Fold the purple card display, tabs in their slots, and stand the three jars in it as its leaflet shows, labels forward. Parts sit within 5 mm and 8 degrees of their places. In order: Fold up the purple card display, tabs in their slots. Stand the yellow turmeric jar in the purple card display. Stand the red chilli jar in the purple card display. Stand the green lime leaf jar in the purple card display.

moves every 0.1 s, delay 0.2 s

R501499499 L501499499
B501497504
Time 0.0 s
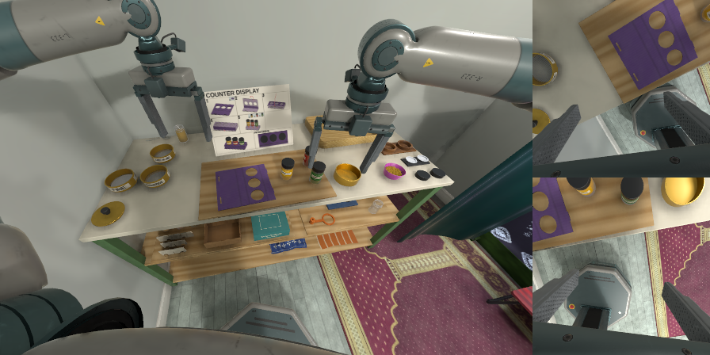C547 R547584335500600500599500486128e625526304 L441575357500600500599500486128e368520314

B503490516
B506481533
R502500499 B510471548
B513464560
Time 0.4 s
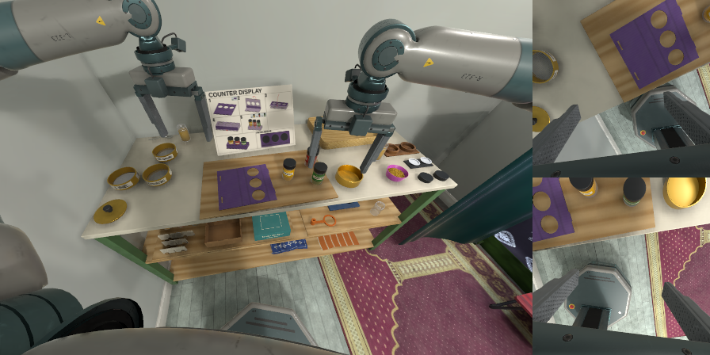C547 R547584335500600500599500486128e626526304 L441575357500600500599500486128e369520314

L502499499 B515458569
B516456574
B516455574
B515458571
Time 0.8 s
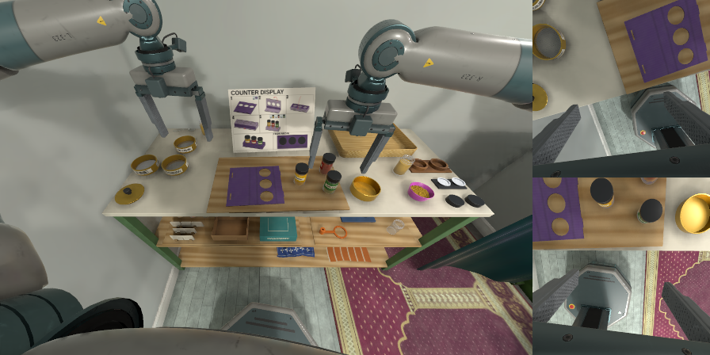C547 R547585335500600500599500485128e625526304 L441575357500600500599500486128e368520314

B513463564
B511470553
B508478538
B504487521
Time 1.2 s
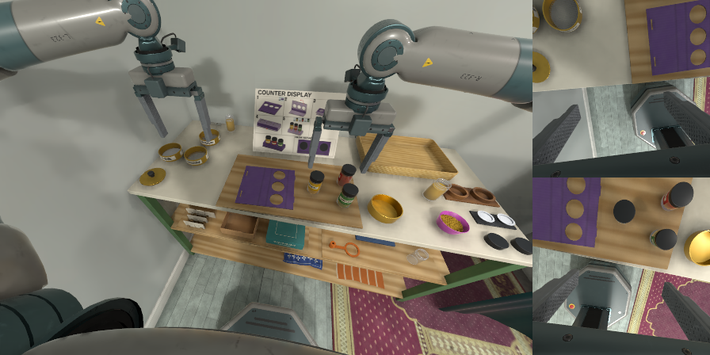C547 R546585335500600500599500486128e624526304 L440575357500600500599500486128e368520314

hold
hold
hold
hold
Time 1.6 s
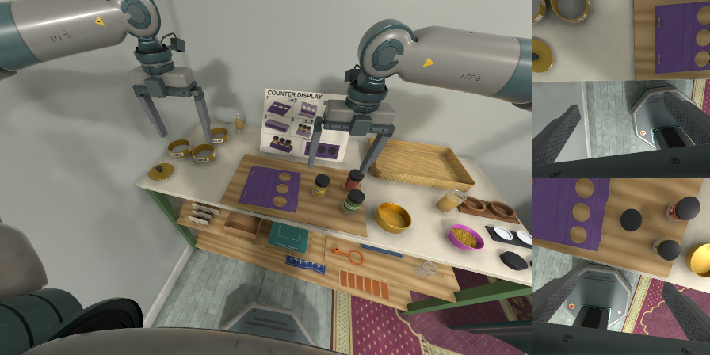C547 R547584335500600500599500486128e625526304 L441575357500600500599500486128e368520314

hold
hold
hold
hold
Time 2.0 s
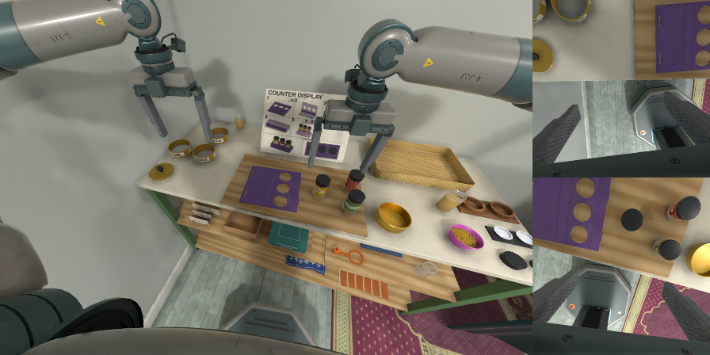C547 R547585335500600500599500486128e625526304 L441575357500600500599500486128e368520314

hold
R494505502500500500462 L506504502500496499460
R486512506500501501500 L513511507499491498460
R472524514500502502500 L526523516498481497460
R459535521501502503500 L536533524497473496488
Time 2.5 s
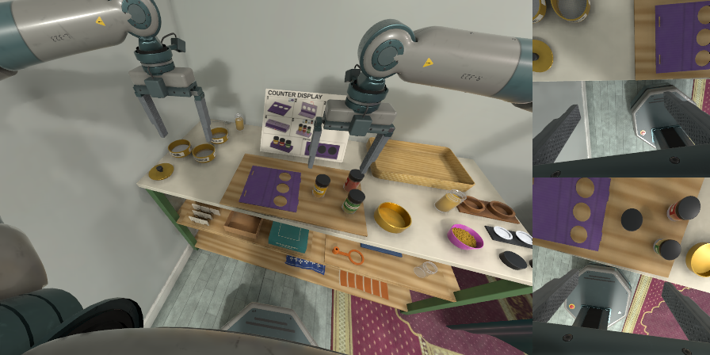C547 R546585336500600500599500485108e624526305 L441575358501600500599499488105e369520315

R448543526501503503500 L545542529495466495500
R443548528501503503500e453528534 L550546532495462495500e538515534
R441550529501503503500e451529532 L553548533494460495500e542517535
R442551528502503504500 L555549534494460495500e545519534
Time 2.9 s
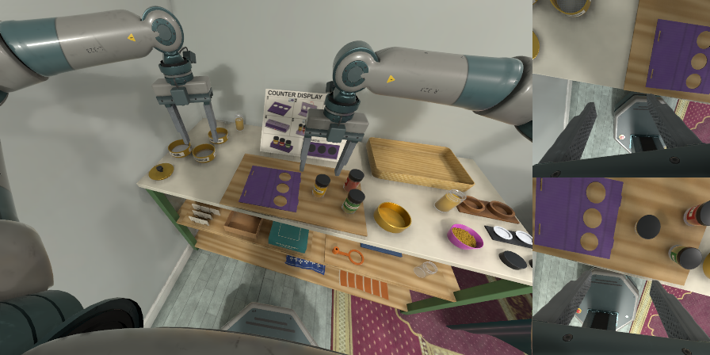C547 R533596342498600500599502483090e612534314 L452586365505600496599496516078e378524324

R453554523 L555549534493460495500e548523534
R466556518502502503500 L555550534492460495500
R485559510 L554550533492461496500
R500558503 L551551531492463497500
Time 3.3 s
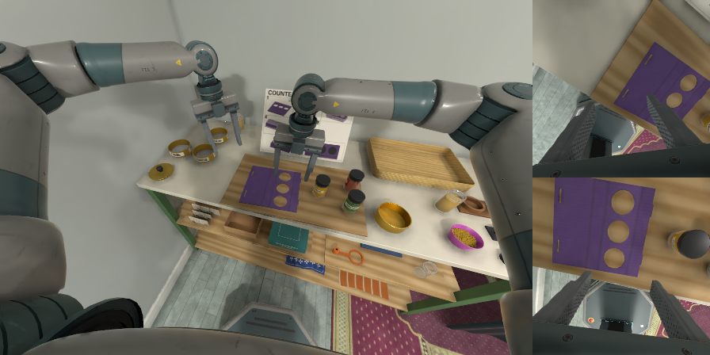C547 R516613351495600500598505480090e599543322 L469601376512599492582494557078e393530334

R508550499 L541554525493470497500
R510537497 L531557518495478498500
R507521498 L518559510497487498500e523535511
L508558505499493499500
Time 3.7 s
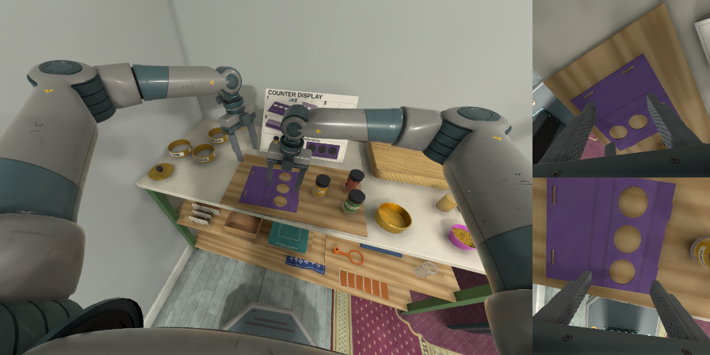C547 R515630352494600501598506479090e598554322 L484618385519597488554499584078e406540341

L503548501
R500500498 L500536499
L500520499
L500509499
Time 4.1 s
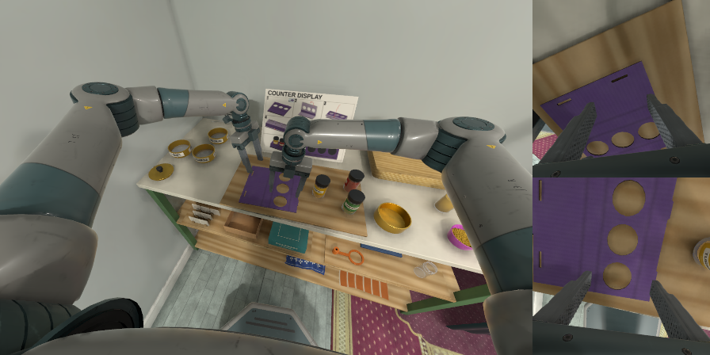C547 R516635352494600501598507479090e599556322 L487636387521597487547501588078e410550343

hold
hold
hold
L501499499
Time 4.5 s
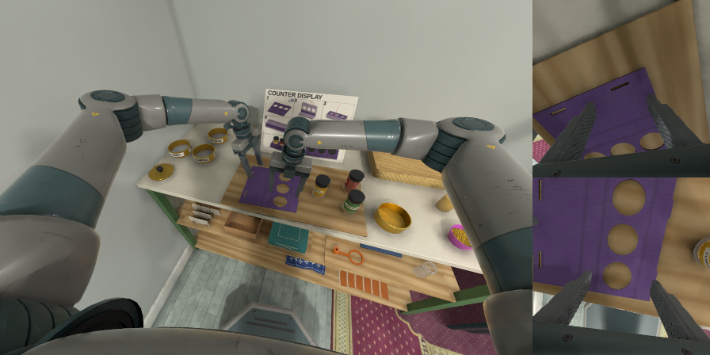C547 R516635352494600501598507479090e599556322 L487640388521597488547500588078e410551343

hold
L501498498
R501498499 L501498498
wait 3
R500499498
hold
R501500498
R508505497 L501504499
R516512496 L500510499
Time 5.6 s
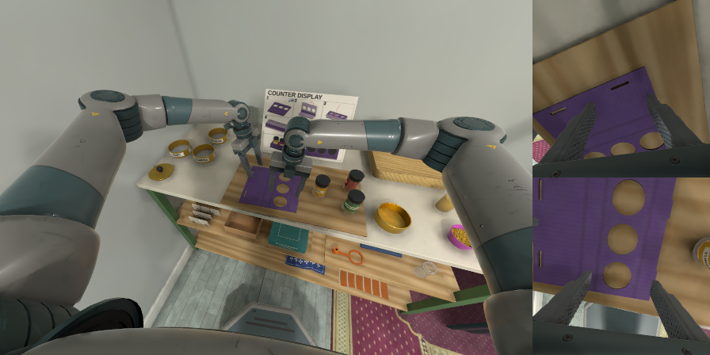C547 R516635352494600501598507479090e599556322 L487640387521597488547500588078e410551343

R518520496 L500515499
R515525497 L500516499
R508525498 L500515499
R504523498 L500514499
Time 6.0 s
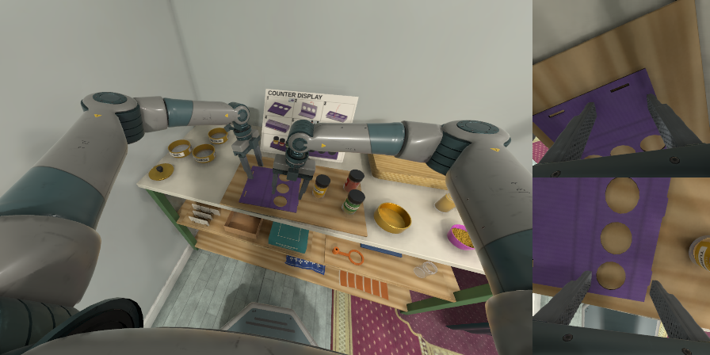C547 R520639351494600502598507479090e603559320 L487643388521597488547500588078e410553343

R501517499 L500513499
R500514499 L500514499
R500509500
hold
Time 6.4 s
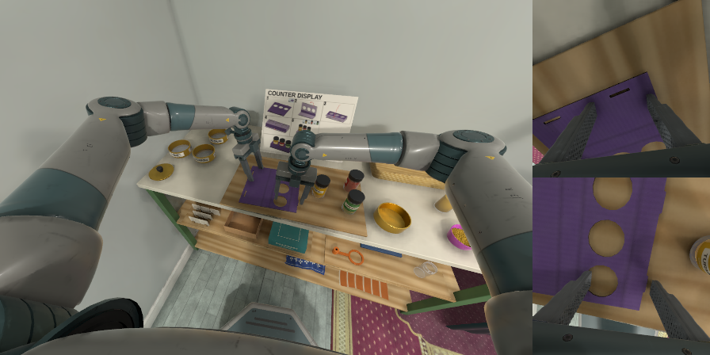C547 R521646351494600501598507479090e603563320 L487646388521597489547500588077e411555344

L499514498
hold
hold
hold
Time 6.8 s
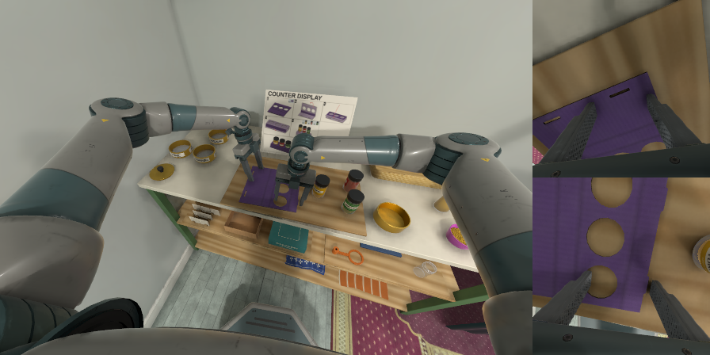C547 R521647352494600501598506479090e603564321 L488646389521597489547500588077e411556345

R497501501
R493499502
R492498502
R492498502
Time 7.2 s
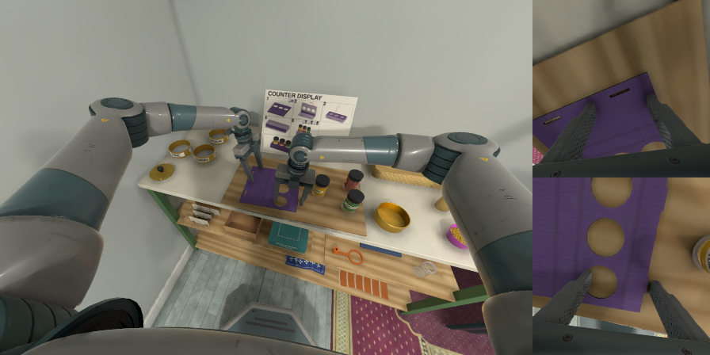C547 R521647352495600501598505479091e602563321 L487646389521597489547500588077e411555345

R495497502
R496495501500500502500
R496490501501500505500
R496484501502500508500
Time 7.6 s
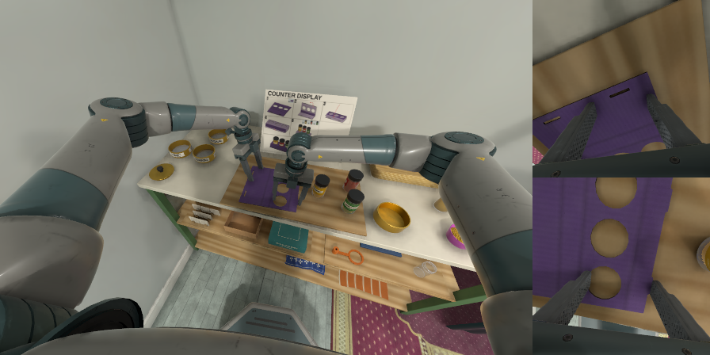C547 R519647352494600501598506479091e601563322 L487646389521597489547500588077e411555344

R496477502503500511500
R495472502504500512500
R493468502506500513500
R490465503509501513500
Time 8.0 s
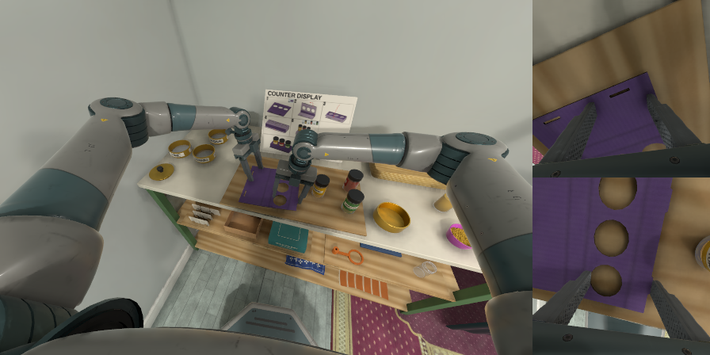C547 R519641352486599503597515479091e606562319 L487646389521597489547500588077e411555344

R487463503512502512500
R483462504515503510500e514487493
R478464505516504507500
R473466506517504504500 L500514498
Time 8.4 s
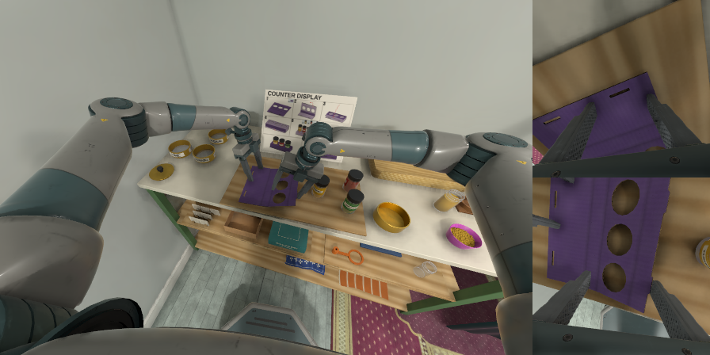C547 R517630353475596514594528479092e613560316 L487646389521597489547500588077e411555345

R469471507516505500500
R467476508515505496500
R469483508512504493500
R475489506509503491500
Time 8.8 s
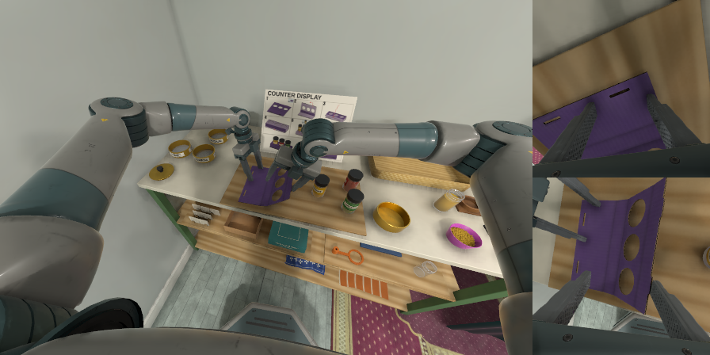C547 R509620354477592532593531480091e608553319 L487646389520597489548500588077e411555345

R483494505506501493500
hold
hold
hold
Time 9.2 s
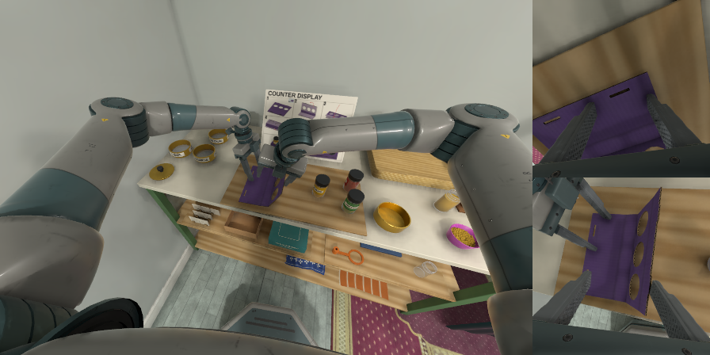C547 R504617355486591539595523480091e597549324 L488646389521597488548500588077e412555345

hold
R504503501498499502500
R509507499495499504500
R517513498491498505500
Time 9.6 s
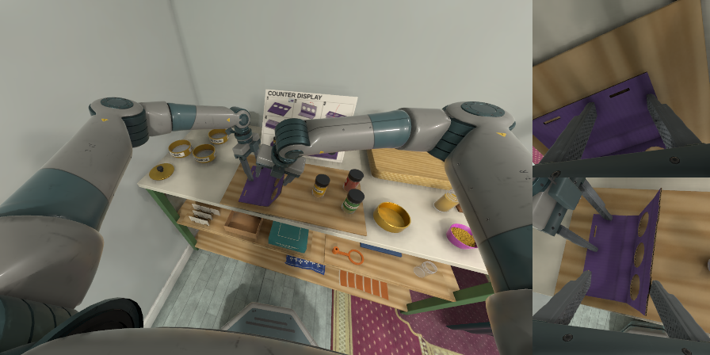C547 R504617355486591539595523480090e597549324 L487646389521597488548500588077e411555345

R523519496488497506500
R526524495485495505500
R526528495484495505500
R524529496485495504500
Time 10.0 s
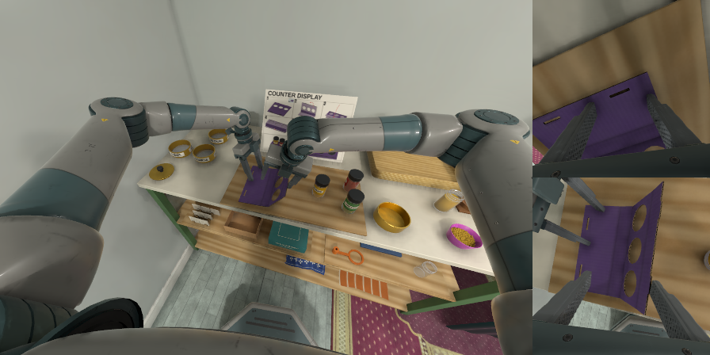C547 R510622354481594528595525479090e606553320 L487646389521597488548500588077e411555345

R522528496486496504500
R519522497489497503500
R515516497492498502500
R510508498
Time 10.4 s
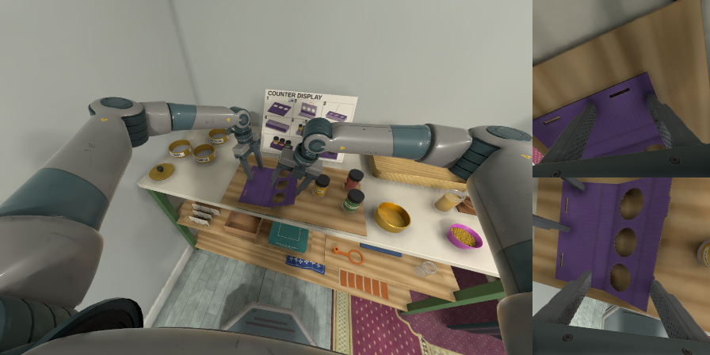C547 R517631352476597511595526480090e613559316 L487646389521597488548500588077e411555344

R505504499
hold
hold
hold
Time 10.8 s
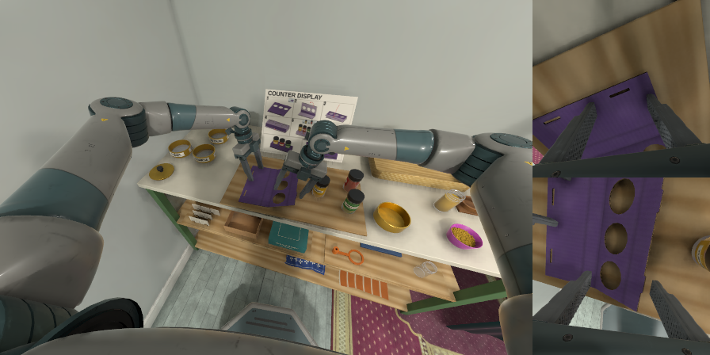C547 R520633352475597507594526480090e615560315 L487646389521597488548500588077e411555344

hold
hold
R500501501
R500501502
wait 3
R497503500500500504500
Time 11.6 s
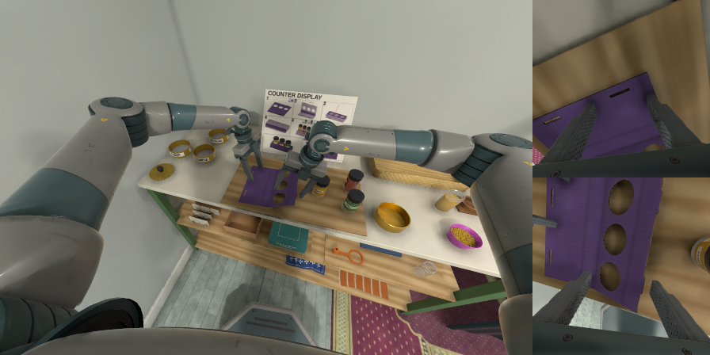C547 R520633352475597507594526480090e614560315 L487646389521597488548500588077e411555344

R494506501501500507500
R490505502503500508500
R487499504505501506500
R483490505508503503500
R481481506511504500500e489489508
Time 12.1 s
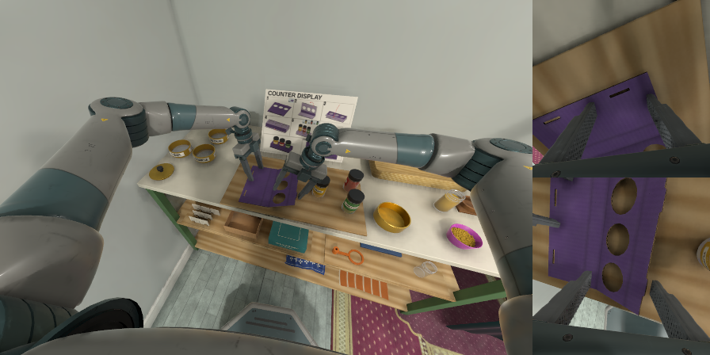C547 R518634353469595509593532480090e616564314 L487646389521597488548500588077e411555344

R478475506514505498500e485484511
R476474507515505497500e482482513
R474474508514505497500
R474477508513505498500
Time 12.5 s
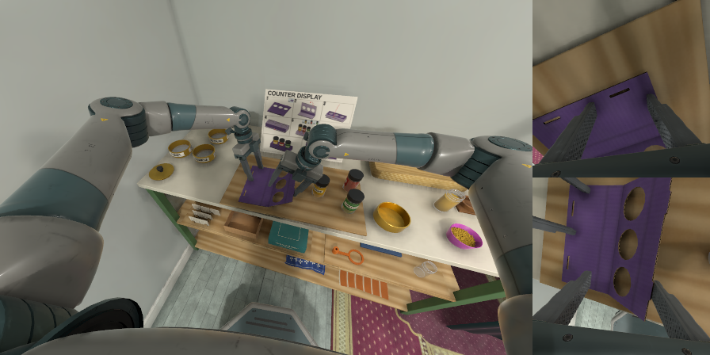C547 R512629355470593521592534480090e612559316 L487646389521597489548500588077e411555344

R476481507510504498500
R481486505508503499500
R487491503
hold
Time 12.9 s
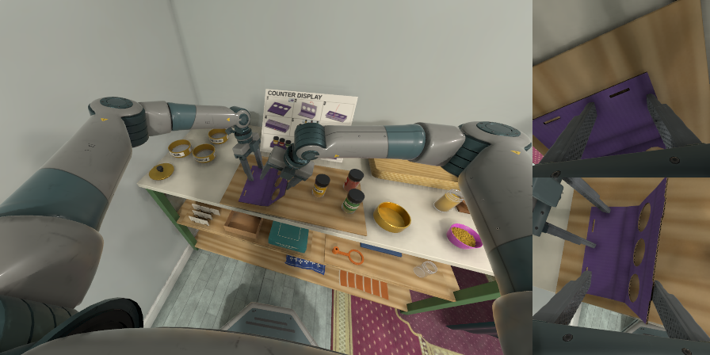C547 R505621357474590535592534480090e605555321 L487646389521597489548500588077e411555344

hold
hold
hold
R500500500499500496460
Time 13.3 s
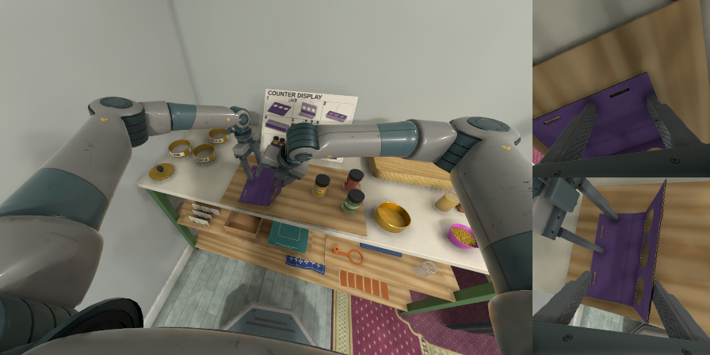C547 R502620357475589538592534480090e603555321 L487646389521597489548500588077e411555344

R500500499499500492460
R498500499498500486460
R498499498498501482460
R498499498498501479463
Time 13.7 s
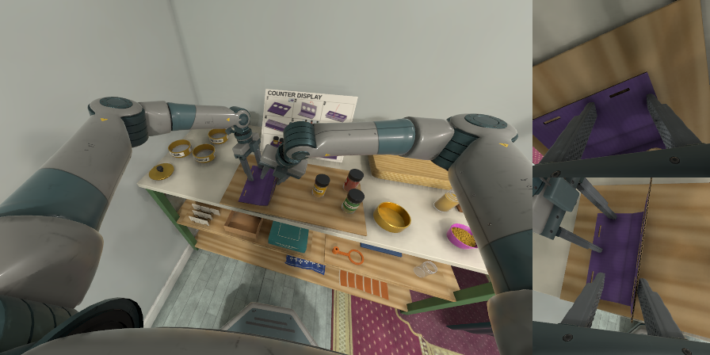C547 R502620357481591538594528480037e599553323 L487646389521597489548500588077e411555344

R498498498498501478500
R497498498498500480500
R497497497498500484500
R494496498499500488500
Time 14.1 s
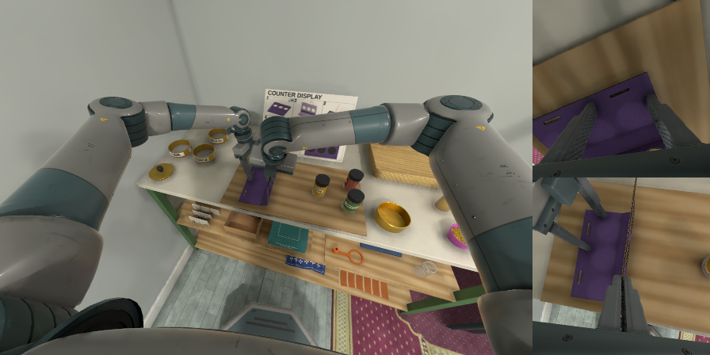C547 R502620357503594535597505478002e584545328 L487646389521597488548500588077e411555344

R490494499499499491500
R484492500499499491500
R478492501499499490500
R478495502498499486500
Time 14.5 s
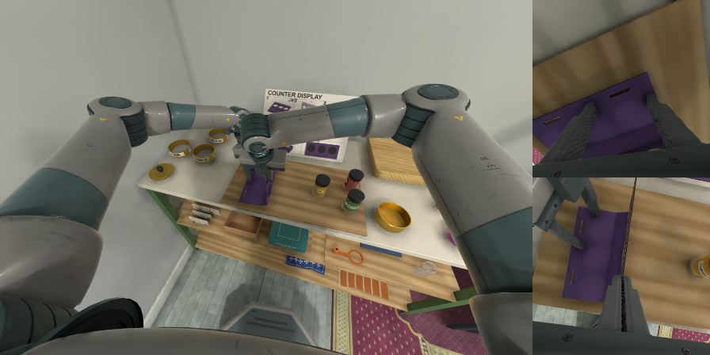C547 R500619357514593533597493478002e574542329 L487646389521597489548500588077e411555344

R479500501497499483500
R483504500496499480500
R486509500496499478500
R489513499495499477500
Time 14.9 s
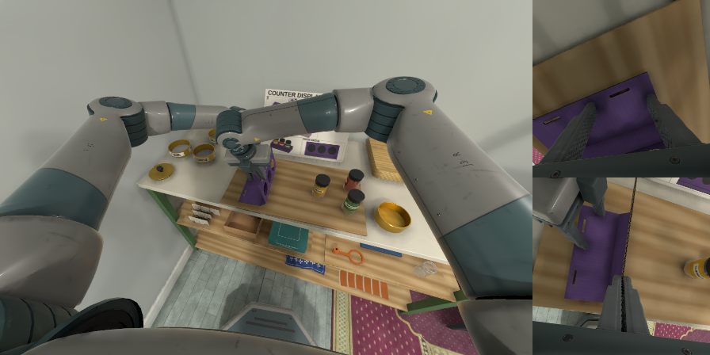C547 R495618358530591530595475479002e557540330 L487646389521597488548500588077e411555344

R493515498495499477500
R501511496496499479500
R511504494496499482500e467499493
R521499492497499485500e482490495
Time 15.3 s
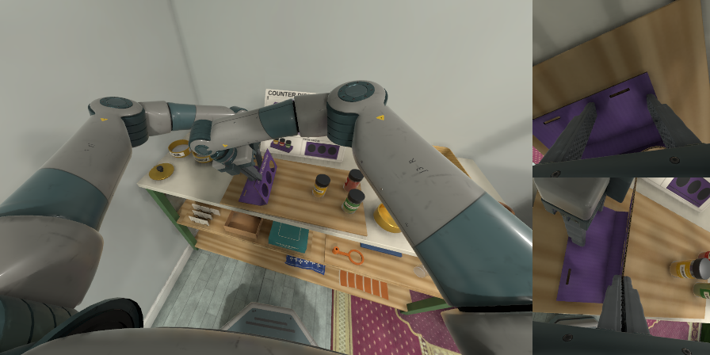C547 R492622359552582525585451481002e538543328 L488646389521597488548500588077e412555344

R528496491497500488500e494485497
R532499490497500490500e504491500
R534503489497500491500
R534508490498500492500
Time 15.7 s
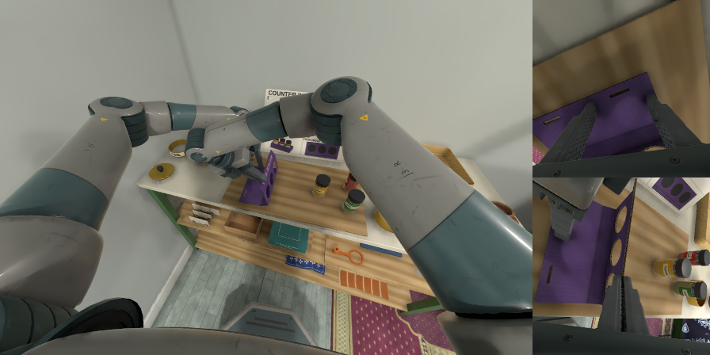C547 R499621357562575524578440482002e535539327 L488646389521597488548500588077e412555344

R532512490498500493500
R530516490498500493500
R527519491498500493500
R525522492497500490500
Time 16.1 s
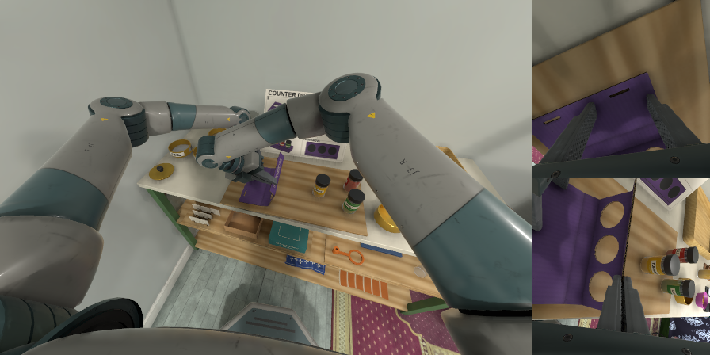C547 R509624355567570523574435483002e539539328 L488646389521597488548500588077e412555344

R521523493496500488500
R516520494496500487500
R509514495497500489500
R501502497498500494500
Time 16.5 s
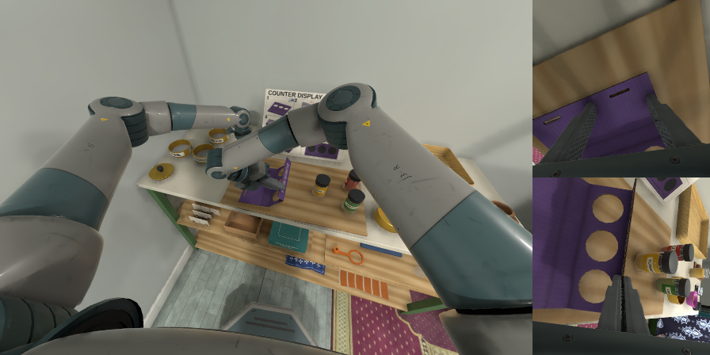C547 R516630354575563521566427485002e538545329 L488646389521597488548500588077e412555344

R494490499499500500500
R487482500500500504500
R483479501500500506500
R483482501500500505500
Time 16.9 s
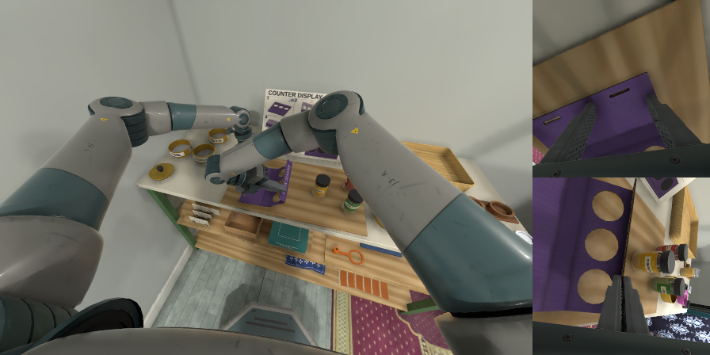C547 R515629354577561521564425486002e535545328 L488646389521597488548500588077e412555344

R485485501500500504500
hold
hold
hold
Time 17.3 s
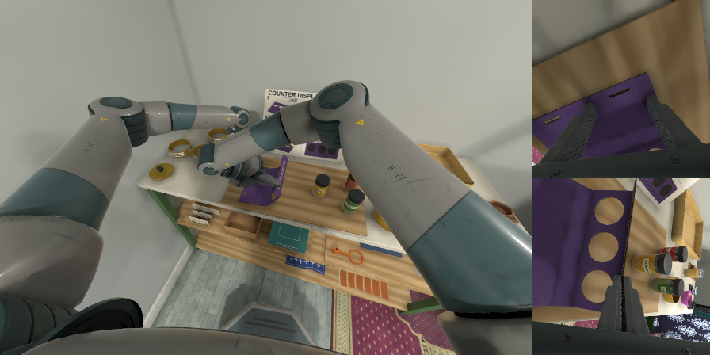C547 R510624355573565521568428485002e535541328 L488646389521597488548500588077e412555344

hold
R500500497499500500540 L499514498
R499499497499500500540 L499513499500499500500
R496495497500500501540
R492489498500501503540 L499511499
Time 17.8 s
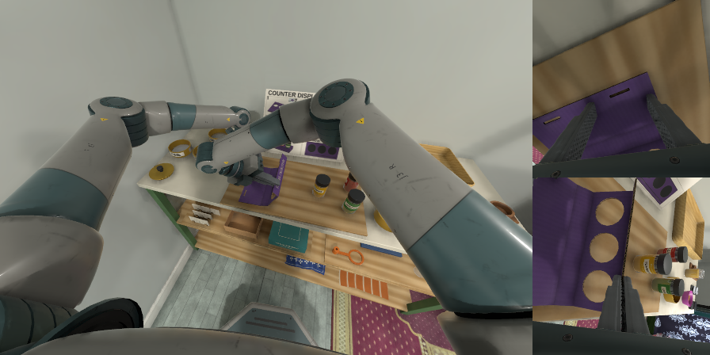C547 R509624355573565521568428485025e535541328 L488646389521597488548500588077e412555344

R486480498500502511540e507473498 L499509499
R482472497500502520530e522461499 L499505499
R484467496500504531500e550455501 L499501499
R491467495498505538500e578466503 L498497500
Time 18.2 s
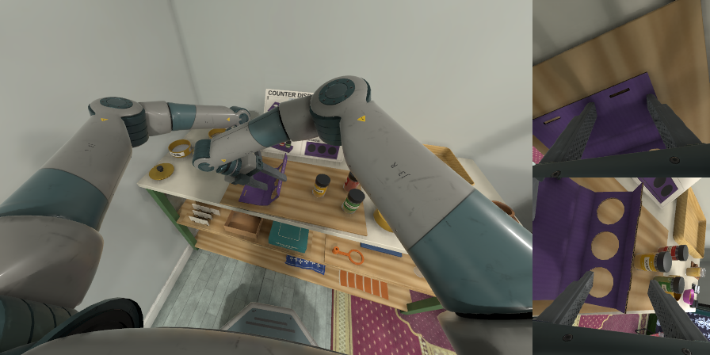C547 R506620354569569520572432484097e536535327 L488646389521597488548500588077e412555344

R507474492494507542500 L494496505501494502500
R522482489491507542500 L490496510501489504500
R535493486488506538500e623526493 L487497515502485505500
R542502485488505532500e614536486 L486498516502484505500
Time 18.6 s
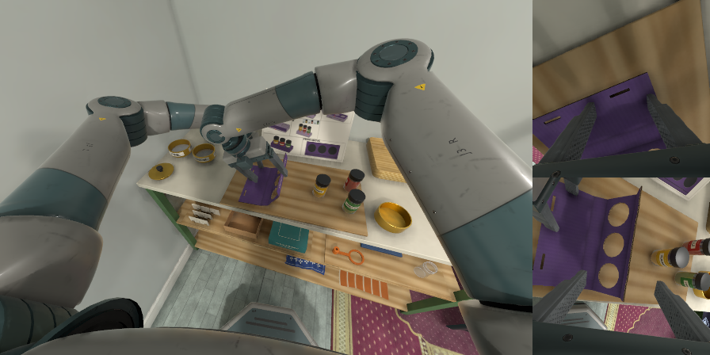C547 R504611352538591515592465482104e564526327 L487645389521597489546500589078e411554343

R539507488490503524500 L485500517502483505500
R530508492493502516500 L485502517502484505500
R518505495496501509500 L489504512502488503500
L493507507
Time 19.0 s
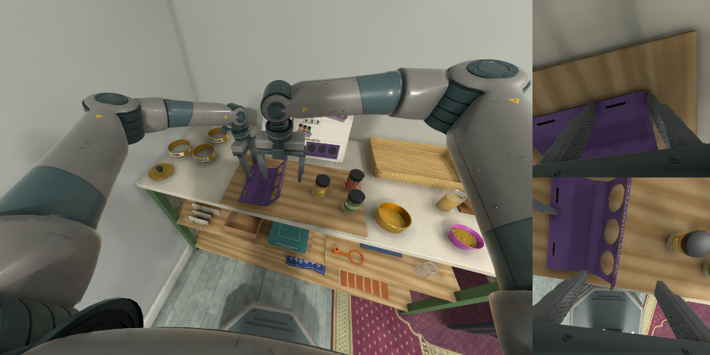C547 R515611348505600503598496479104e595535322 L482645394517598494529501596078e410552343

L497510502
L499513500
L500512499
L500512499500500501500
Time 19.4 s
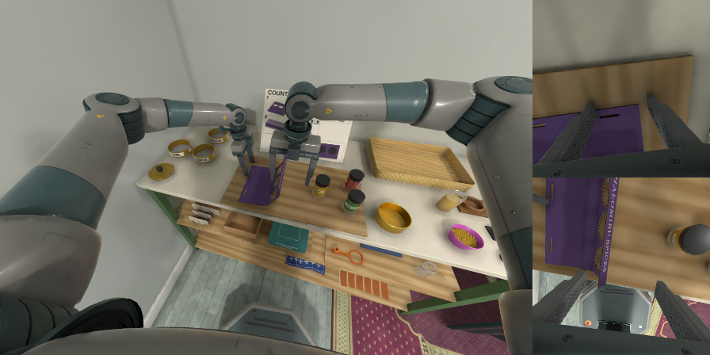C547 R518612347500600500598500479104e599537321 L480646397516599496521500598078e410553343

hold
hold
hold
R500500500
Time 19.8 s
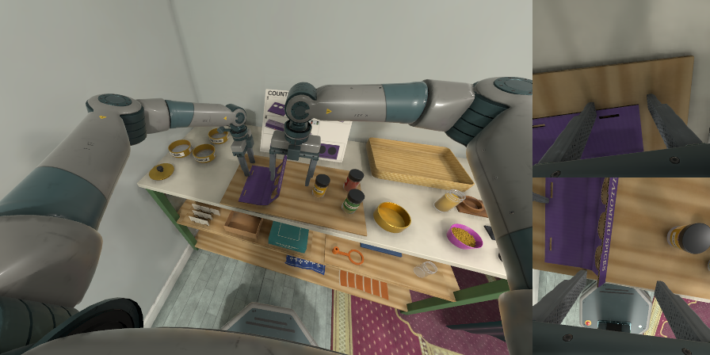C547 R519612348500600500598500479104e599538322 L480647398515599497521500598078e411553344

R503503499
R509508499500500502500
R517515498500500504500
R524521497501500505500
R524525496501500506500
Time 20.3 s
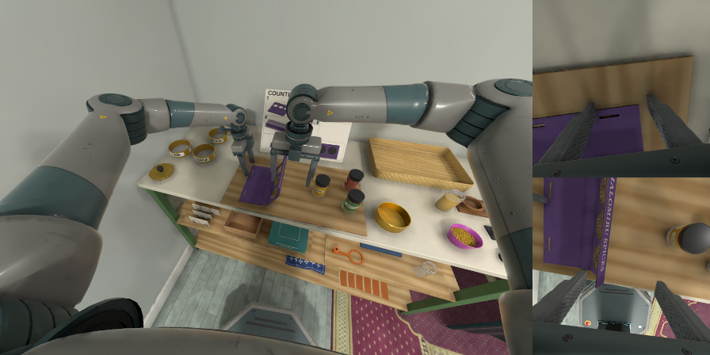C547 R521614348498600501598502479104e602539321 L480647398515599497521500598078e412553344

R520524497501500505500
R510520498501500504500
R500513500
R492507502500500502500
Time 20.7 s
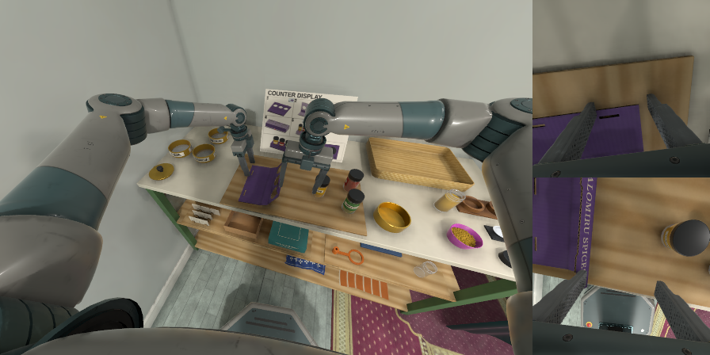C547 R527621347493600502597508479104e611546317 L480647398515599497521500598078e411553344

R489502503500500502500
R486499504501500504500
R481498504501500505500
R476499505502500507500
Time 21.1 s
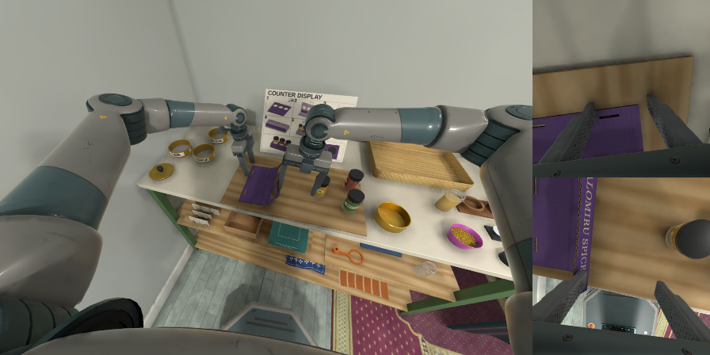C547 R525623347490599502597510479104e611547318 L480647398515599497521500598078e411553344

R471500506502500509500
R469503507502500510500e493511504
R467505507502500510500
R468508507502500510500
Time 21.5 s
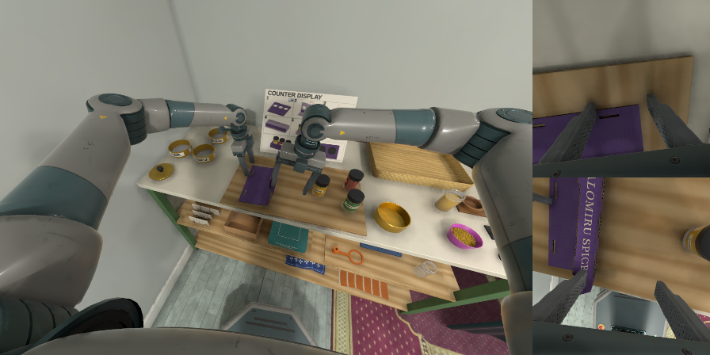C547 R516623349482598504596519479104e609550319 L480647398515599497521500598078e411553344

R468511507502500510500
R469514507502500510500
R470516507502499510500
R472518506502499511500
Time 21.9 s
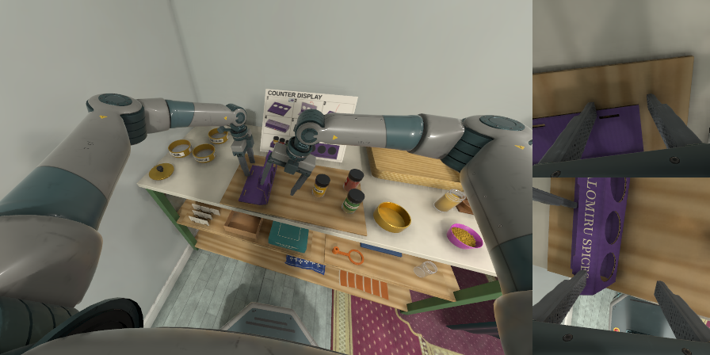C547 R506626351471596506593530479104e606555320 L480647398515599497521500598078e411553344

R474519506502500511500
R475521505502500511500
R477523505502500510500
R480522504502500509500
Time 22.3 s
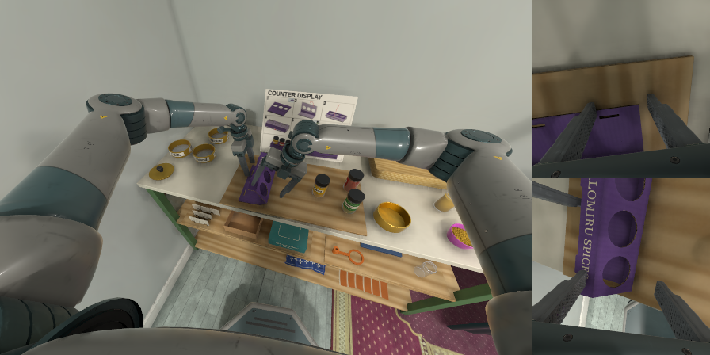C547 R498631353460591509589541480104e604564320 L480647398515599497521500598078e411553344

R485520503502500507500
R490515502501500505500
hold
hold
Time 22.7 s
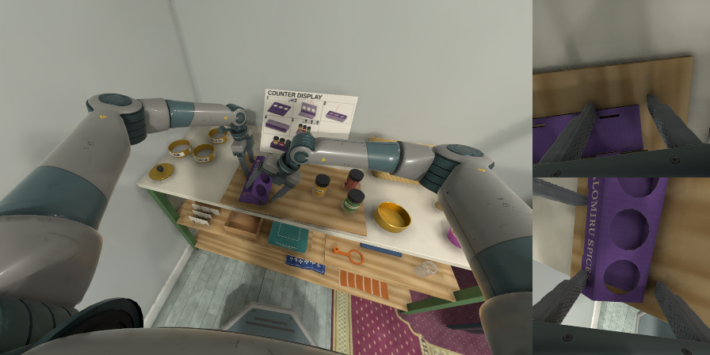C547 R492638354452587511585549481104e604571319 L480647398515599497521500598078e411553344

hold
hold
R498503500500500500491
R496505501
R495506501
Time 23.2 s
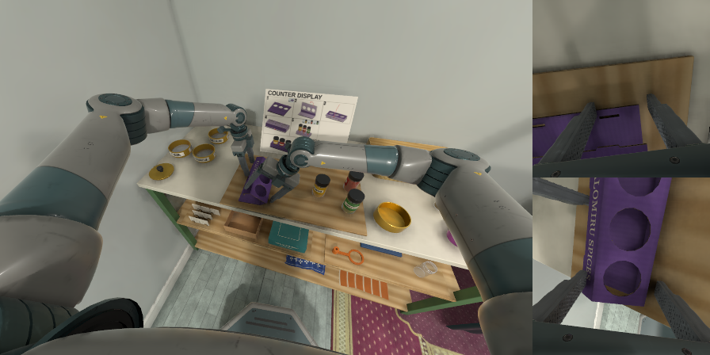C547 R491639354451586511584550481105e604573319 L480647398515599497521500598078e411553344

R495505501
R496503501
hold
hold
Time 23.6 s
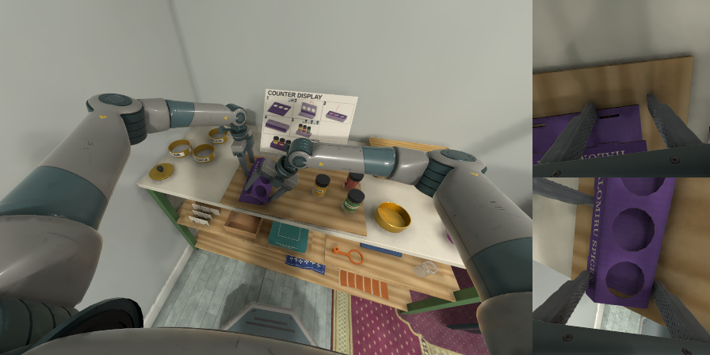C547 R490640355451586511584550481096e603573319 L480647398515599497521500598078e411553344

R497501501500500500496
R496501501
R494501502
R493501502
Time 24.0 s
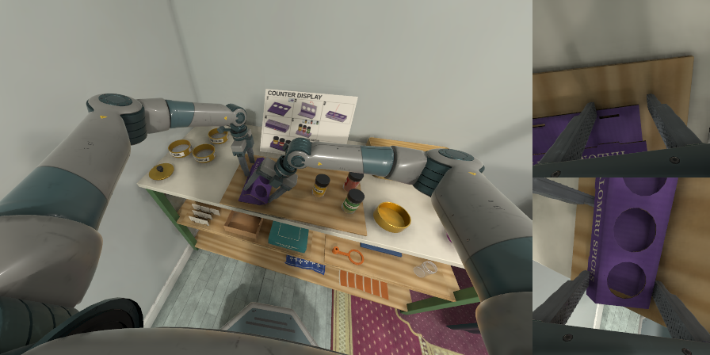C547 R490640355451587511585550481093e602573320 L480647398515599497521500598078e411553345

R492501502
R492501502
hold
hold
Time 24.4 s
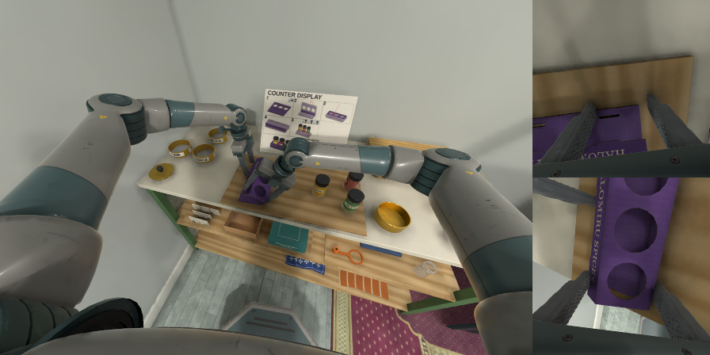C547 R488640355452587511585549481094e600573320 L479647398515599497521500598078e411553345

hold
hold
R496500501500500501490
R495500501500501501490
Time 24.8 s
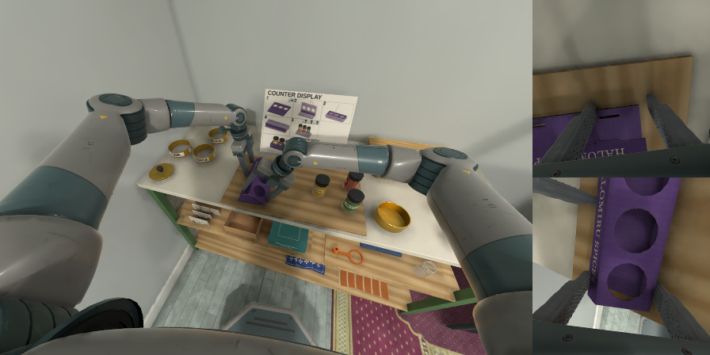C547 R488640355452587511585549481093e600573321 L479647398515599497522500598078e411553345

R494499502501501502490
R494499502501500502490
R495499502501499502490
R495500502
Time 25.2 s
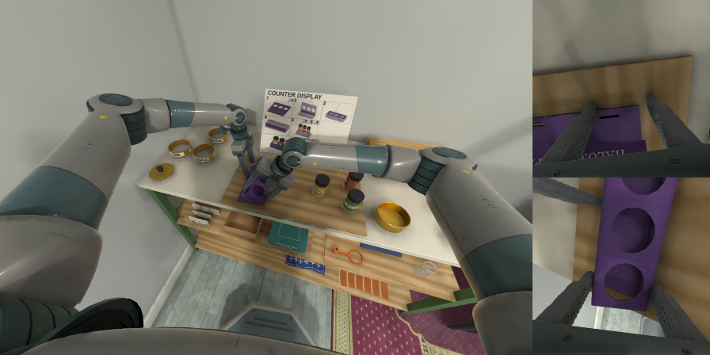C547 R487640355452587511585549479082e599573321 L479647398515599497522500597077e411553345

hold
R495500502
hold
hold
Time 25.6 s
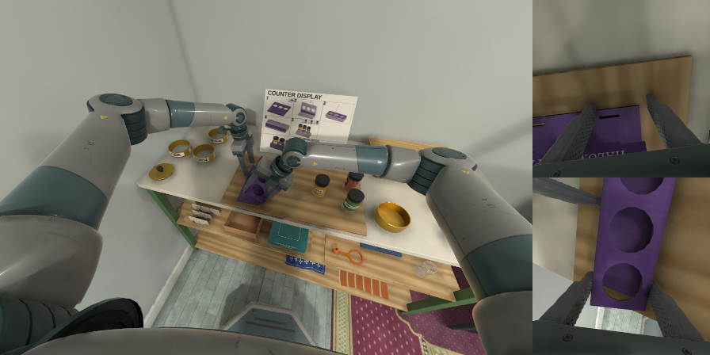C547 R487640355452587511585549479080e599573321 L479647398515599497523500597077e411553345

R493501503500499497500 L500512499
R491501503499499493500 L500512500500500499500
R488503504497498487500 L501513500
R486504504496498482500
R485505505495497479500 L502514499500499500500
R486506504494497477500
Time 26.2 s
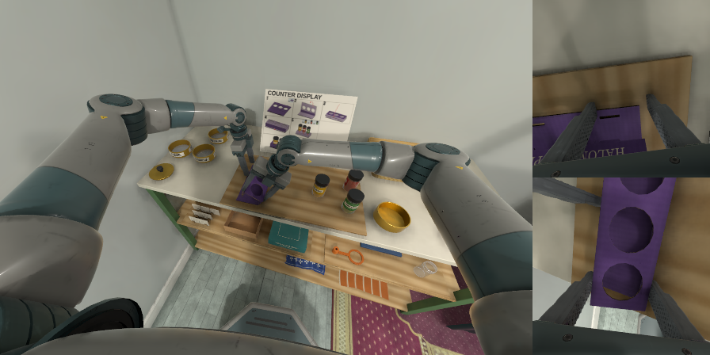C547 R486640356461592509589540477080e590569325 L479647399515599496523500597078e411554345

R487508504494497477500
R489508503495497479500
R491506503497497486500
hold
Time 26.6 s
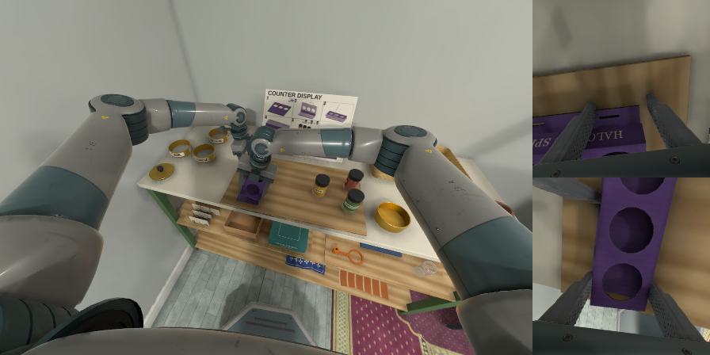C547 R483642357487599501596513475080e569562330 L479647399515599496524500597077e412554345

L503515498
Le504505501
hold
hold
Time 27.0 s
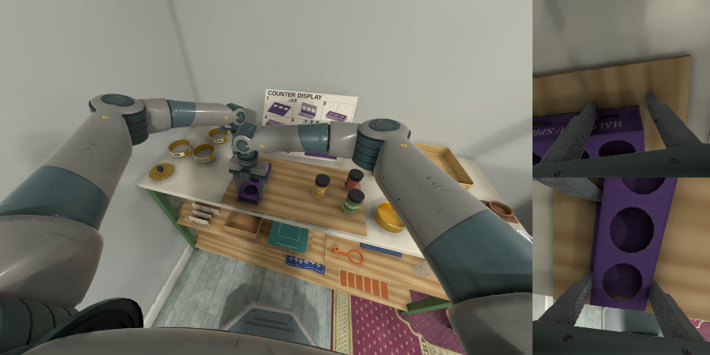C547 R482643357498600498597502475080e563561331 L479647399514599496524500597077e412553345

hold
hold
R495502502500497498500
R494504502499497494500
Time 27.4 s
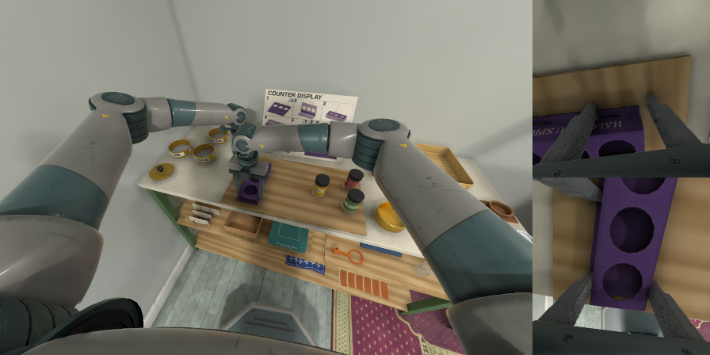C547 R482643357498600498597502475080e563561331 L479647399514599496524500597077e413553345

R494507502499497493500
R494509502499497494500
hold
hold
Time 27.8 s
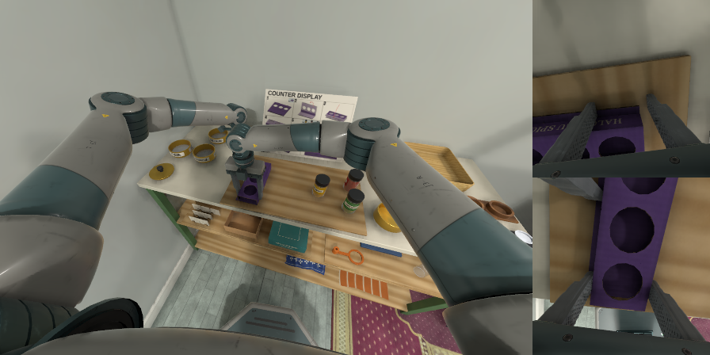C547 R482644357506600496597494475081e556561331 L479647399514599496524500597077e413553345

R495507502501497501504
hold
hold
hold
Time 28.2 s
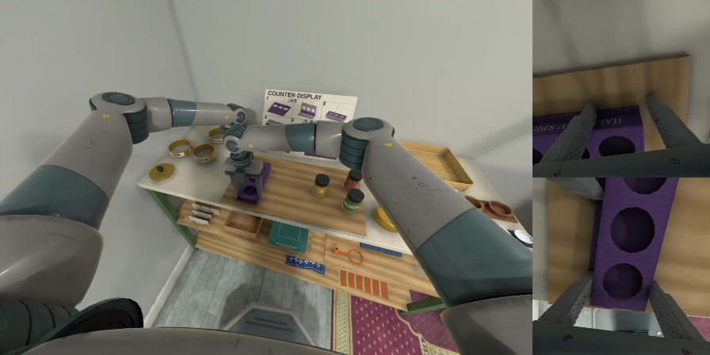C547 R482644357508600496597491475081e554560331 L479647399514599496524500597077e413553346

R495506502500498503500
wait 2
R497503502500498503524 L502510498
R499500501 L501506498
R499494500 L500500499
R502482498 L498494499
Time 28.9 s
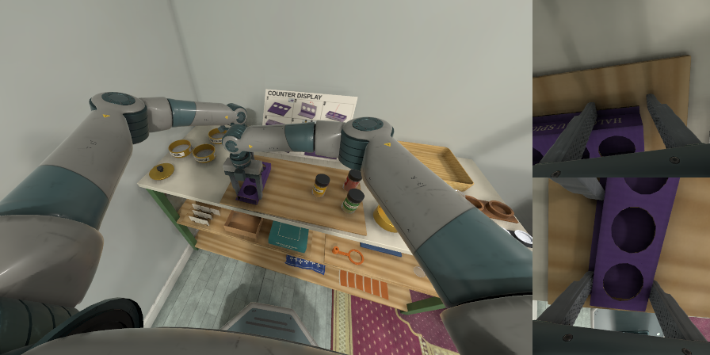C547 R481645357507600497597492476105e555561331 L480646399515599496524500597077e413552345

R501467495 L498488499
R499455493 L499480499
R498446490 L499466498
R501443490e504463500 L499456498
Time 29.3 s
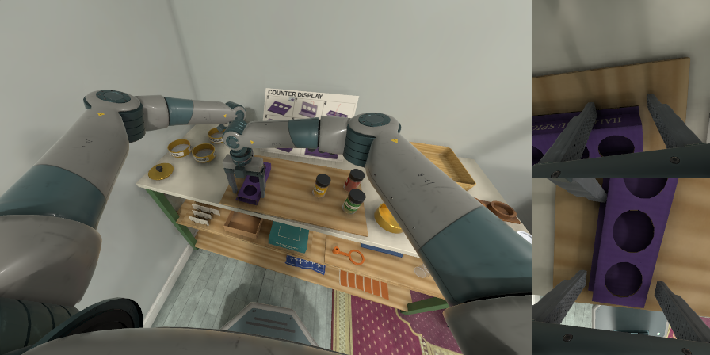C548 R482637355506600497597493477105e557555329 L479644397515599496523500597078e411550343

R511449493e514467499 L497447499
R525458496500499500500 L495443502
R545473500500497501500 L486445505500500502500
R561486504500496502500 L476450509500500503500
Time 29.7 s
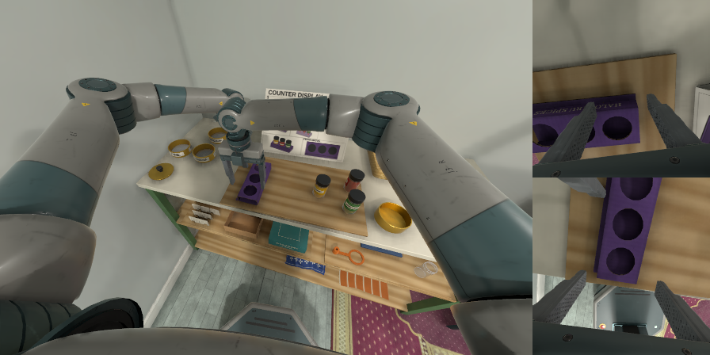C547 R484621353506600497597494477105e561545330 L478629398515599497522500597078e409542342

R573496506500495502500 L462457515501500504500
R578500507500495502500 L452462520501500505500
R580501507501495502500 L446466522501500505500
R580502508501495501500 L443467523501500506500
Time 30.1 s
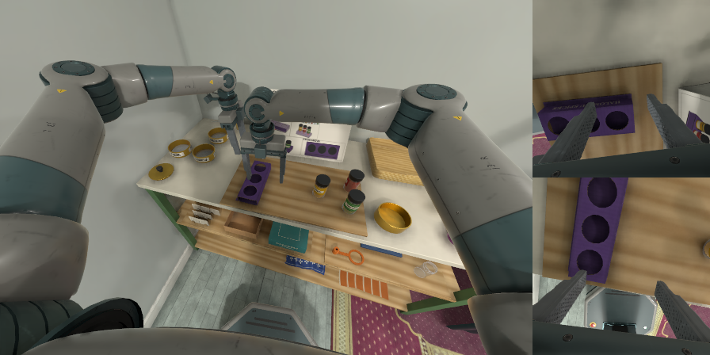C547 R504618355504600498598496482105e581543327 L468615402512599498523500597078e404535340

R581502508501495501500 L442468523501500506500e497487496
R581502508500496501500 L443467524501500506500
R579502507500496502500e559503471 L444468523501500506500
R574502507501496502500 L448470521502500506500
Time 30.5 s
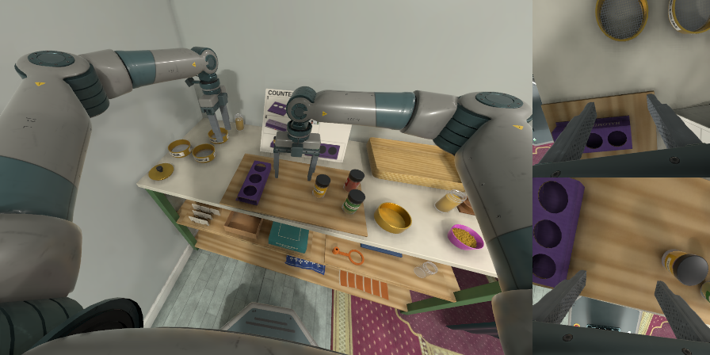C547 R529618358502600499599498488105e604544320 L450605410506600498523500597078e401531338

R560501505501496501500 L457476516
R544501503 L469483511501500504500
R526500502 L482489506
L491495503
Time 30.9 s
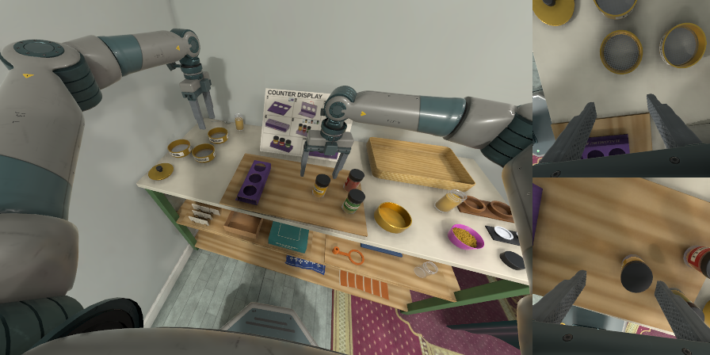C547 R550619360500600500600500492105e619544311 L435596416501600500523500597078e401528337

hold
hold
hold
hold
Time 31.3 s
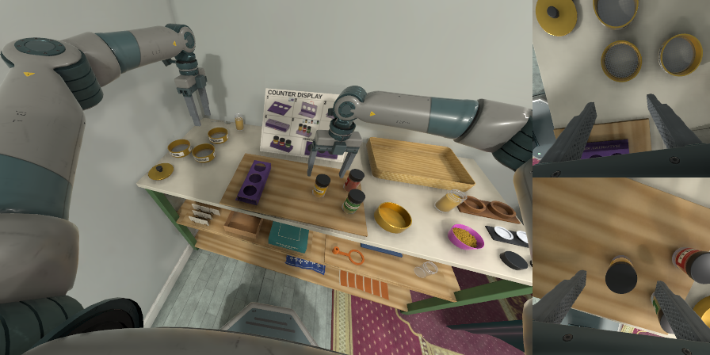C547 R553619361500600500600500492105e621544310 L433595417500600499523501597078e402527337

hold
R500499498
hold
R500498497
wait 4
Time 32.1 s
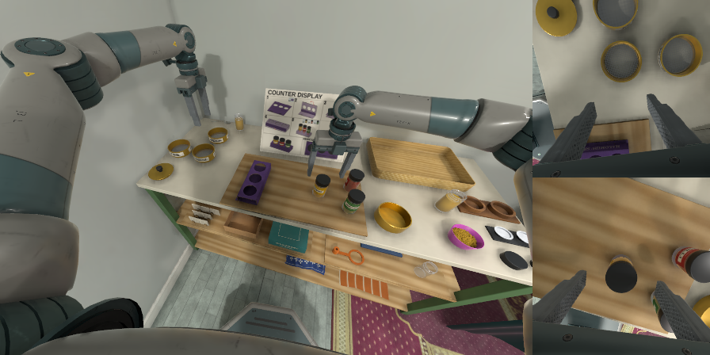C547 R553619360500600500600500492105e621544310 L433595417500600500523500597078e402527337

R500506499500500500473
R500512499
R500522499
R500527499
R500527499
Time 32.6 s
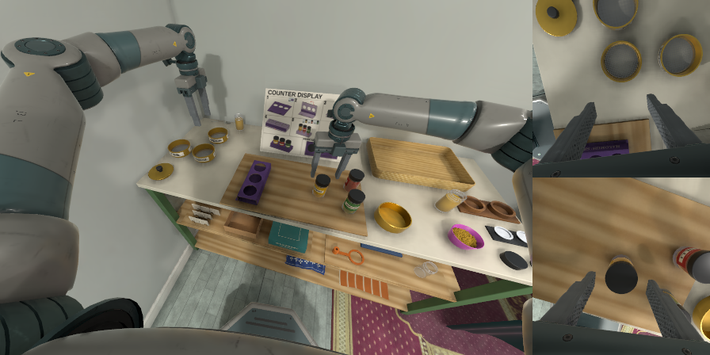C547 R553622360500600500600500492078e621546310 L433595417500600500523500597078e402527337

R501522499
R501514499
hold
hold
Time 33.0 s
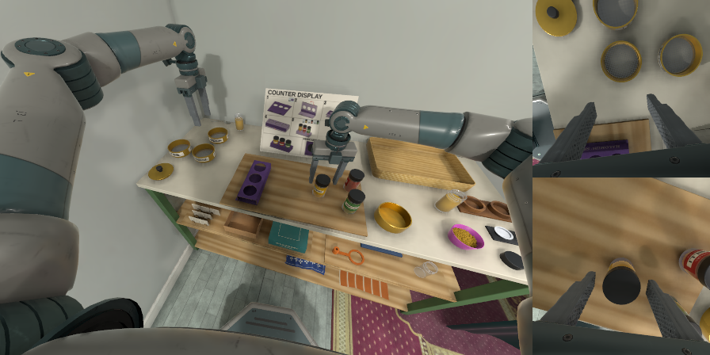C547 R553630360500600500600500492078e621551310 L433595417500600500523500597078e402527337

hold
hold
R500499499500500500468
hold
hold
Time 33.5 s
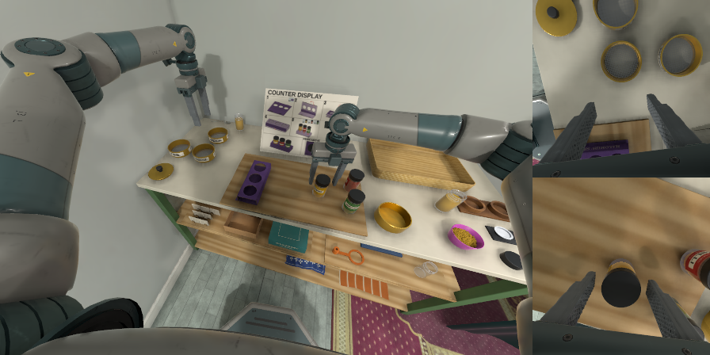C547 R553630360500600500600500492067e621551310 L433595417500600500523500597078e402527337

hold
R500496499
R500489499500500500493
R499479499
R496467501500502500500
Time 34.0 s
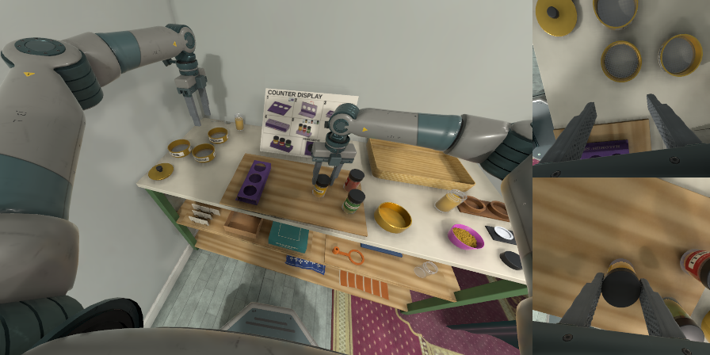C547 R553629360500600500600500492053e621551310 L433595417500600500523500597078e402527337

R487462505500505500500
R474465511500511500500
R460476518500517500500e462487523
R448487524500523500500e449493529
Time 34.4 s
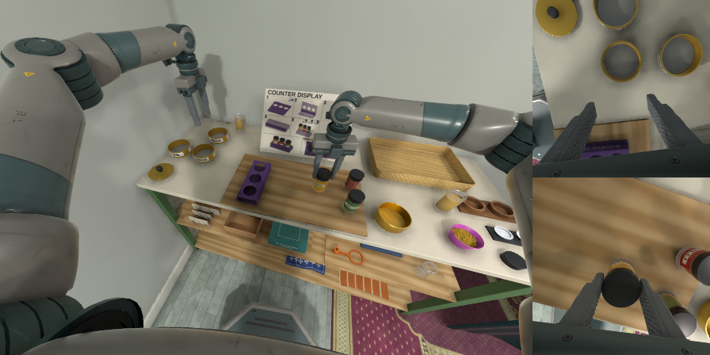C547 R550619362500600500599500487053e618545312 L433595417500600500523500597078e402527338

R441494528501526500500e442497530
R437497530501528500500e436498529
R436498530501528500500
R436498530501528500500
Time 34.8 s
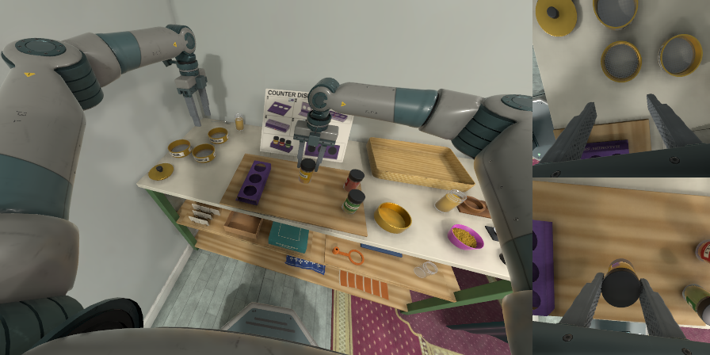C548 R533617370501600499592499462053e602543321 L433596417500600500523500597078e402528337

R437499530501528500500
R437499530501528501500
R438500530502528501500
R441500528502527501500
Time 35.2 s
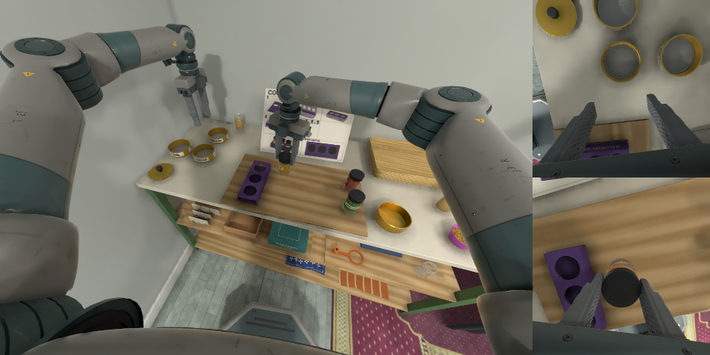C547 R513616380501600499576498435053e579543328 L433595417500600500523500597078e402527337

R449503524502523500500
R462506518501517500500
R476508511501511500500
R489508505
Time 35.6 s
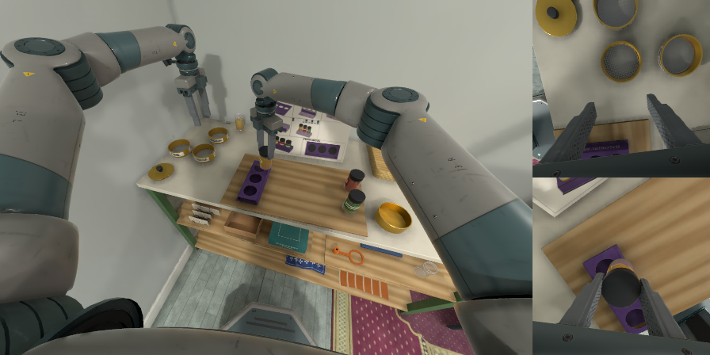C548 R495617388500600499556499417053e557545330 L433595417500600500523500597078e402527337

R497506502
hold
hold
R501499498
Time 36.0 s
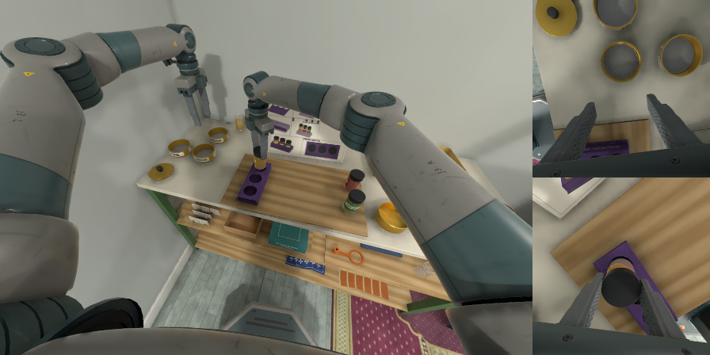C548 R492620390500600500552500415053e552547330 L433595417500600500523500597078e402527337

hold
hold
hold
hold
R501498498
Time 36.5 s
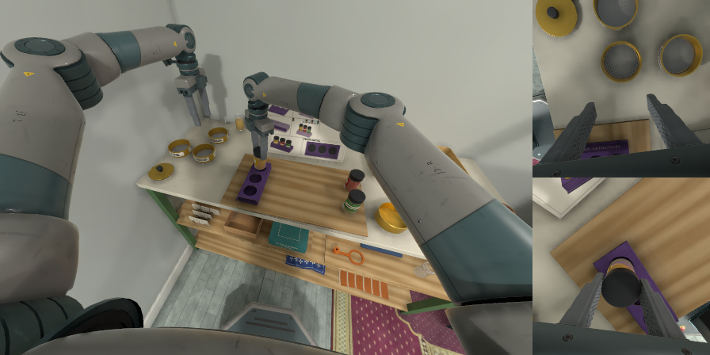C548 R492620390500600500552500415053e553547330 L433595417500600500523500597078e402527337

R502498497
hold
R502498498
hold
hold
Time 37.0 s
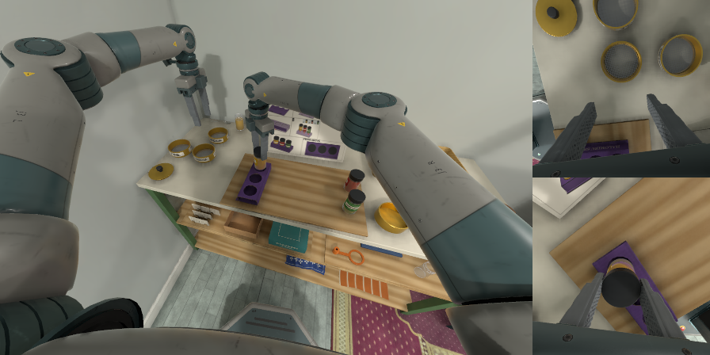C548 R493620390500600500552500415053e553547330 L433595417500600500523500597078e402527337

hold
R500499498501498500500
R500500499501497501500
R500501499
R501504499
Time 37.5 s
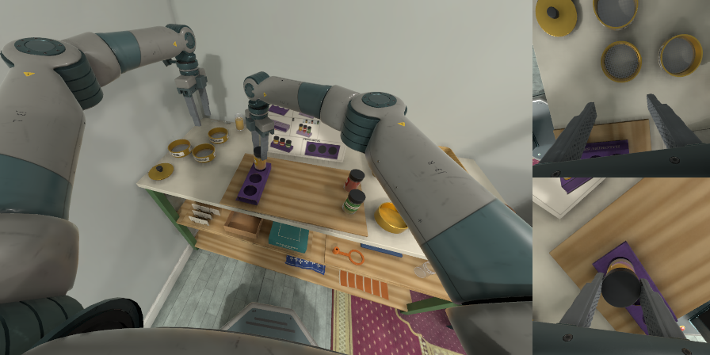C548 R492620390500600500553500415053e553547330 L433595417500600500523500597078e402527337

R501508498
R501513498
R501517498
R501519499
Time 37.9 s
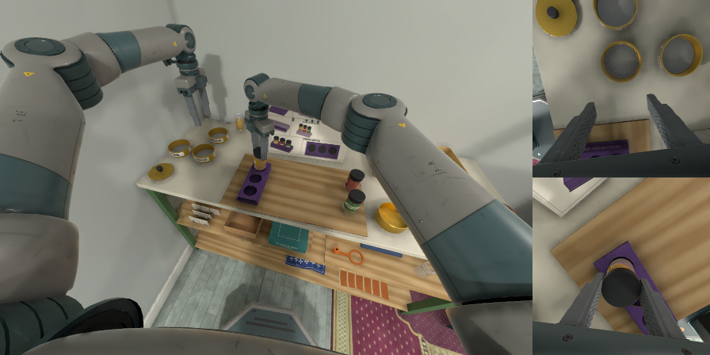C548 R492622390499600500555501416053e554548330 L433595417500600500523500597078e402527337

R501518499
R501514499
R501509498
hold
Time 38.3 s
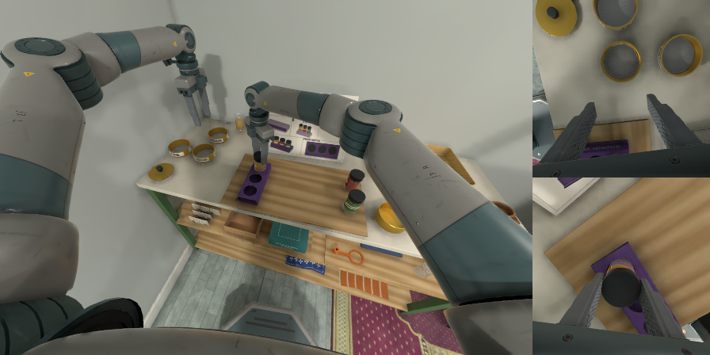C548 R492628390499600500554501416053e553552330 L433595417500600500523500597078e402527337

hold
hold
R501499498500500500525
hold
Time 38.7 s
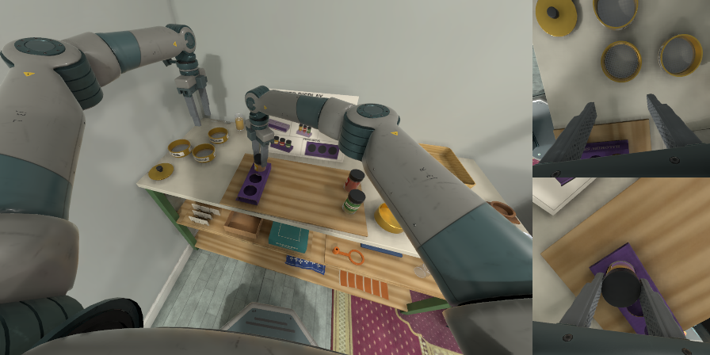C547 R492629390499600501555501416053e553553330 L433595417500600500523500597078e402527337

hold
hold
R500495498
R500490499
R502480498
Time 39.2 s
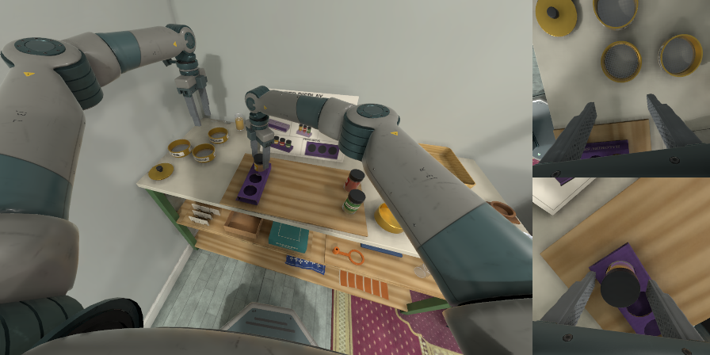C548 R492630390500600500555501416078e553553330 L433595417500600500523500597078e402527337

R506470497
R516466495
R531469492
R547479488
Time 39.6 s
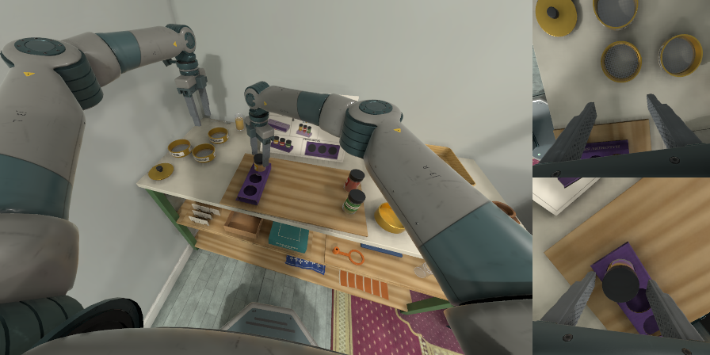C548 R493624390500600500555501416078e555548330 L433595417500600500523500597078e402527337

R561489484
R570495481
R575499480
R576500479
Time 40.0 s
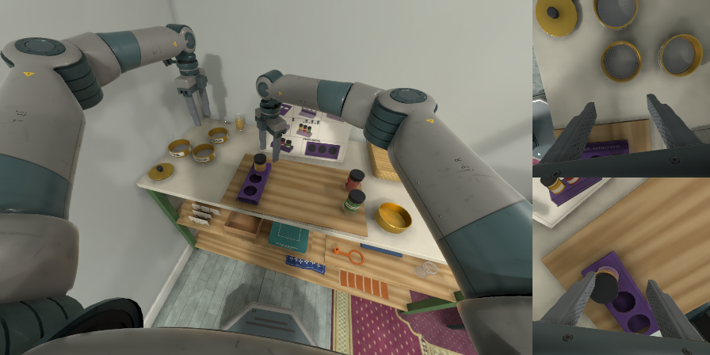C547 R507617387500600501555501416078e574544329 L433595417500600500523500597078e402527337

R576501480
R576501480499499499500
R577502480
R577501480e557499473
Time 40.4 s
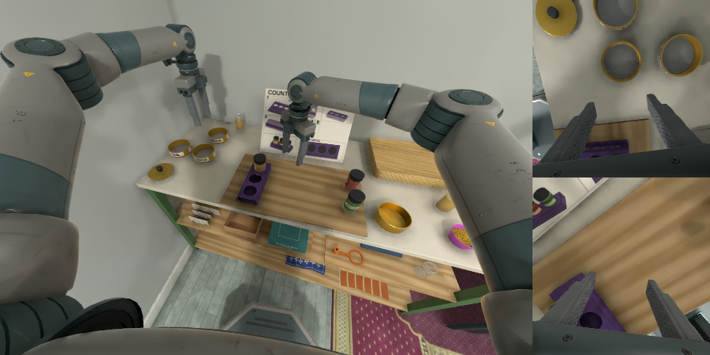C547 R530617381499600501555501416078e597544322 L433595417500600500523500597078e402527337

R576501480e557500469
R576500480e554499467
R575500480
R574501480
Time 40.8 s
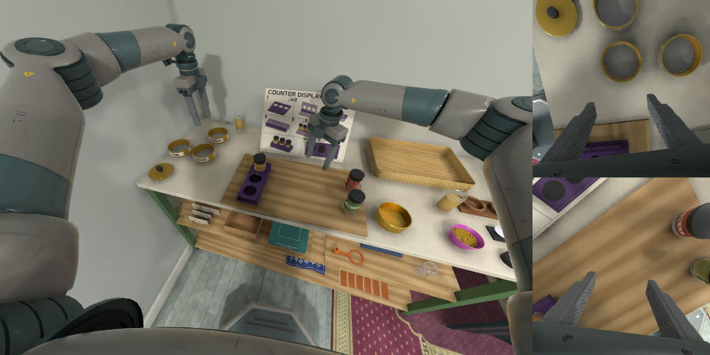C548 R554618375500600501555501417078e617543312 L433595417500600500523500597078e402527337

R571501481
R562501484
R548500487
R531500491
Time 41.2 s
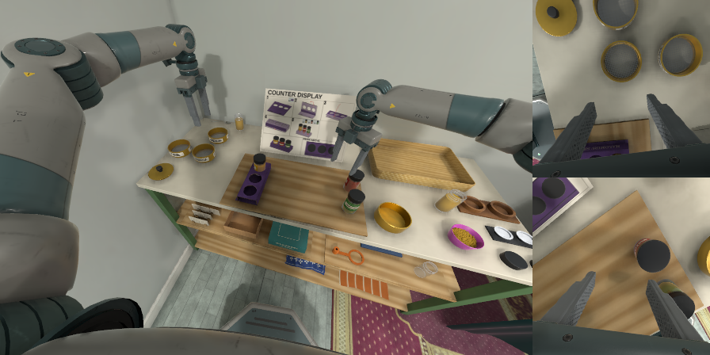C547 R577618369500600501555501417078e632544301 L433595417500600500523500597078e402528337

R516499495
hold
hold
hold
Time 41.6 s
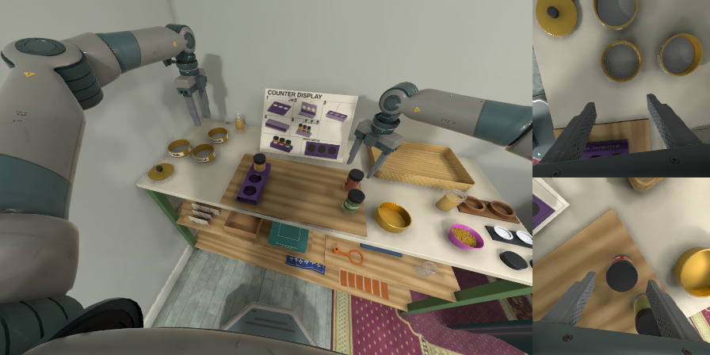C547 R587619367500600500555500417078e636545296 L433595418500600500523500597078e402528338

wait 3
R499499499
hold
hold
R498505499
R498512500
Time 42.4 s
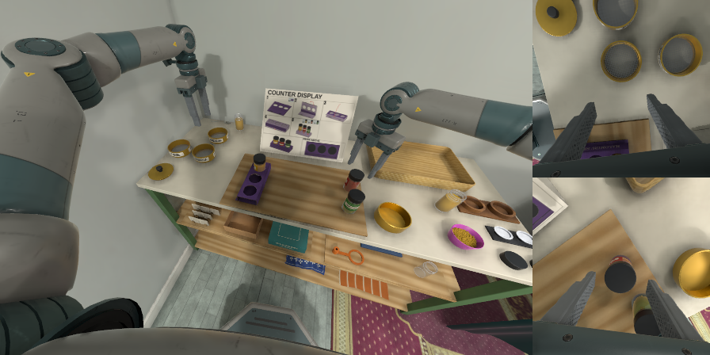C547 R588619367500600500555500417078e636545297 L433595417500600500523500597078e402528337

R498522500
R499528500
R500527499
R500522498
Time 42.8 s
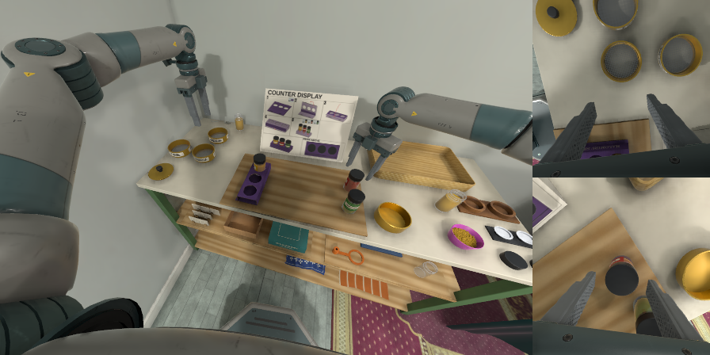C547 R587624367500600500555500417078e636548297 L433595418500600500523500597078e402528337

R500513499
hold
hold
hold
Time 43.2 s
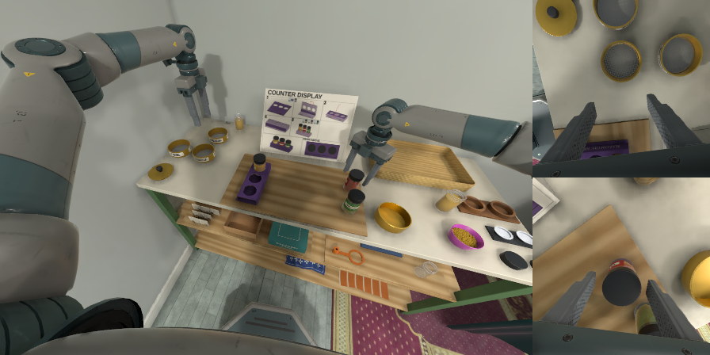C547 R587630367500600500555500417078e635551297 L433595417500600500523500597078e402528337

hold
R500499499500500500469
hold
hold
hold
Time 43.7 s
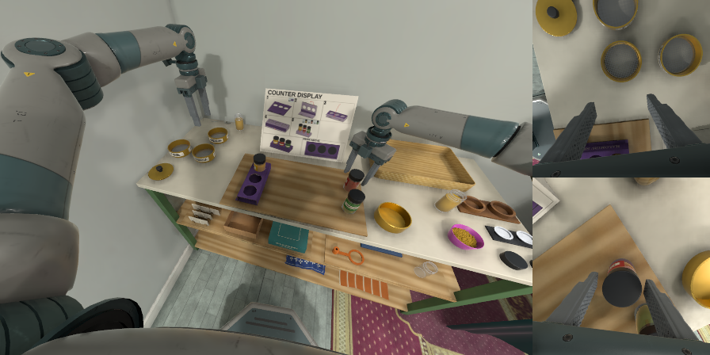C547 R587630367500600500555500417053e635551297 L433595417500600500523500597078e402528337

R500495499e498496502 Le505504503
R500488499500500500493
R497476499500499500500
R492464499500498500500
R480461500500496500500
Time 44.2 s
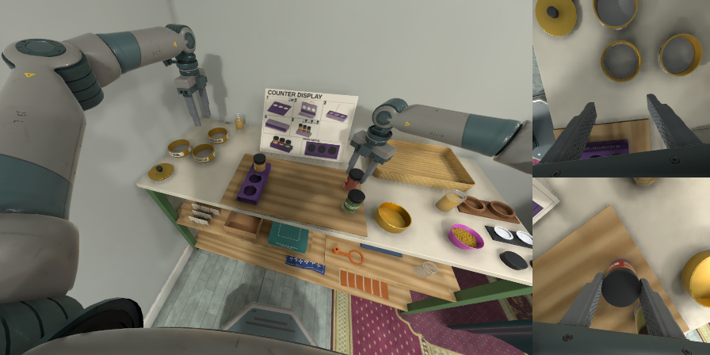C547 R587628367500600500555500417053e635549297 L433595417500600500523500597078e401528337

R464467501500492500500
R448479502500488500500
R435489503500485500500
R427494504500483500500e457497535
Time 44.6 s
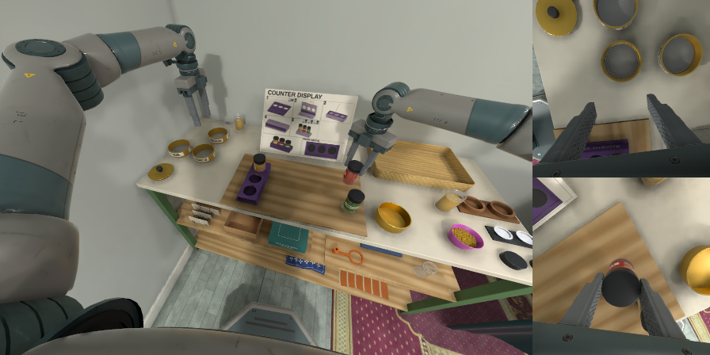C547 R578617368500600500561500421053e631544301 L433595418500600500523500597078e401528338

R424497504500482500500e453497535
R423498503500482500500e450498534
R424499503500482501500e447500533
R424499503500482501500
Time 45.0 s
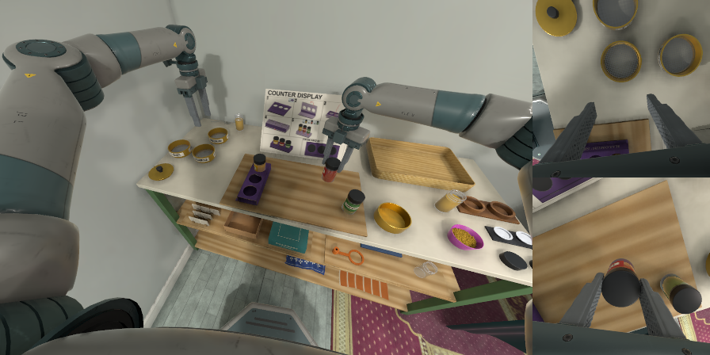C547 R555616369500600500575500434053e618543312 L433596417500600500523500597078e402528337

R424499504500482501500
R424499504501482500500
R424499504501483500500
R424499504501483500500
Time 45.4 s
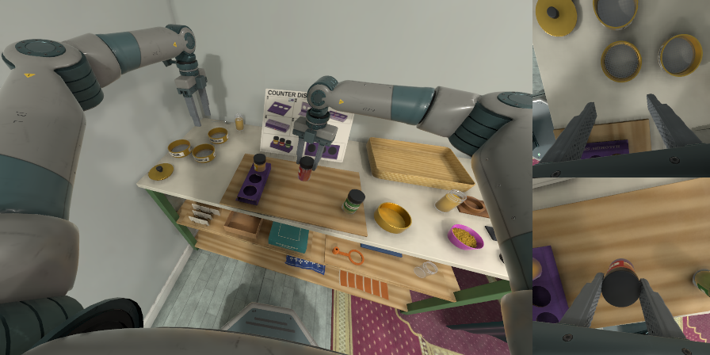C547 R531616371500600499587500450053e600543321 L433595417500600500523500597078e402528337

R424499503501483501500
R425499503501482501500
R427499503501483501500
R436501503501485500500
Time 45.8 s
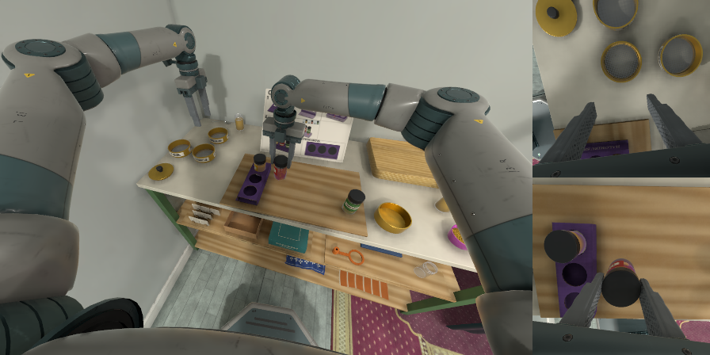C548 R507617373500600500595500467053e579544328 L433596417500600500523500597078e402528337

R450505502501488500500
R468508501501492500500
R484509500
R494506499500498501500
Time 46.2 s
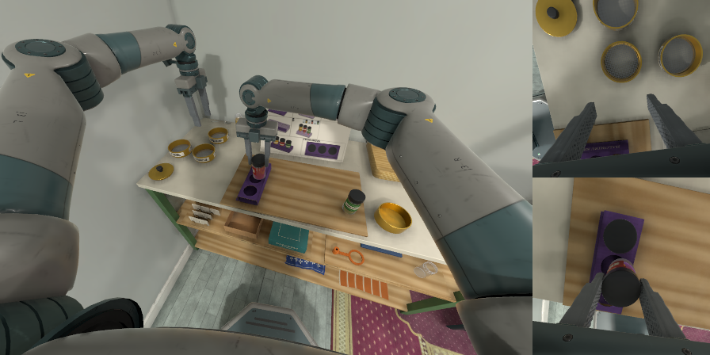C547 R489618374501600500598499482053e562545330 L433596417500600500523500597078e402528337

hold
hold
hold
hold
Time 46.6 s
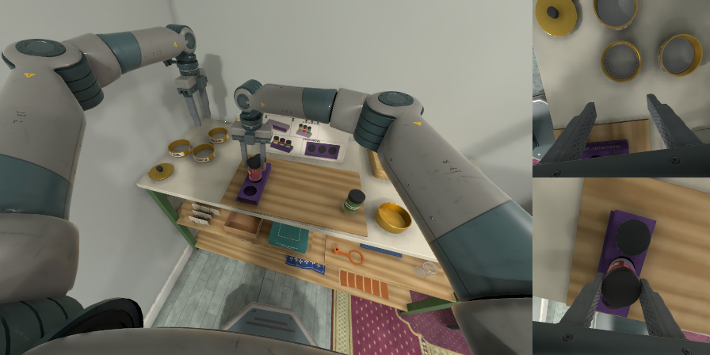C548 R487620374500600500599500483053e560547330 L433595417500600500523500597078e402528337

hold
R502499498
hold
hold
hold
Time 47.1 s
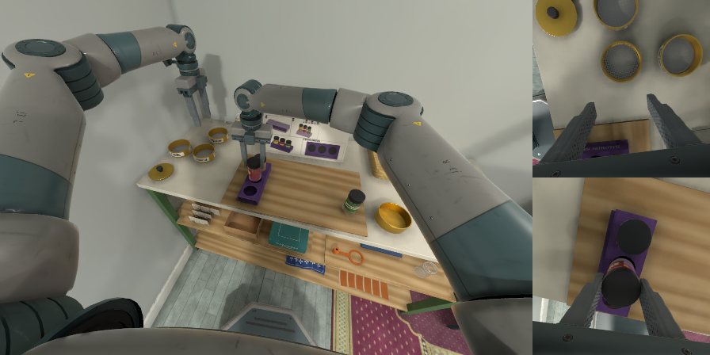C547 R487620374500600500599500483053e561547330 L433596417500600500523500597078e402528337

hold
R502499499
R503500499501499500500
R503501499
R503503499
R502507499
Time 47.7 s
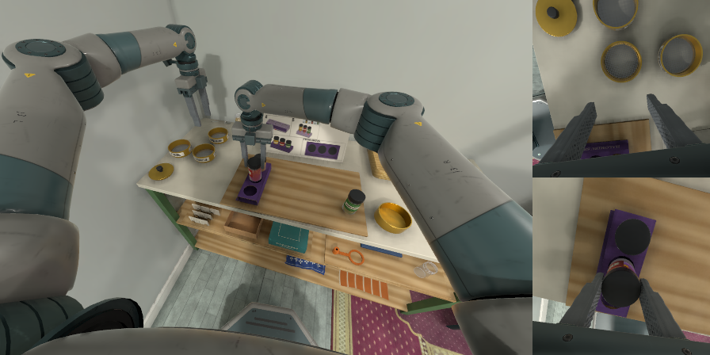C548 R488620374500600500599500484053e561547330 L433596417500600500523500597078e402528337

R501512499
R501517499
R500520499
R501518499
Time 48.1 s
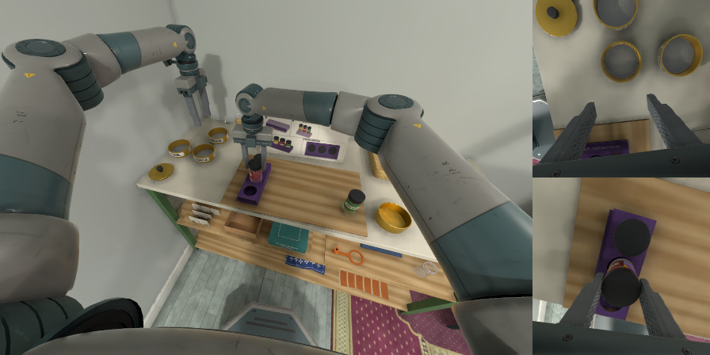C547 R488624374500600500599500484053e561549330 L433596417500600500523500597078e402528337

R501514499
R501509498
hold
hold
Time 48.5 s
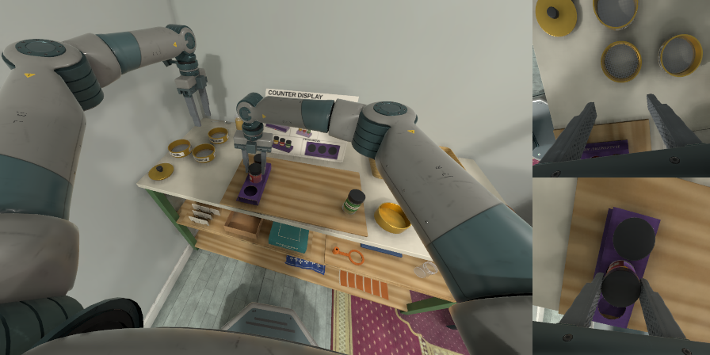C548 R488629374500600500599500484053e561552330 L433596417500600500523500597078e402528337

hold
R501499499500500500525
hold
hold
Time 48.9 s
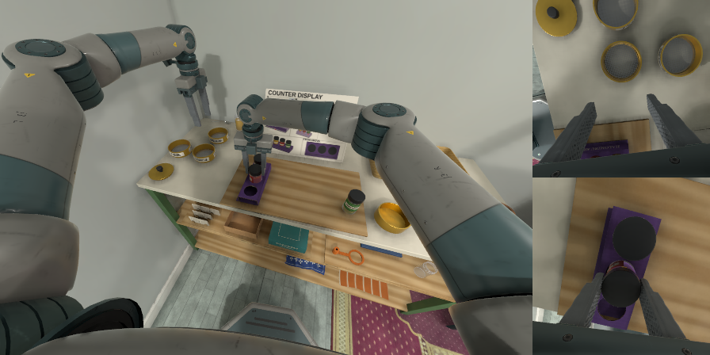C547 R488630374500600501599500484053e561552330 L433595417500600500523500597078e402528337

hold
R501495498
R501488498
R503478498
R508467496500499500500
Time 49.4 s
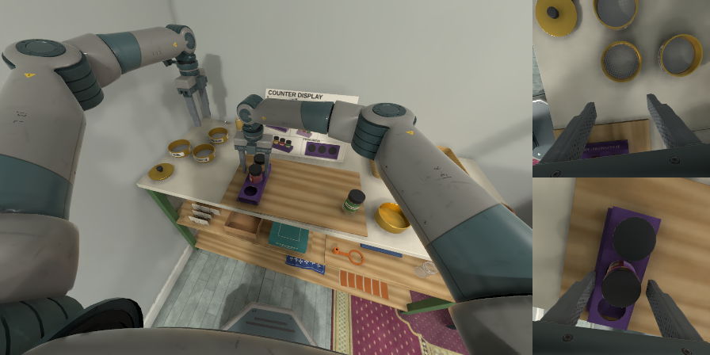C547 R488629374500600500599500484078e561552330 L433596417500600500523500597078e402528337

R521466492500496500500
R538471486500493500500
R555482479500490500500
R569491475499489500500e570491488
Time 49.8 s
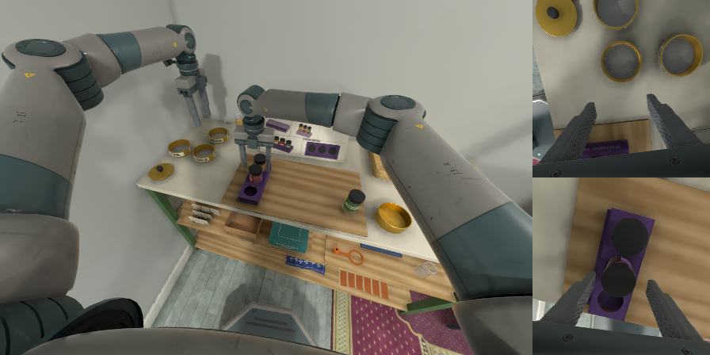C547 R491620373500600501599500486078e567546329 L433596417500600500523500597078e402528337

R576497472499487500500
R579500470499487500500
R579501469499486500500
R580501469499486500500
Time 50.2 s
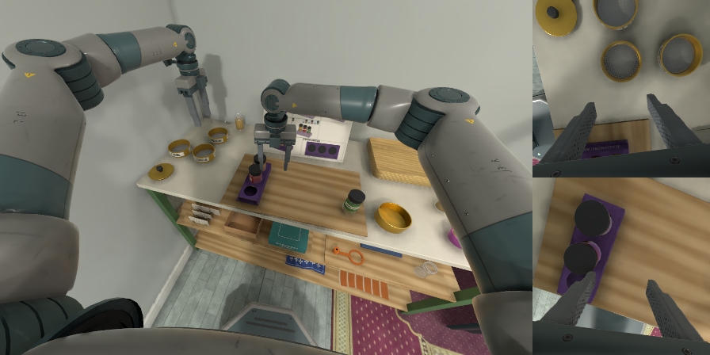C547 R512617366500600501600500499078e591543325 L433595417500600500523500597078e402528337

R580501470499486499500
R580501470499486499500
R580502470499486499500
R580502470499486500500e563502453
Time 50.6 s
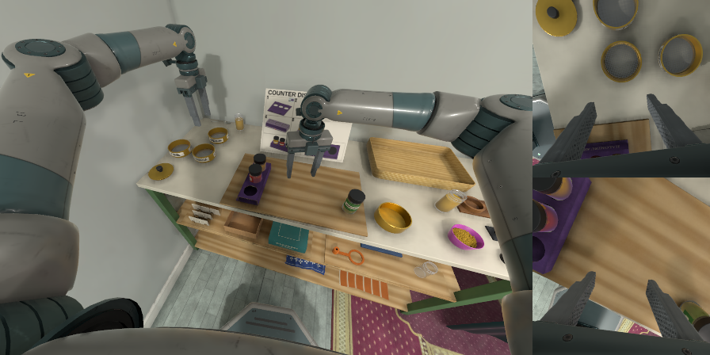C547 R536618357500600501599500514078e615544314 L433595417500600500523500597078e402528337

R579502470499487500500
R577501471499487500500
R567501474500489499500
R552500480500491499500
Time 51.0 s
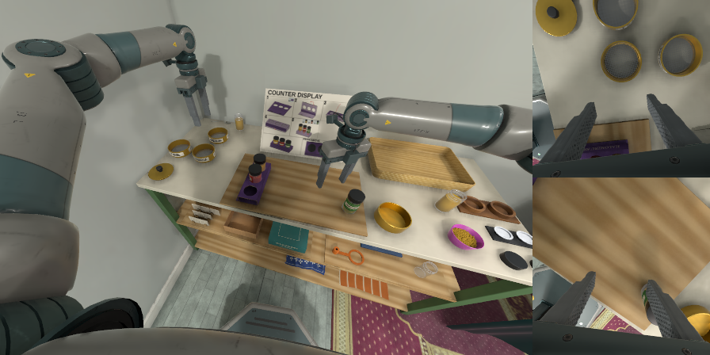C547 R561618348499600501596501529078e635544298 L433595417500600500523500597078e402528338

R534500487
R518499493499497499500
hold
hold
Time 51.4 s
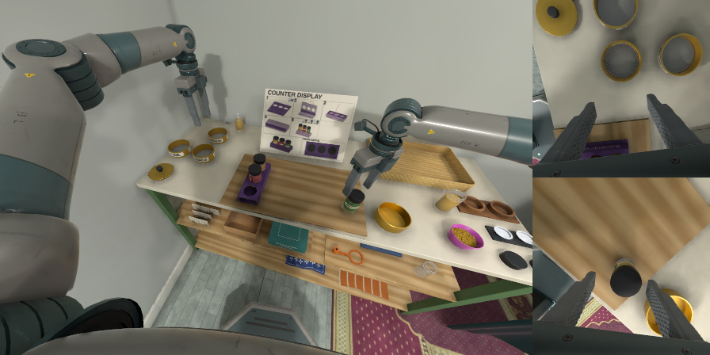C547 R578619342499600501593500538078e644546287 L433595418500600500523500597078e401528338

hold
hold
hold
hold
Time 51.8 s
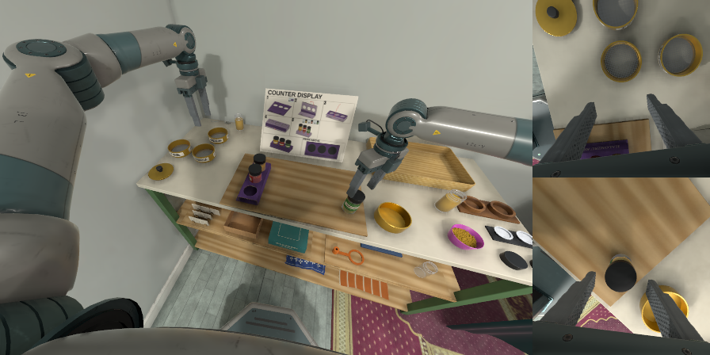C547 R579619342500600500592500538078e644545287 L433595418500600500523500597078e402528338

hold
R499500499
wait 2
R499505499
R499512500
R498521500
R499527500e498513504
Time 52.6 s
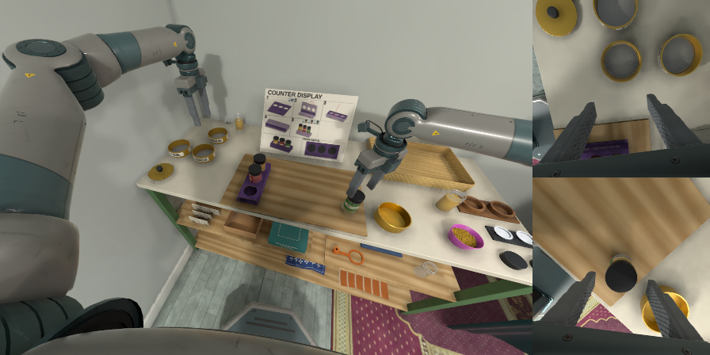C547 R579620342500600500592500538078e644546288 L433595418500600500523500597078e402528338

R499527499e499513503
R499522499e498510503
R500514498e499507502
hold
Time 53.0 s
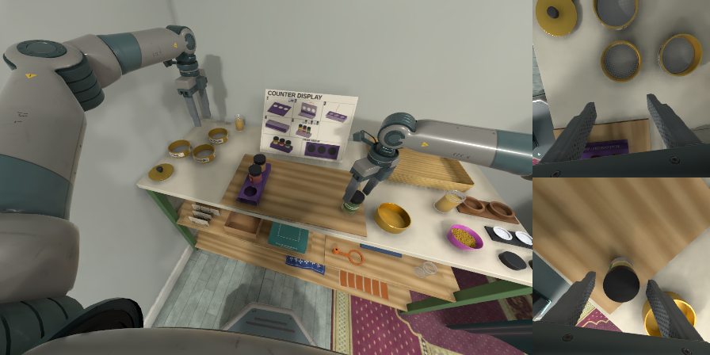C547 R578629342500600500592500538078e643551288 L433596418500600500523500597078e402528338

hold
hold
R499499499500500500469
hold
hold
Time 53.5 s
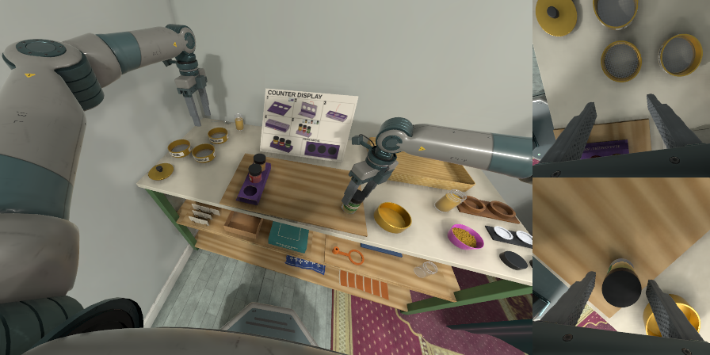C547 R578630342500600500592500538078e644551288 L433595418500600500523500597078e402528338

hold
R500498499
R500492499501500500493
R499484499
R496471500500502500500
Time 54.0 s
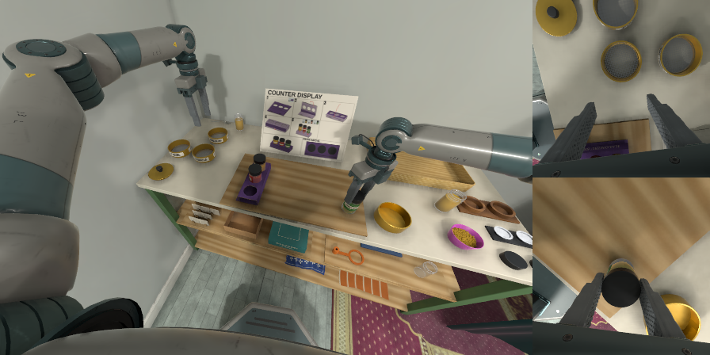C547 R578630342500600500592500538053e643550288 L433595418500600500523500597078e402528338

R489462501500504500504
R475463503500510500500
R459471506500517500500
R444483508500523500500e464489539
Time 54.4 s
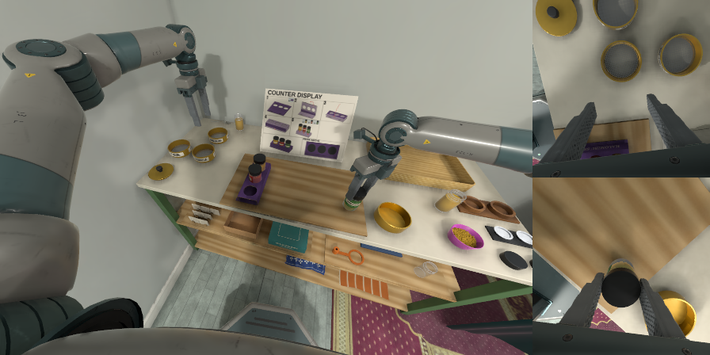C547 R577622342500600500593500536053e642546290 L433595418500600500523500597078e401528338

R434492510500528500500e454492546
R428497511500530500500e449493547
R426499511500531501500
R426499511500531501500
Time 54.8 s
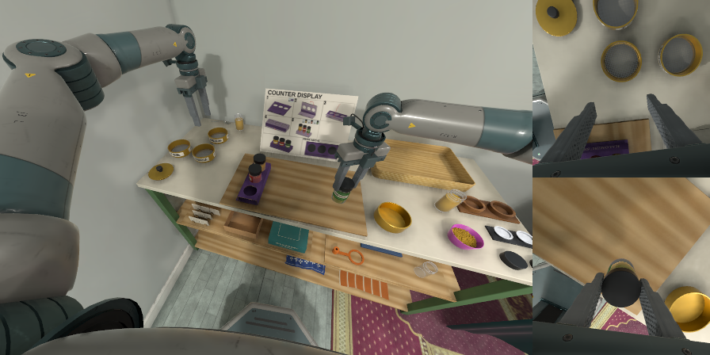C547 R560616345501600500599499512053e630542303 L433595418500600500523500597078e402528338

R426498510500531501500
R426499510500531501500
R426499511501531501500
R426499511501531500500e434499530
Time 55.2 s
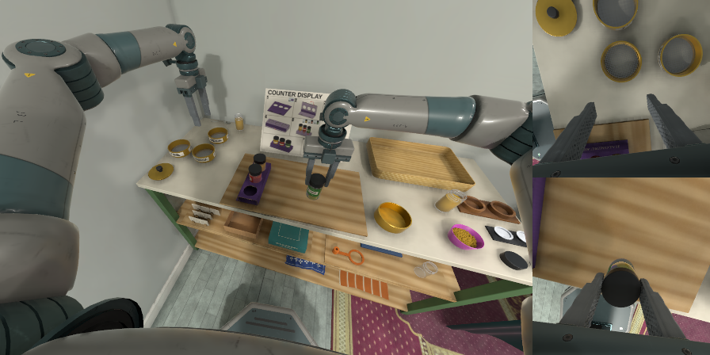C547 R536616349500600499597499478053e611542316 L433595417500600500523500597078e402528337

R426498511501531500500e430498527
R426498511501531500500e429498523
R427499511501531501500e429500519
R429500511501530501500
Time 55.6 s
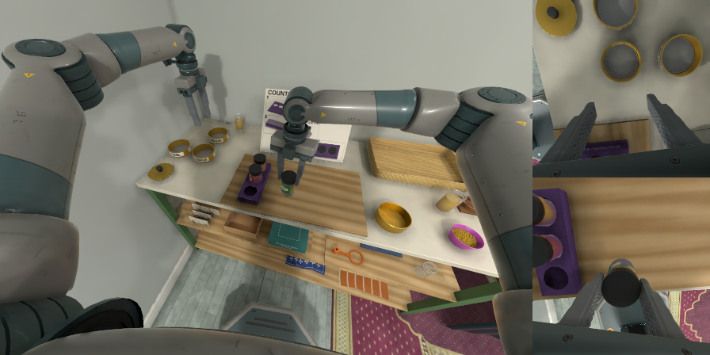C547 R513616353501600499584499446053e589541325 L433595417500600500523500597078e402528337

R434501510501529501500
R447504507501523501500
R461507505501517501500
R478508503501510501500
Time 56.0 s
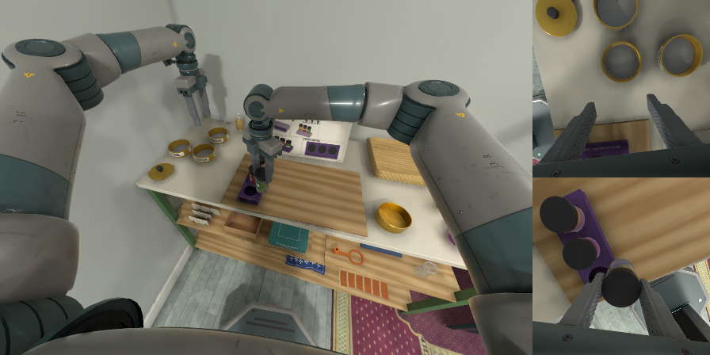C547 R491617356501600499562499422053e568541329 L433595417500600500523500597078e402528337

R490507501
R498504500
hold
hold
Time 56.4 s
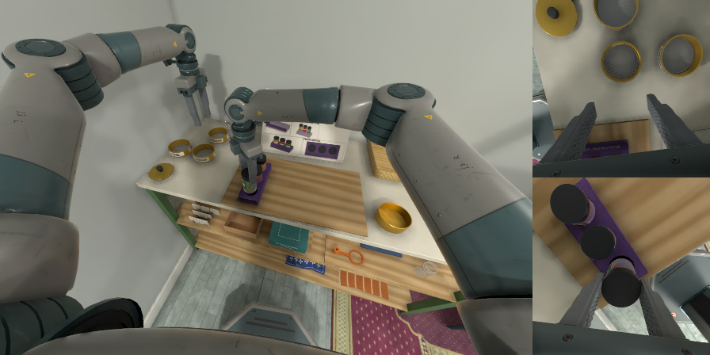C547 R483619358500600500552500415053e563543330 L433595417500600500523500597078e402528337

hold
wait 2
R502499498
hold
hold
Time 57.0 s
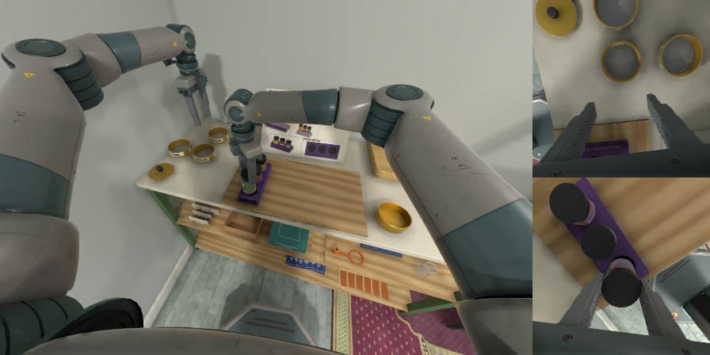C547 R483620358500600500552500415053e563543330 L433595417500600500523500597078e402528337

hold
R501498499
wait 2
R502499499500499500500
R504500498500498500500
R504502498
R503504498500498500500
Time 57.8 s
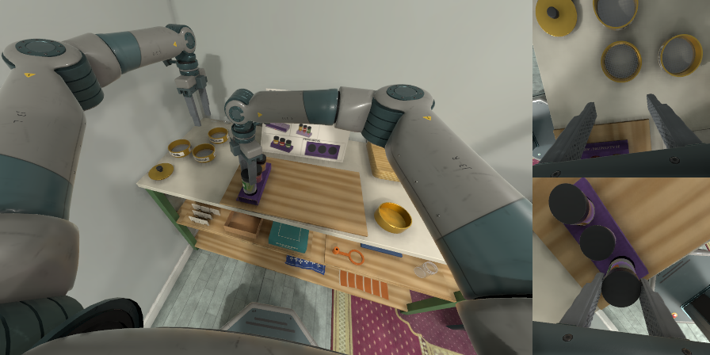C547 R483620358500600500553500415053e563543330 L433595417500600500523500597078e402528337

R501508499
R501512499
R500517499
R501520498
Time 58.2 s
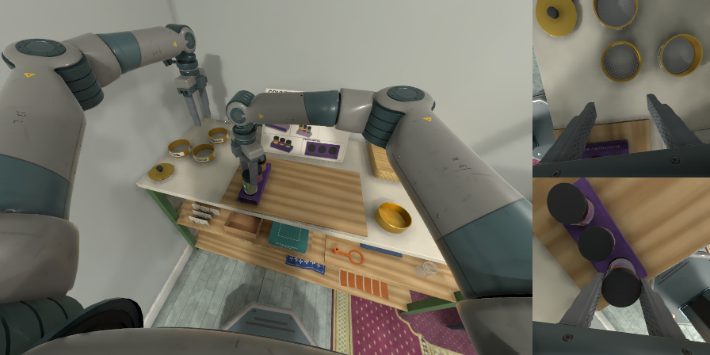C547 R484622358500600500554500416053e564545330 L433595417500600500523500597078e402528337

R501518498
R501514498
R501508499
hold
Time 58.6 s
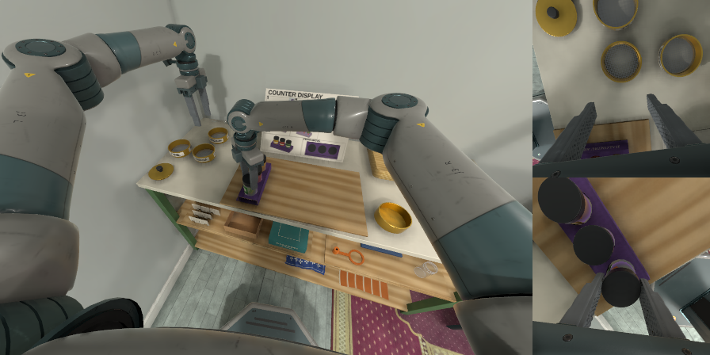C547 R484628357500600500555500416053e563549330 L433595417500600500523500597078e402528337

hold
hold
R501499499500500500525
hold
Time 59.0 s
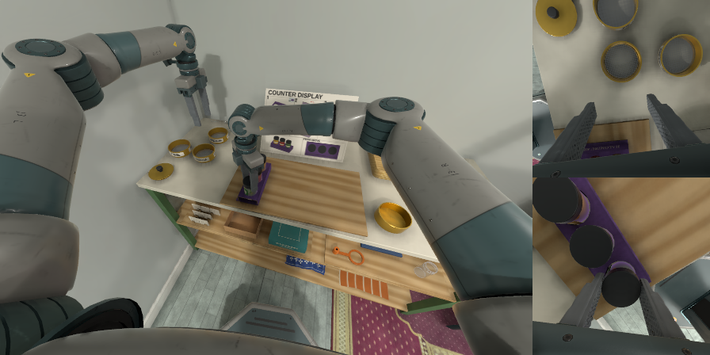C547 R484630358500600500555500416053e563549330 L433595417500600500523500597078e402528337

hold
hold
R500498498
R500492498
R501483498
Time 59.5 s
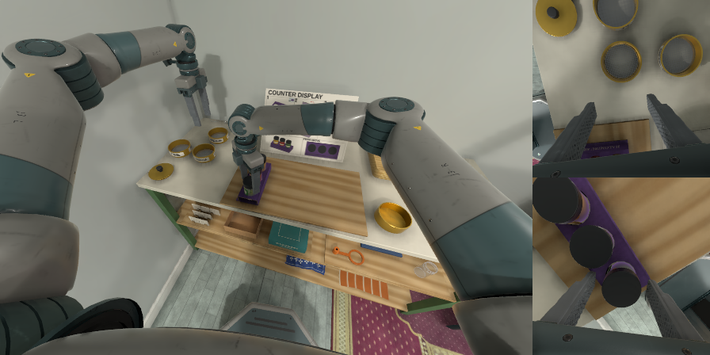C547 R484630358500600500555500416078e563549330 L433595417500600500523500597078e402528337

R505468498
R511456496
R520447492
R527446489
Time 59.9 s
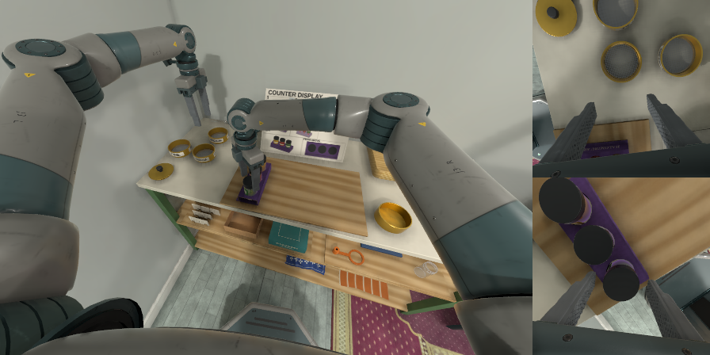C548 R485622357500600500555500416078e565545330 L433595417500600500523500597078e402528337

R529454489
R524466491
R516480494
R507490496
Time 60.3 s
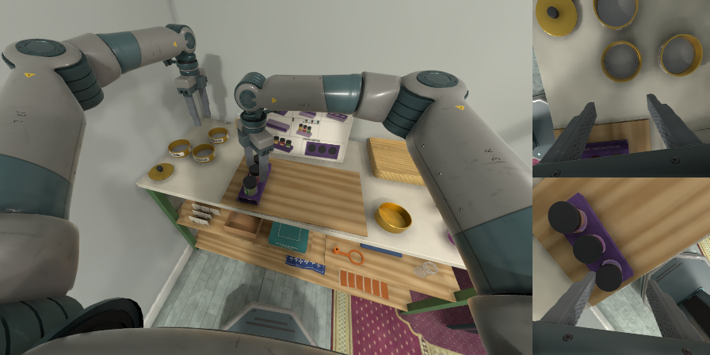C547 R492607355500600500554500416078e573536328 L433595417500600500523500597078e402528338

hold
R501498498
hold
hold
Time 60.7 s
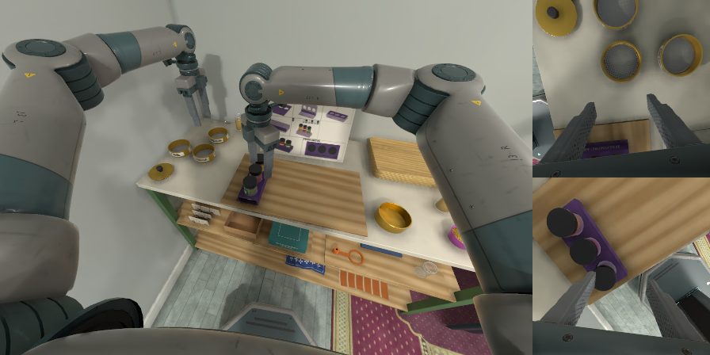C547 R494605354500600500554500416078e575534327 L433595417500600500523500597078e402528337

hold
hold
hold
hold
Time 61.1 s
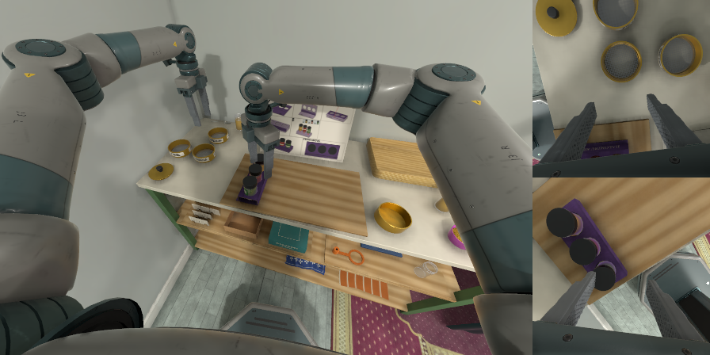C547 R494605354500600500555500416078e575534327 L433595417500600500523500597078e402528337

hold
hold
hold
hold
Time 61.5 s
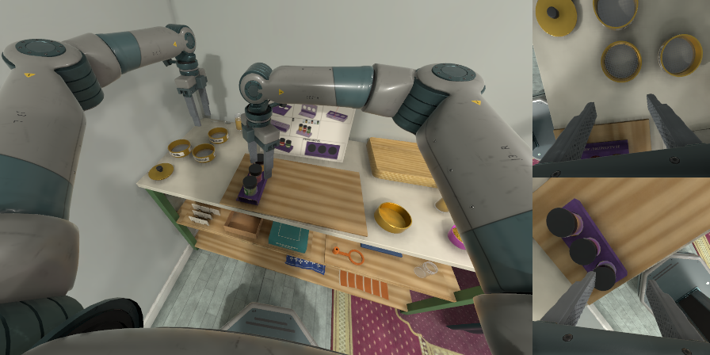C547 R494605354500600500555500416078e575534327 L433595417500600500523500597078e402528337

done
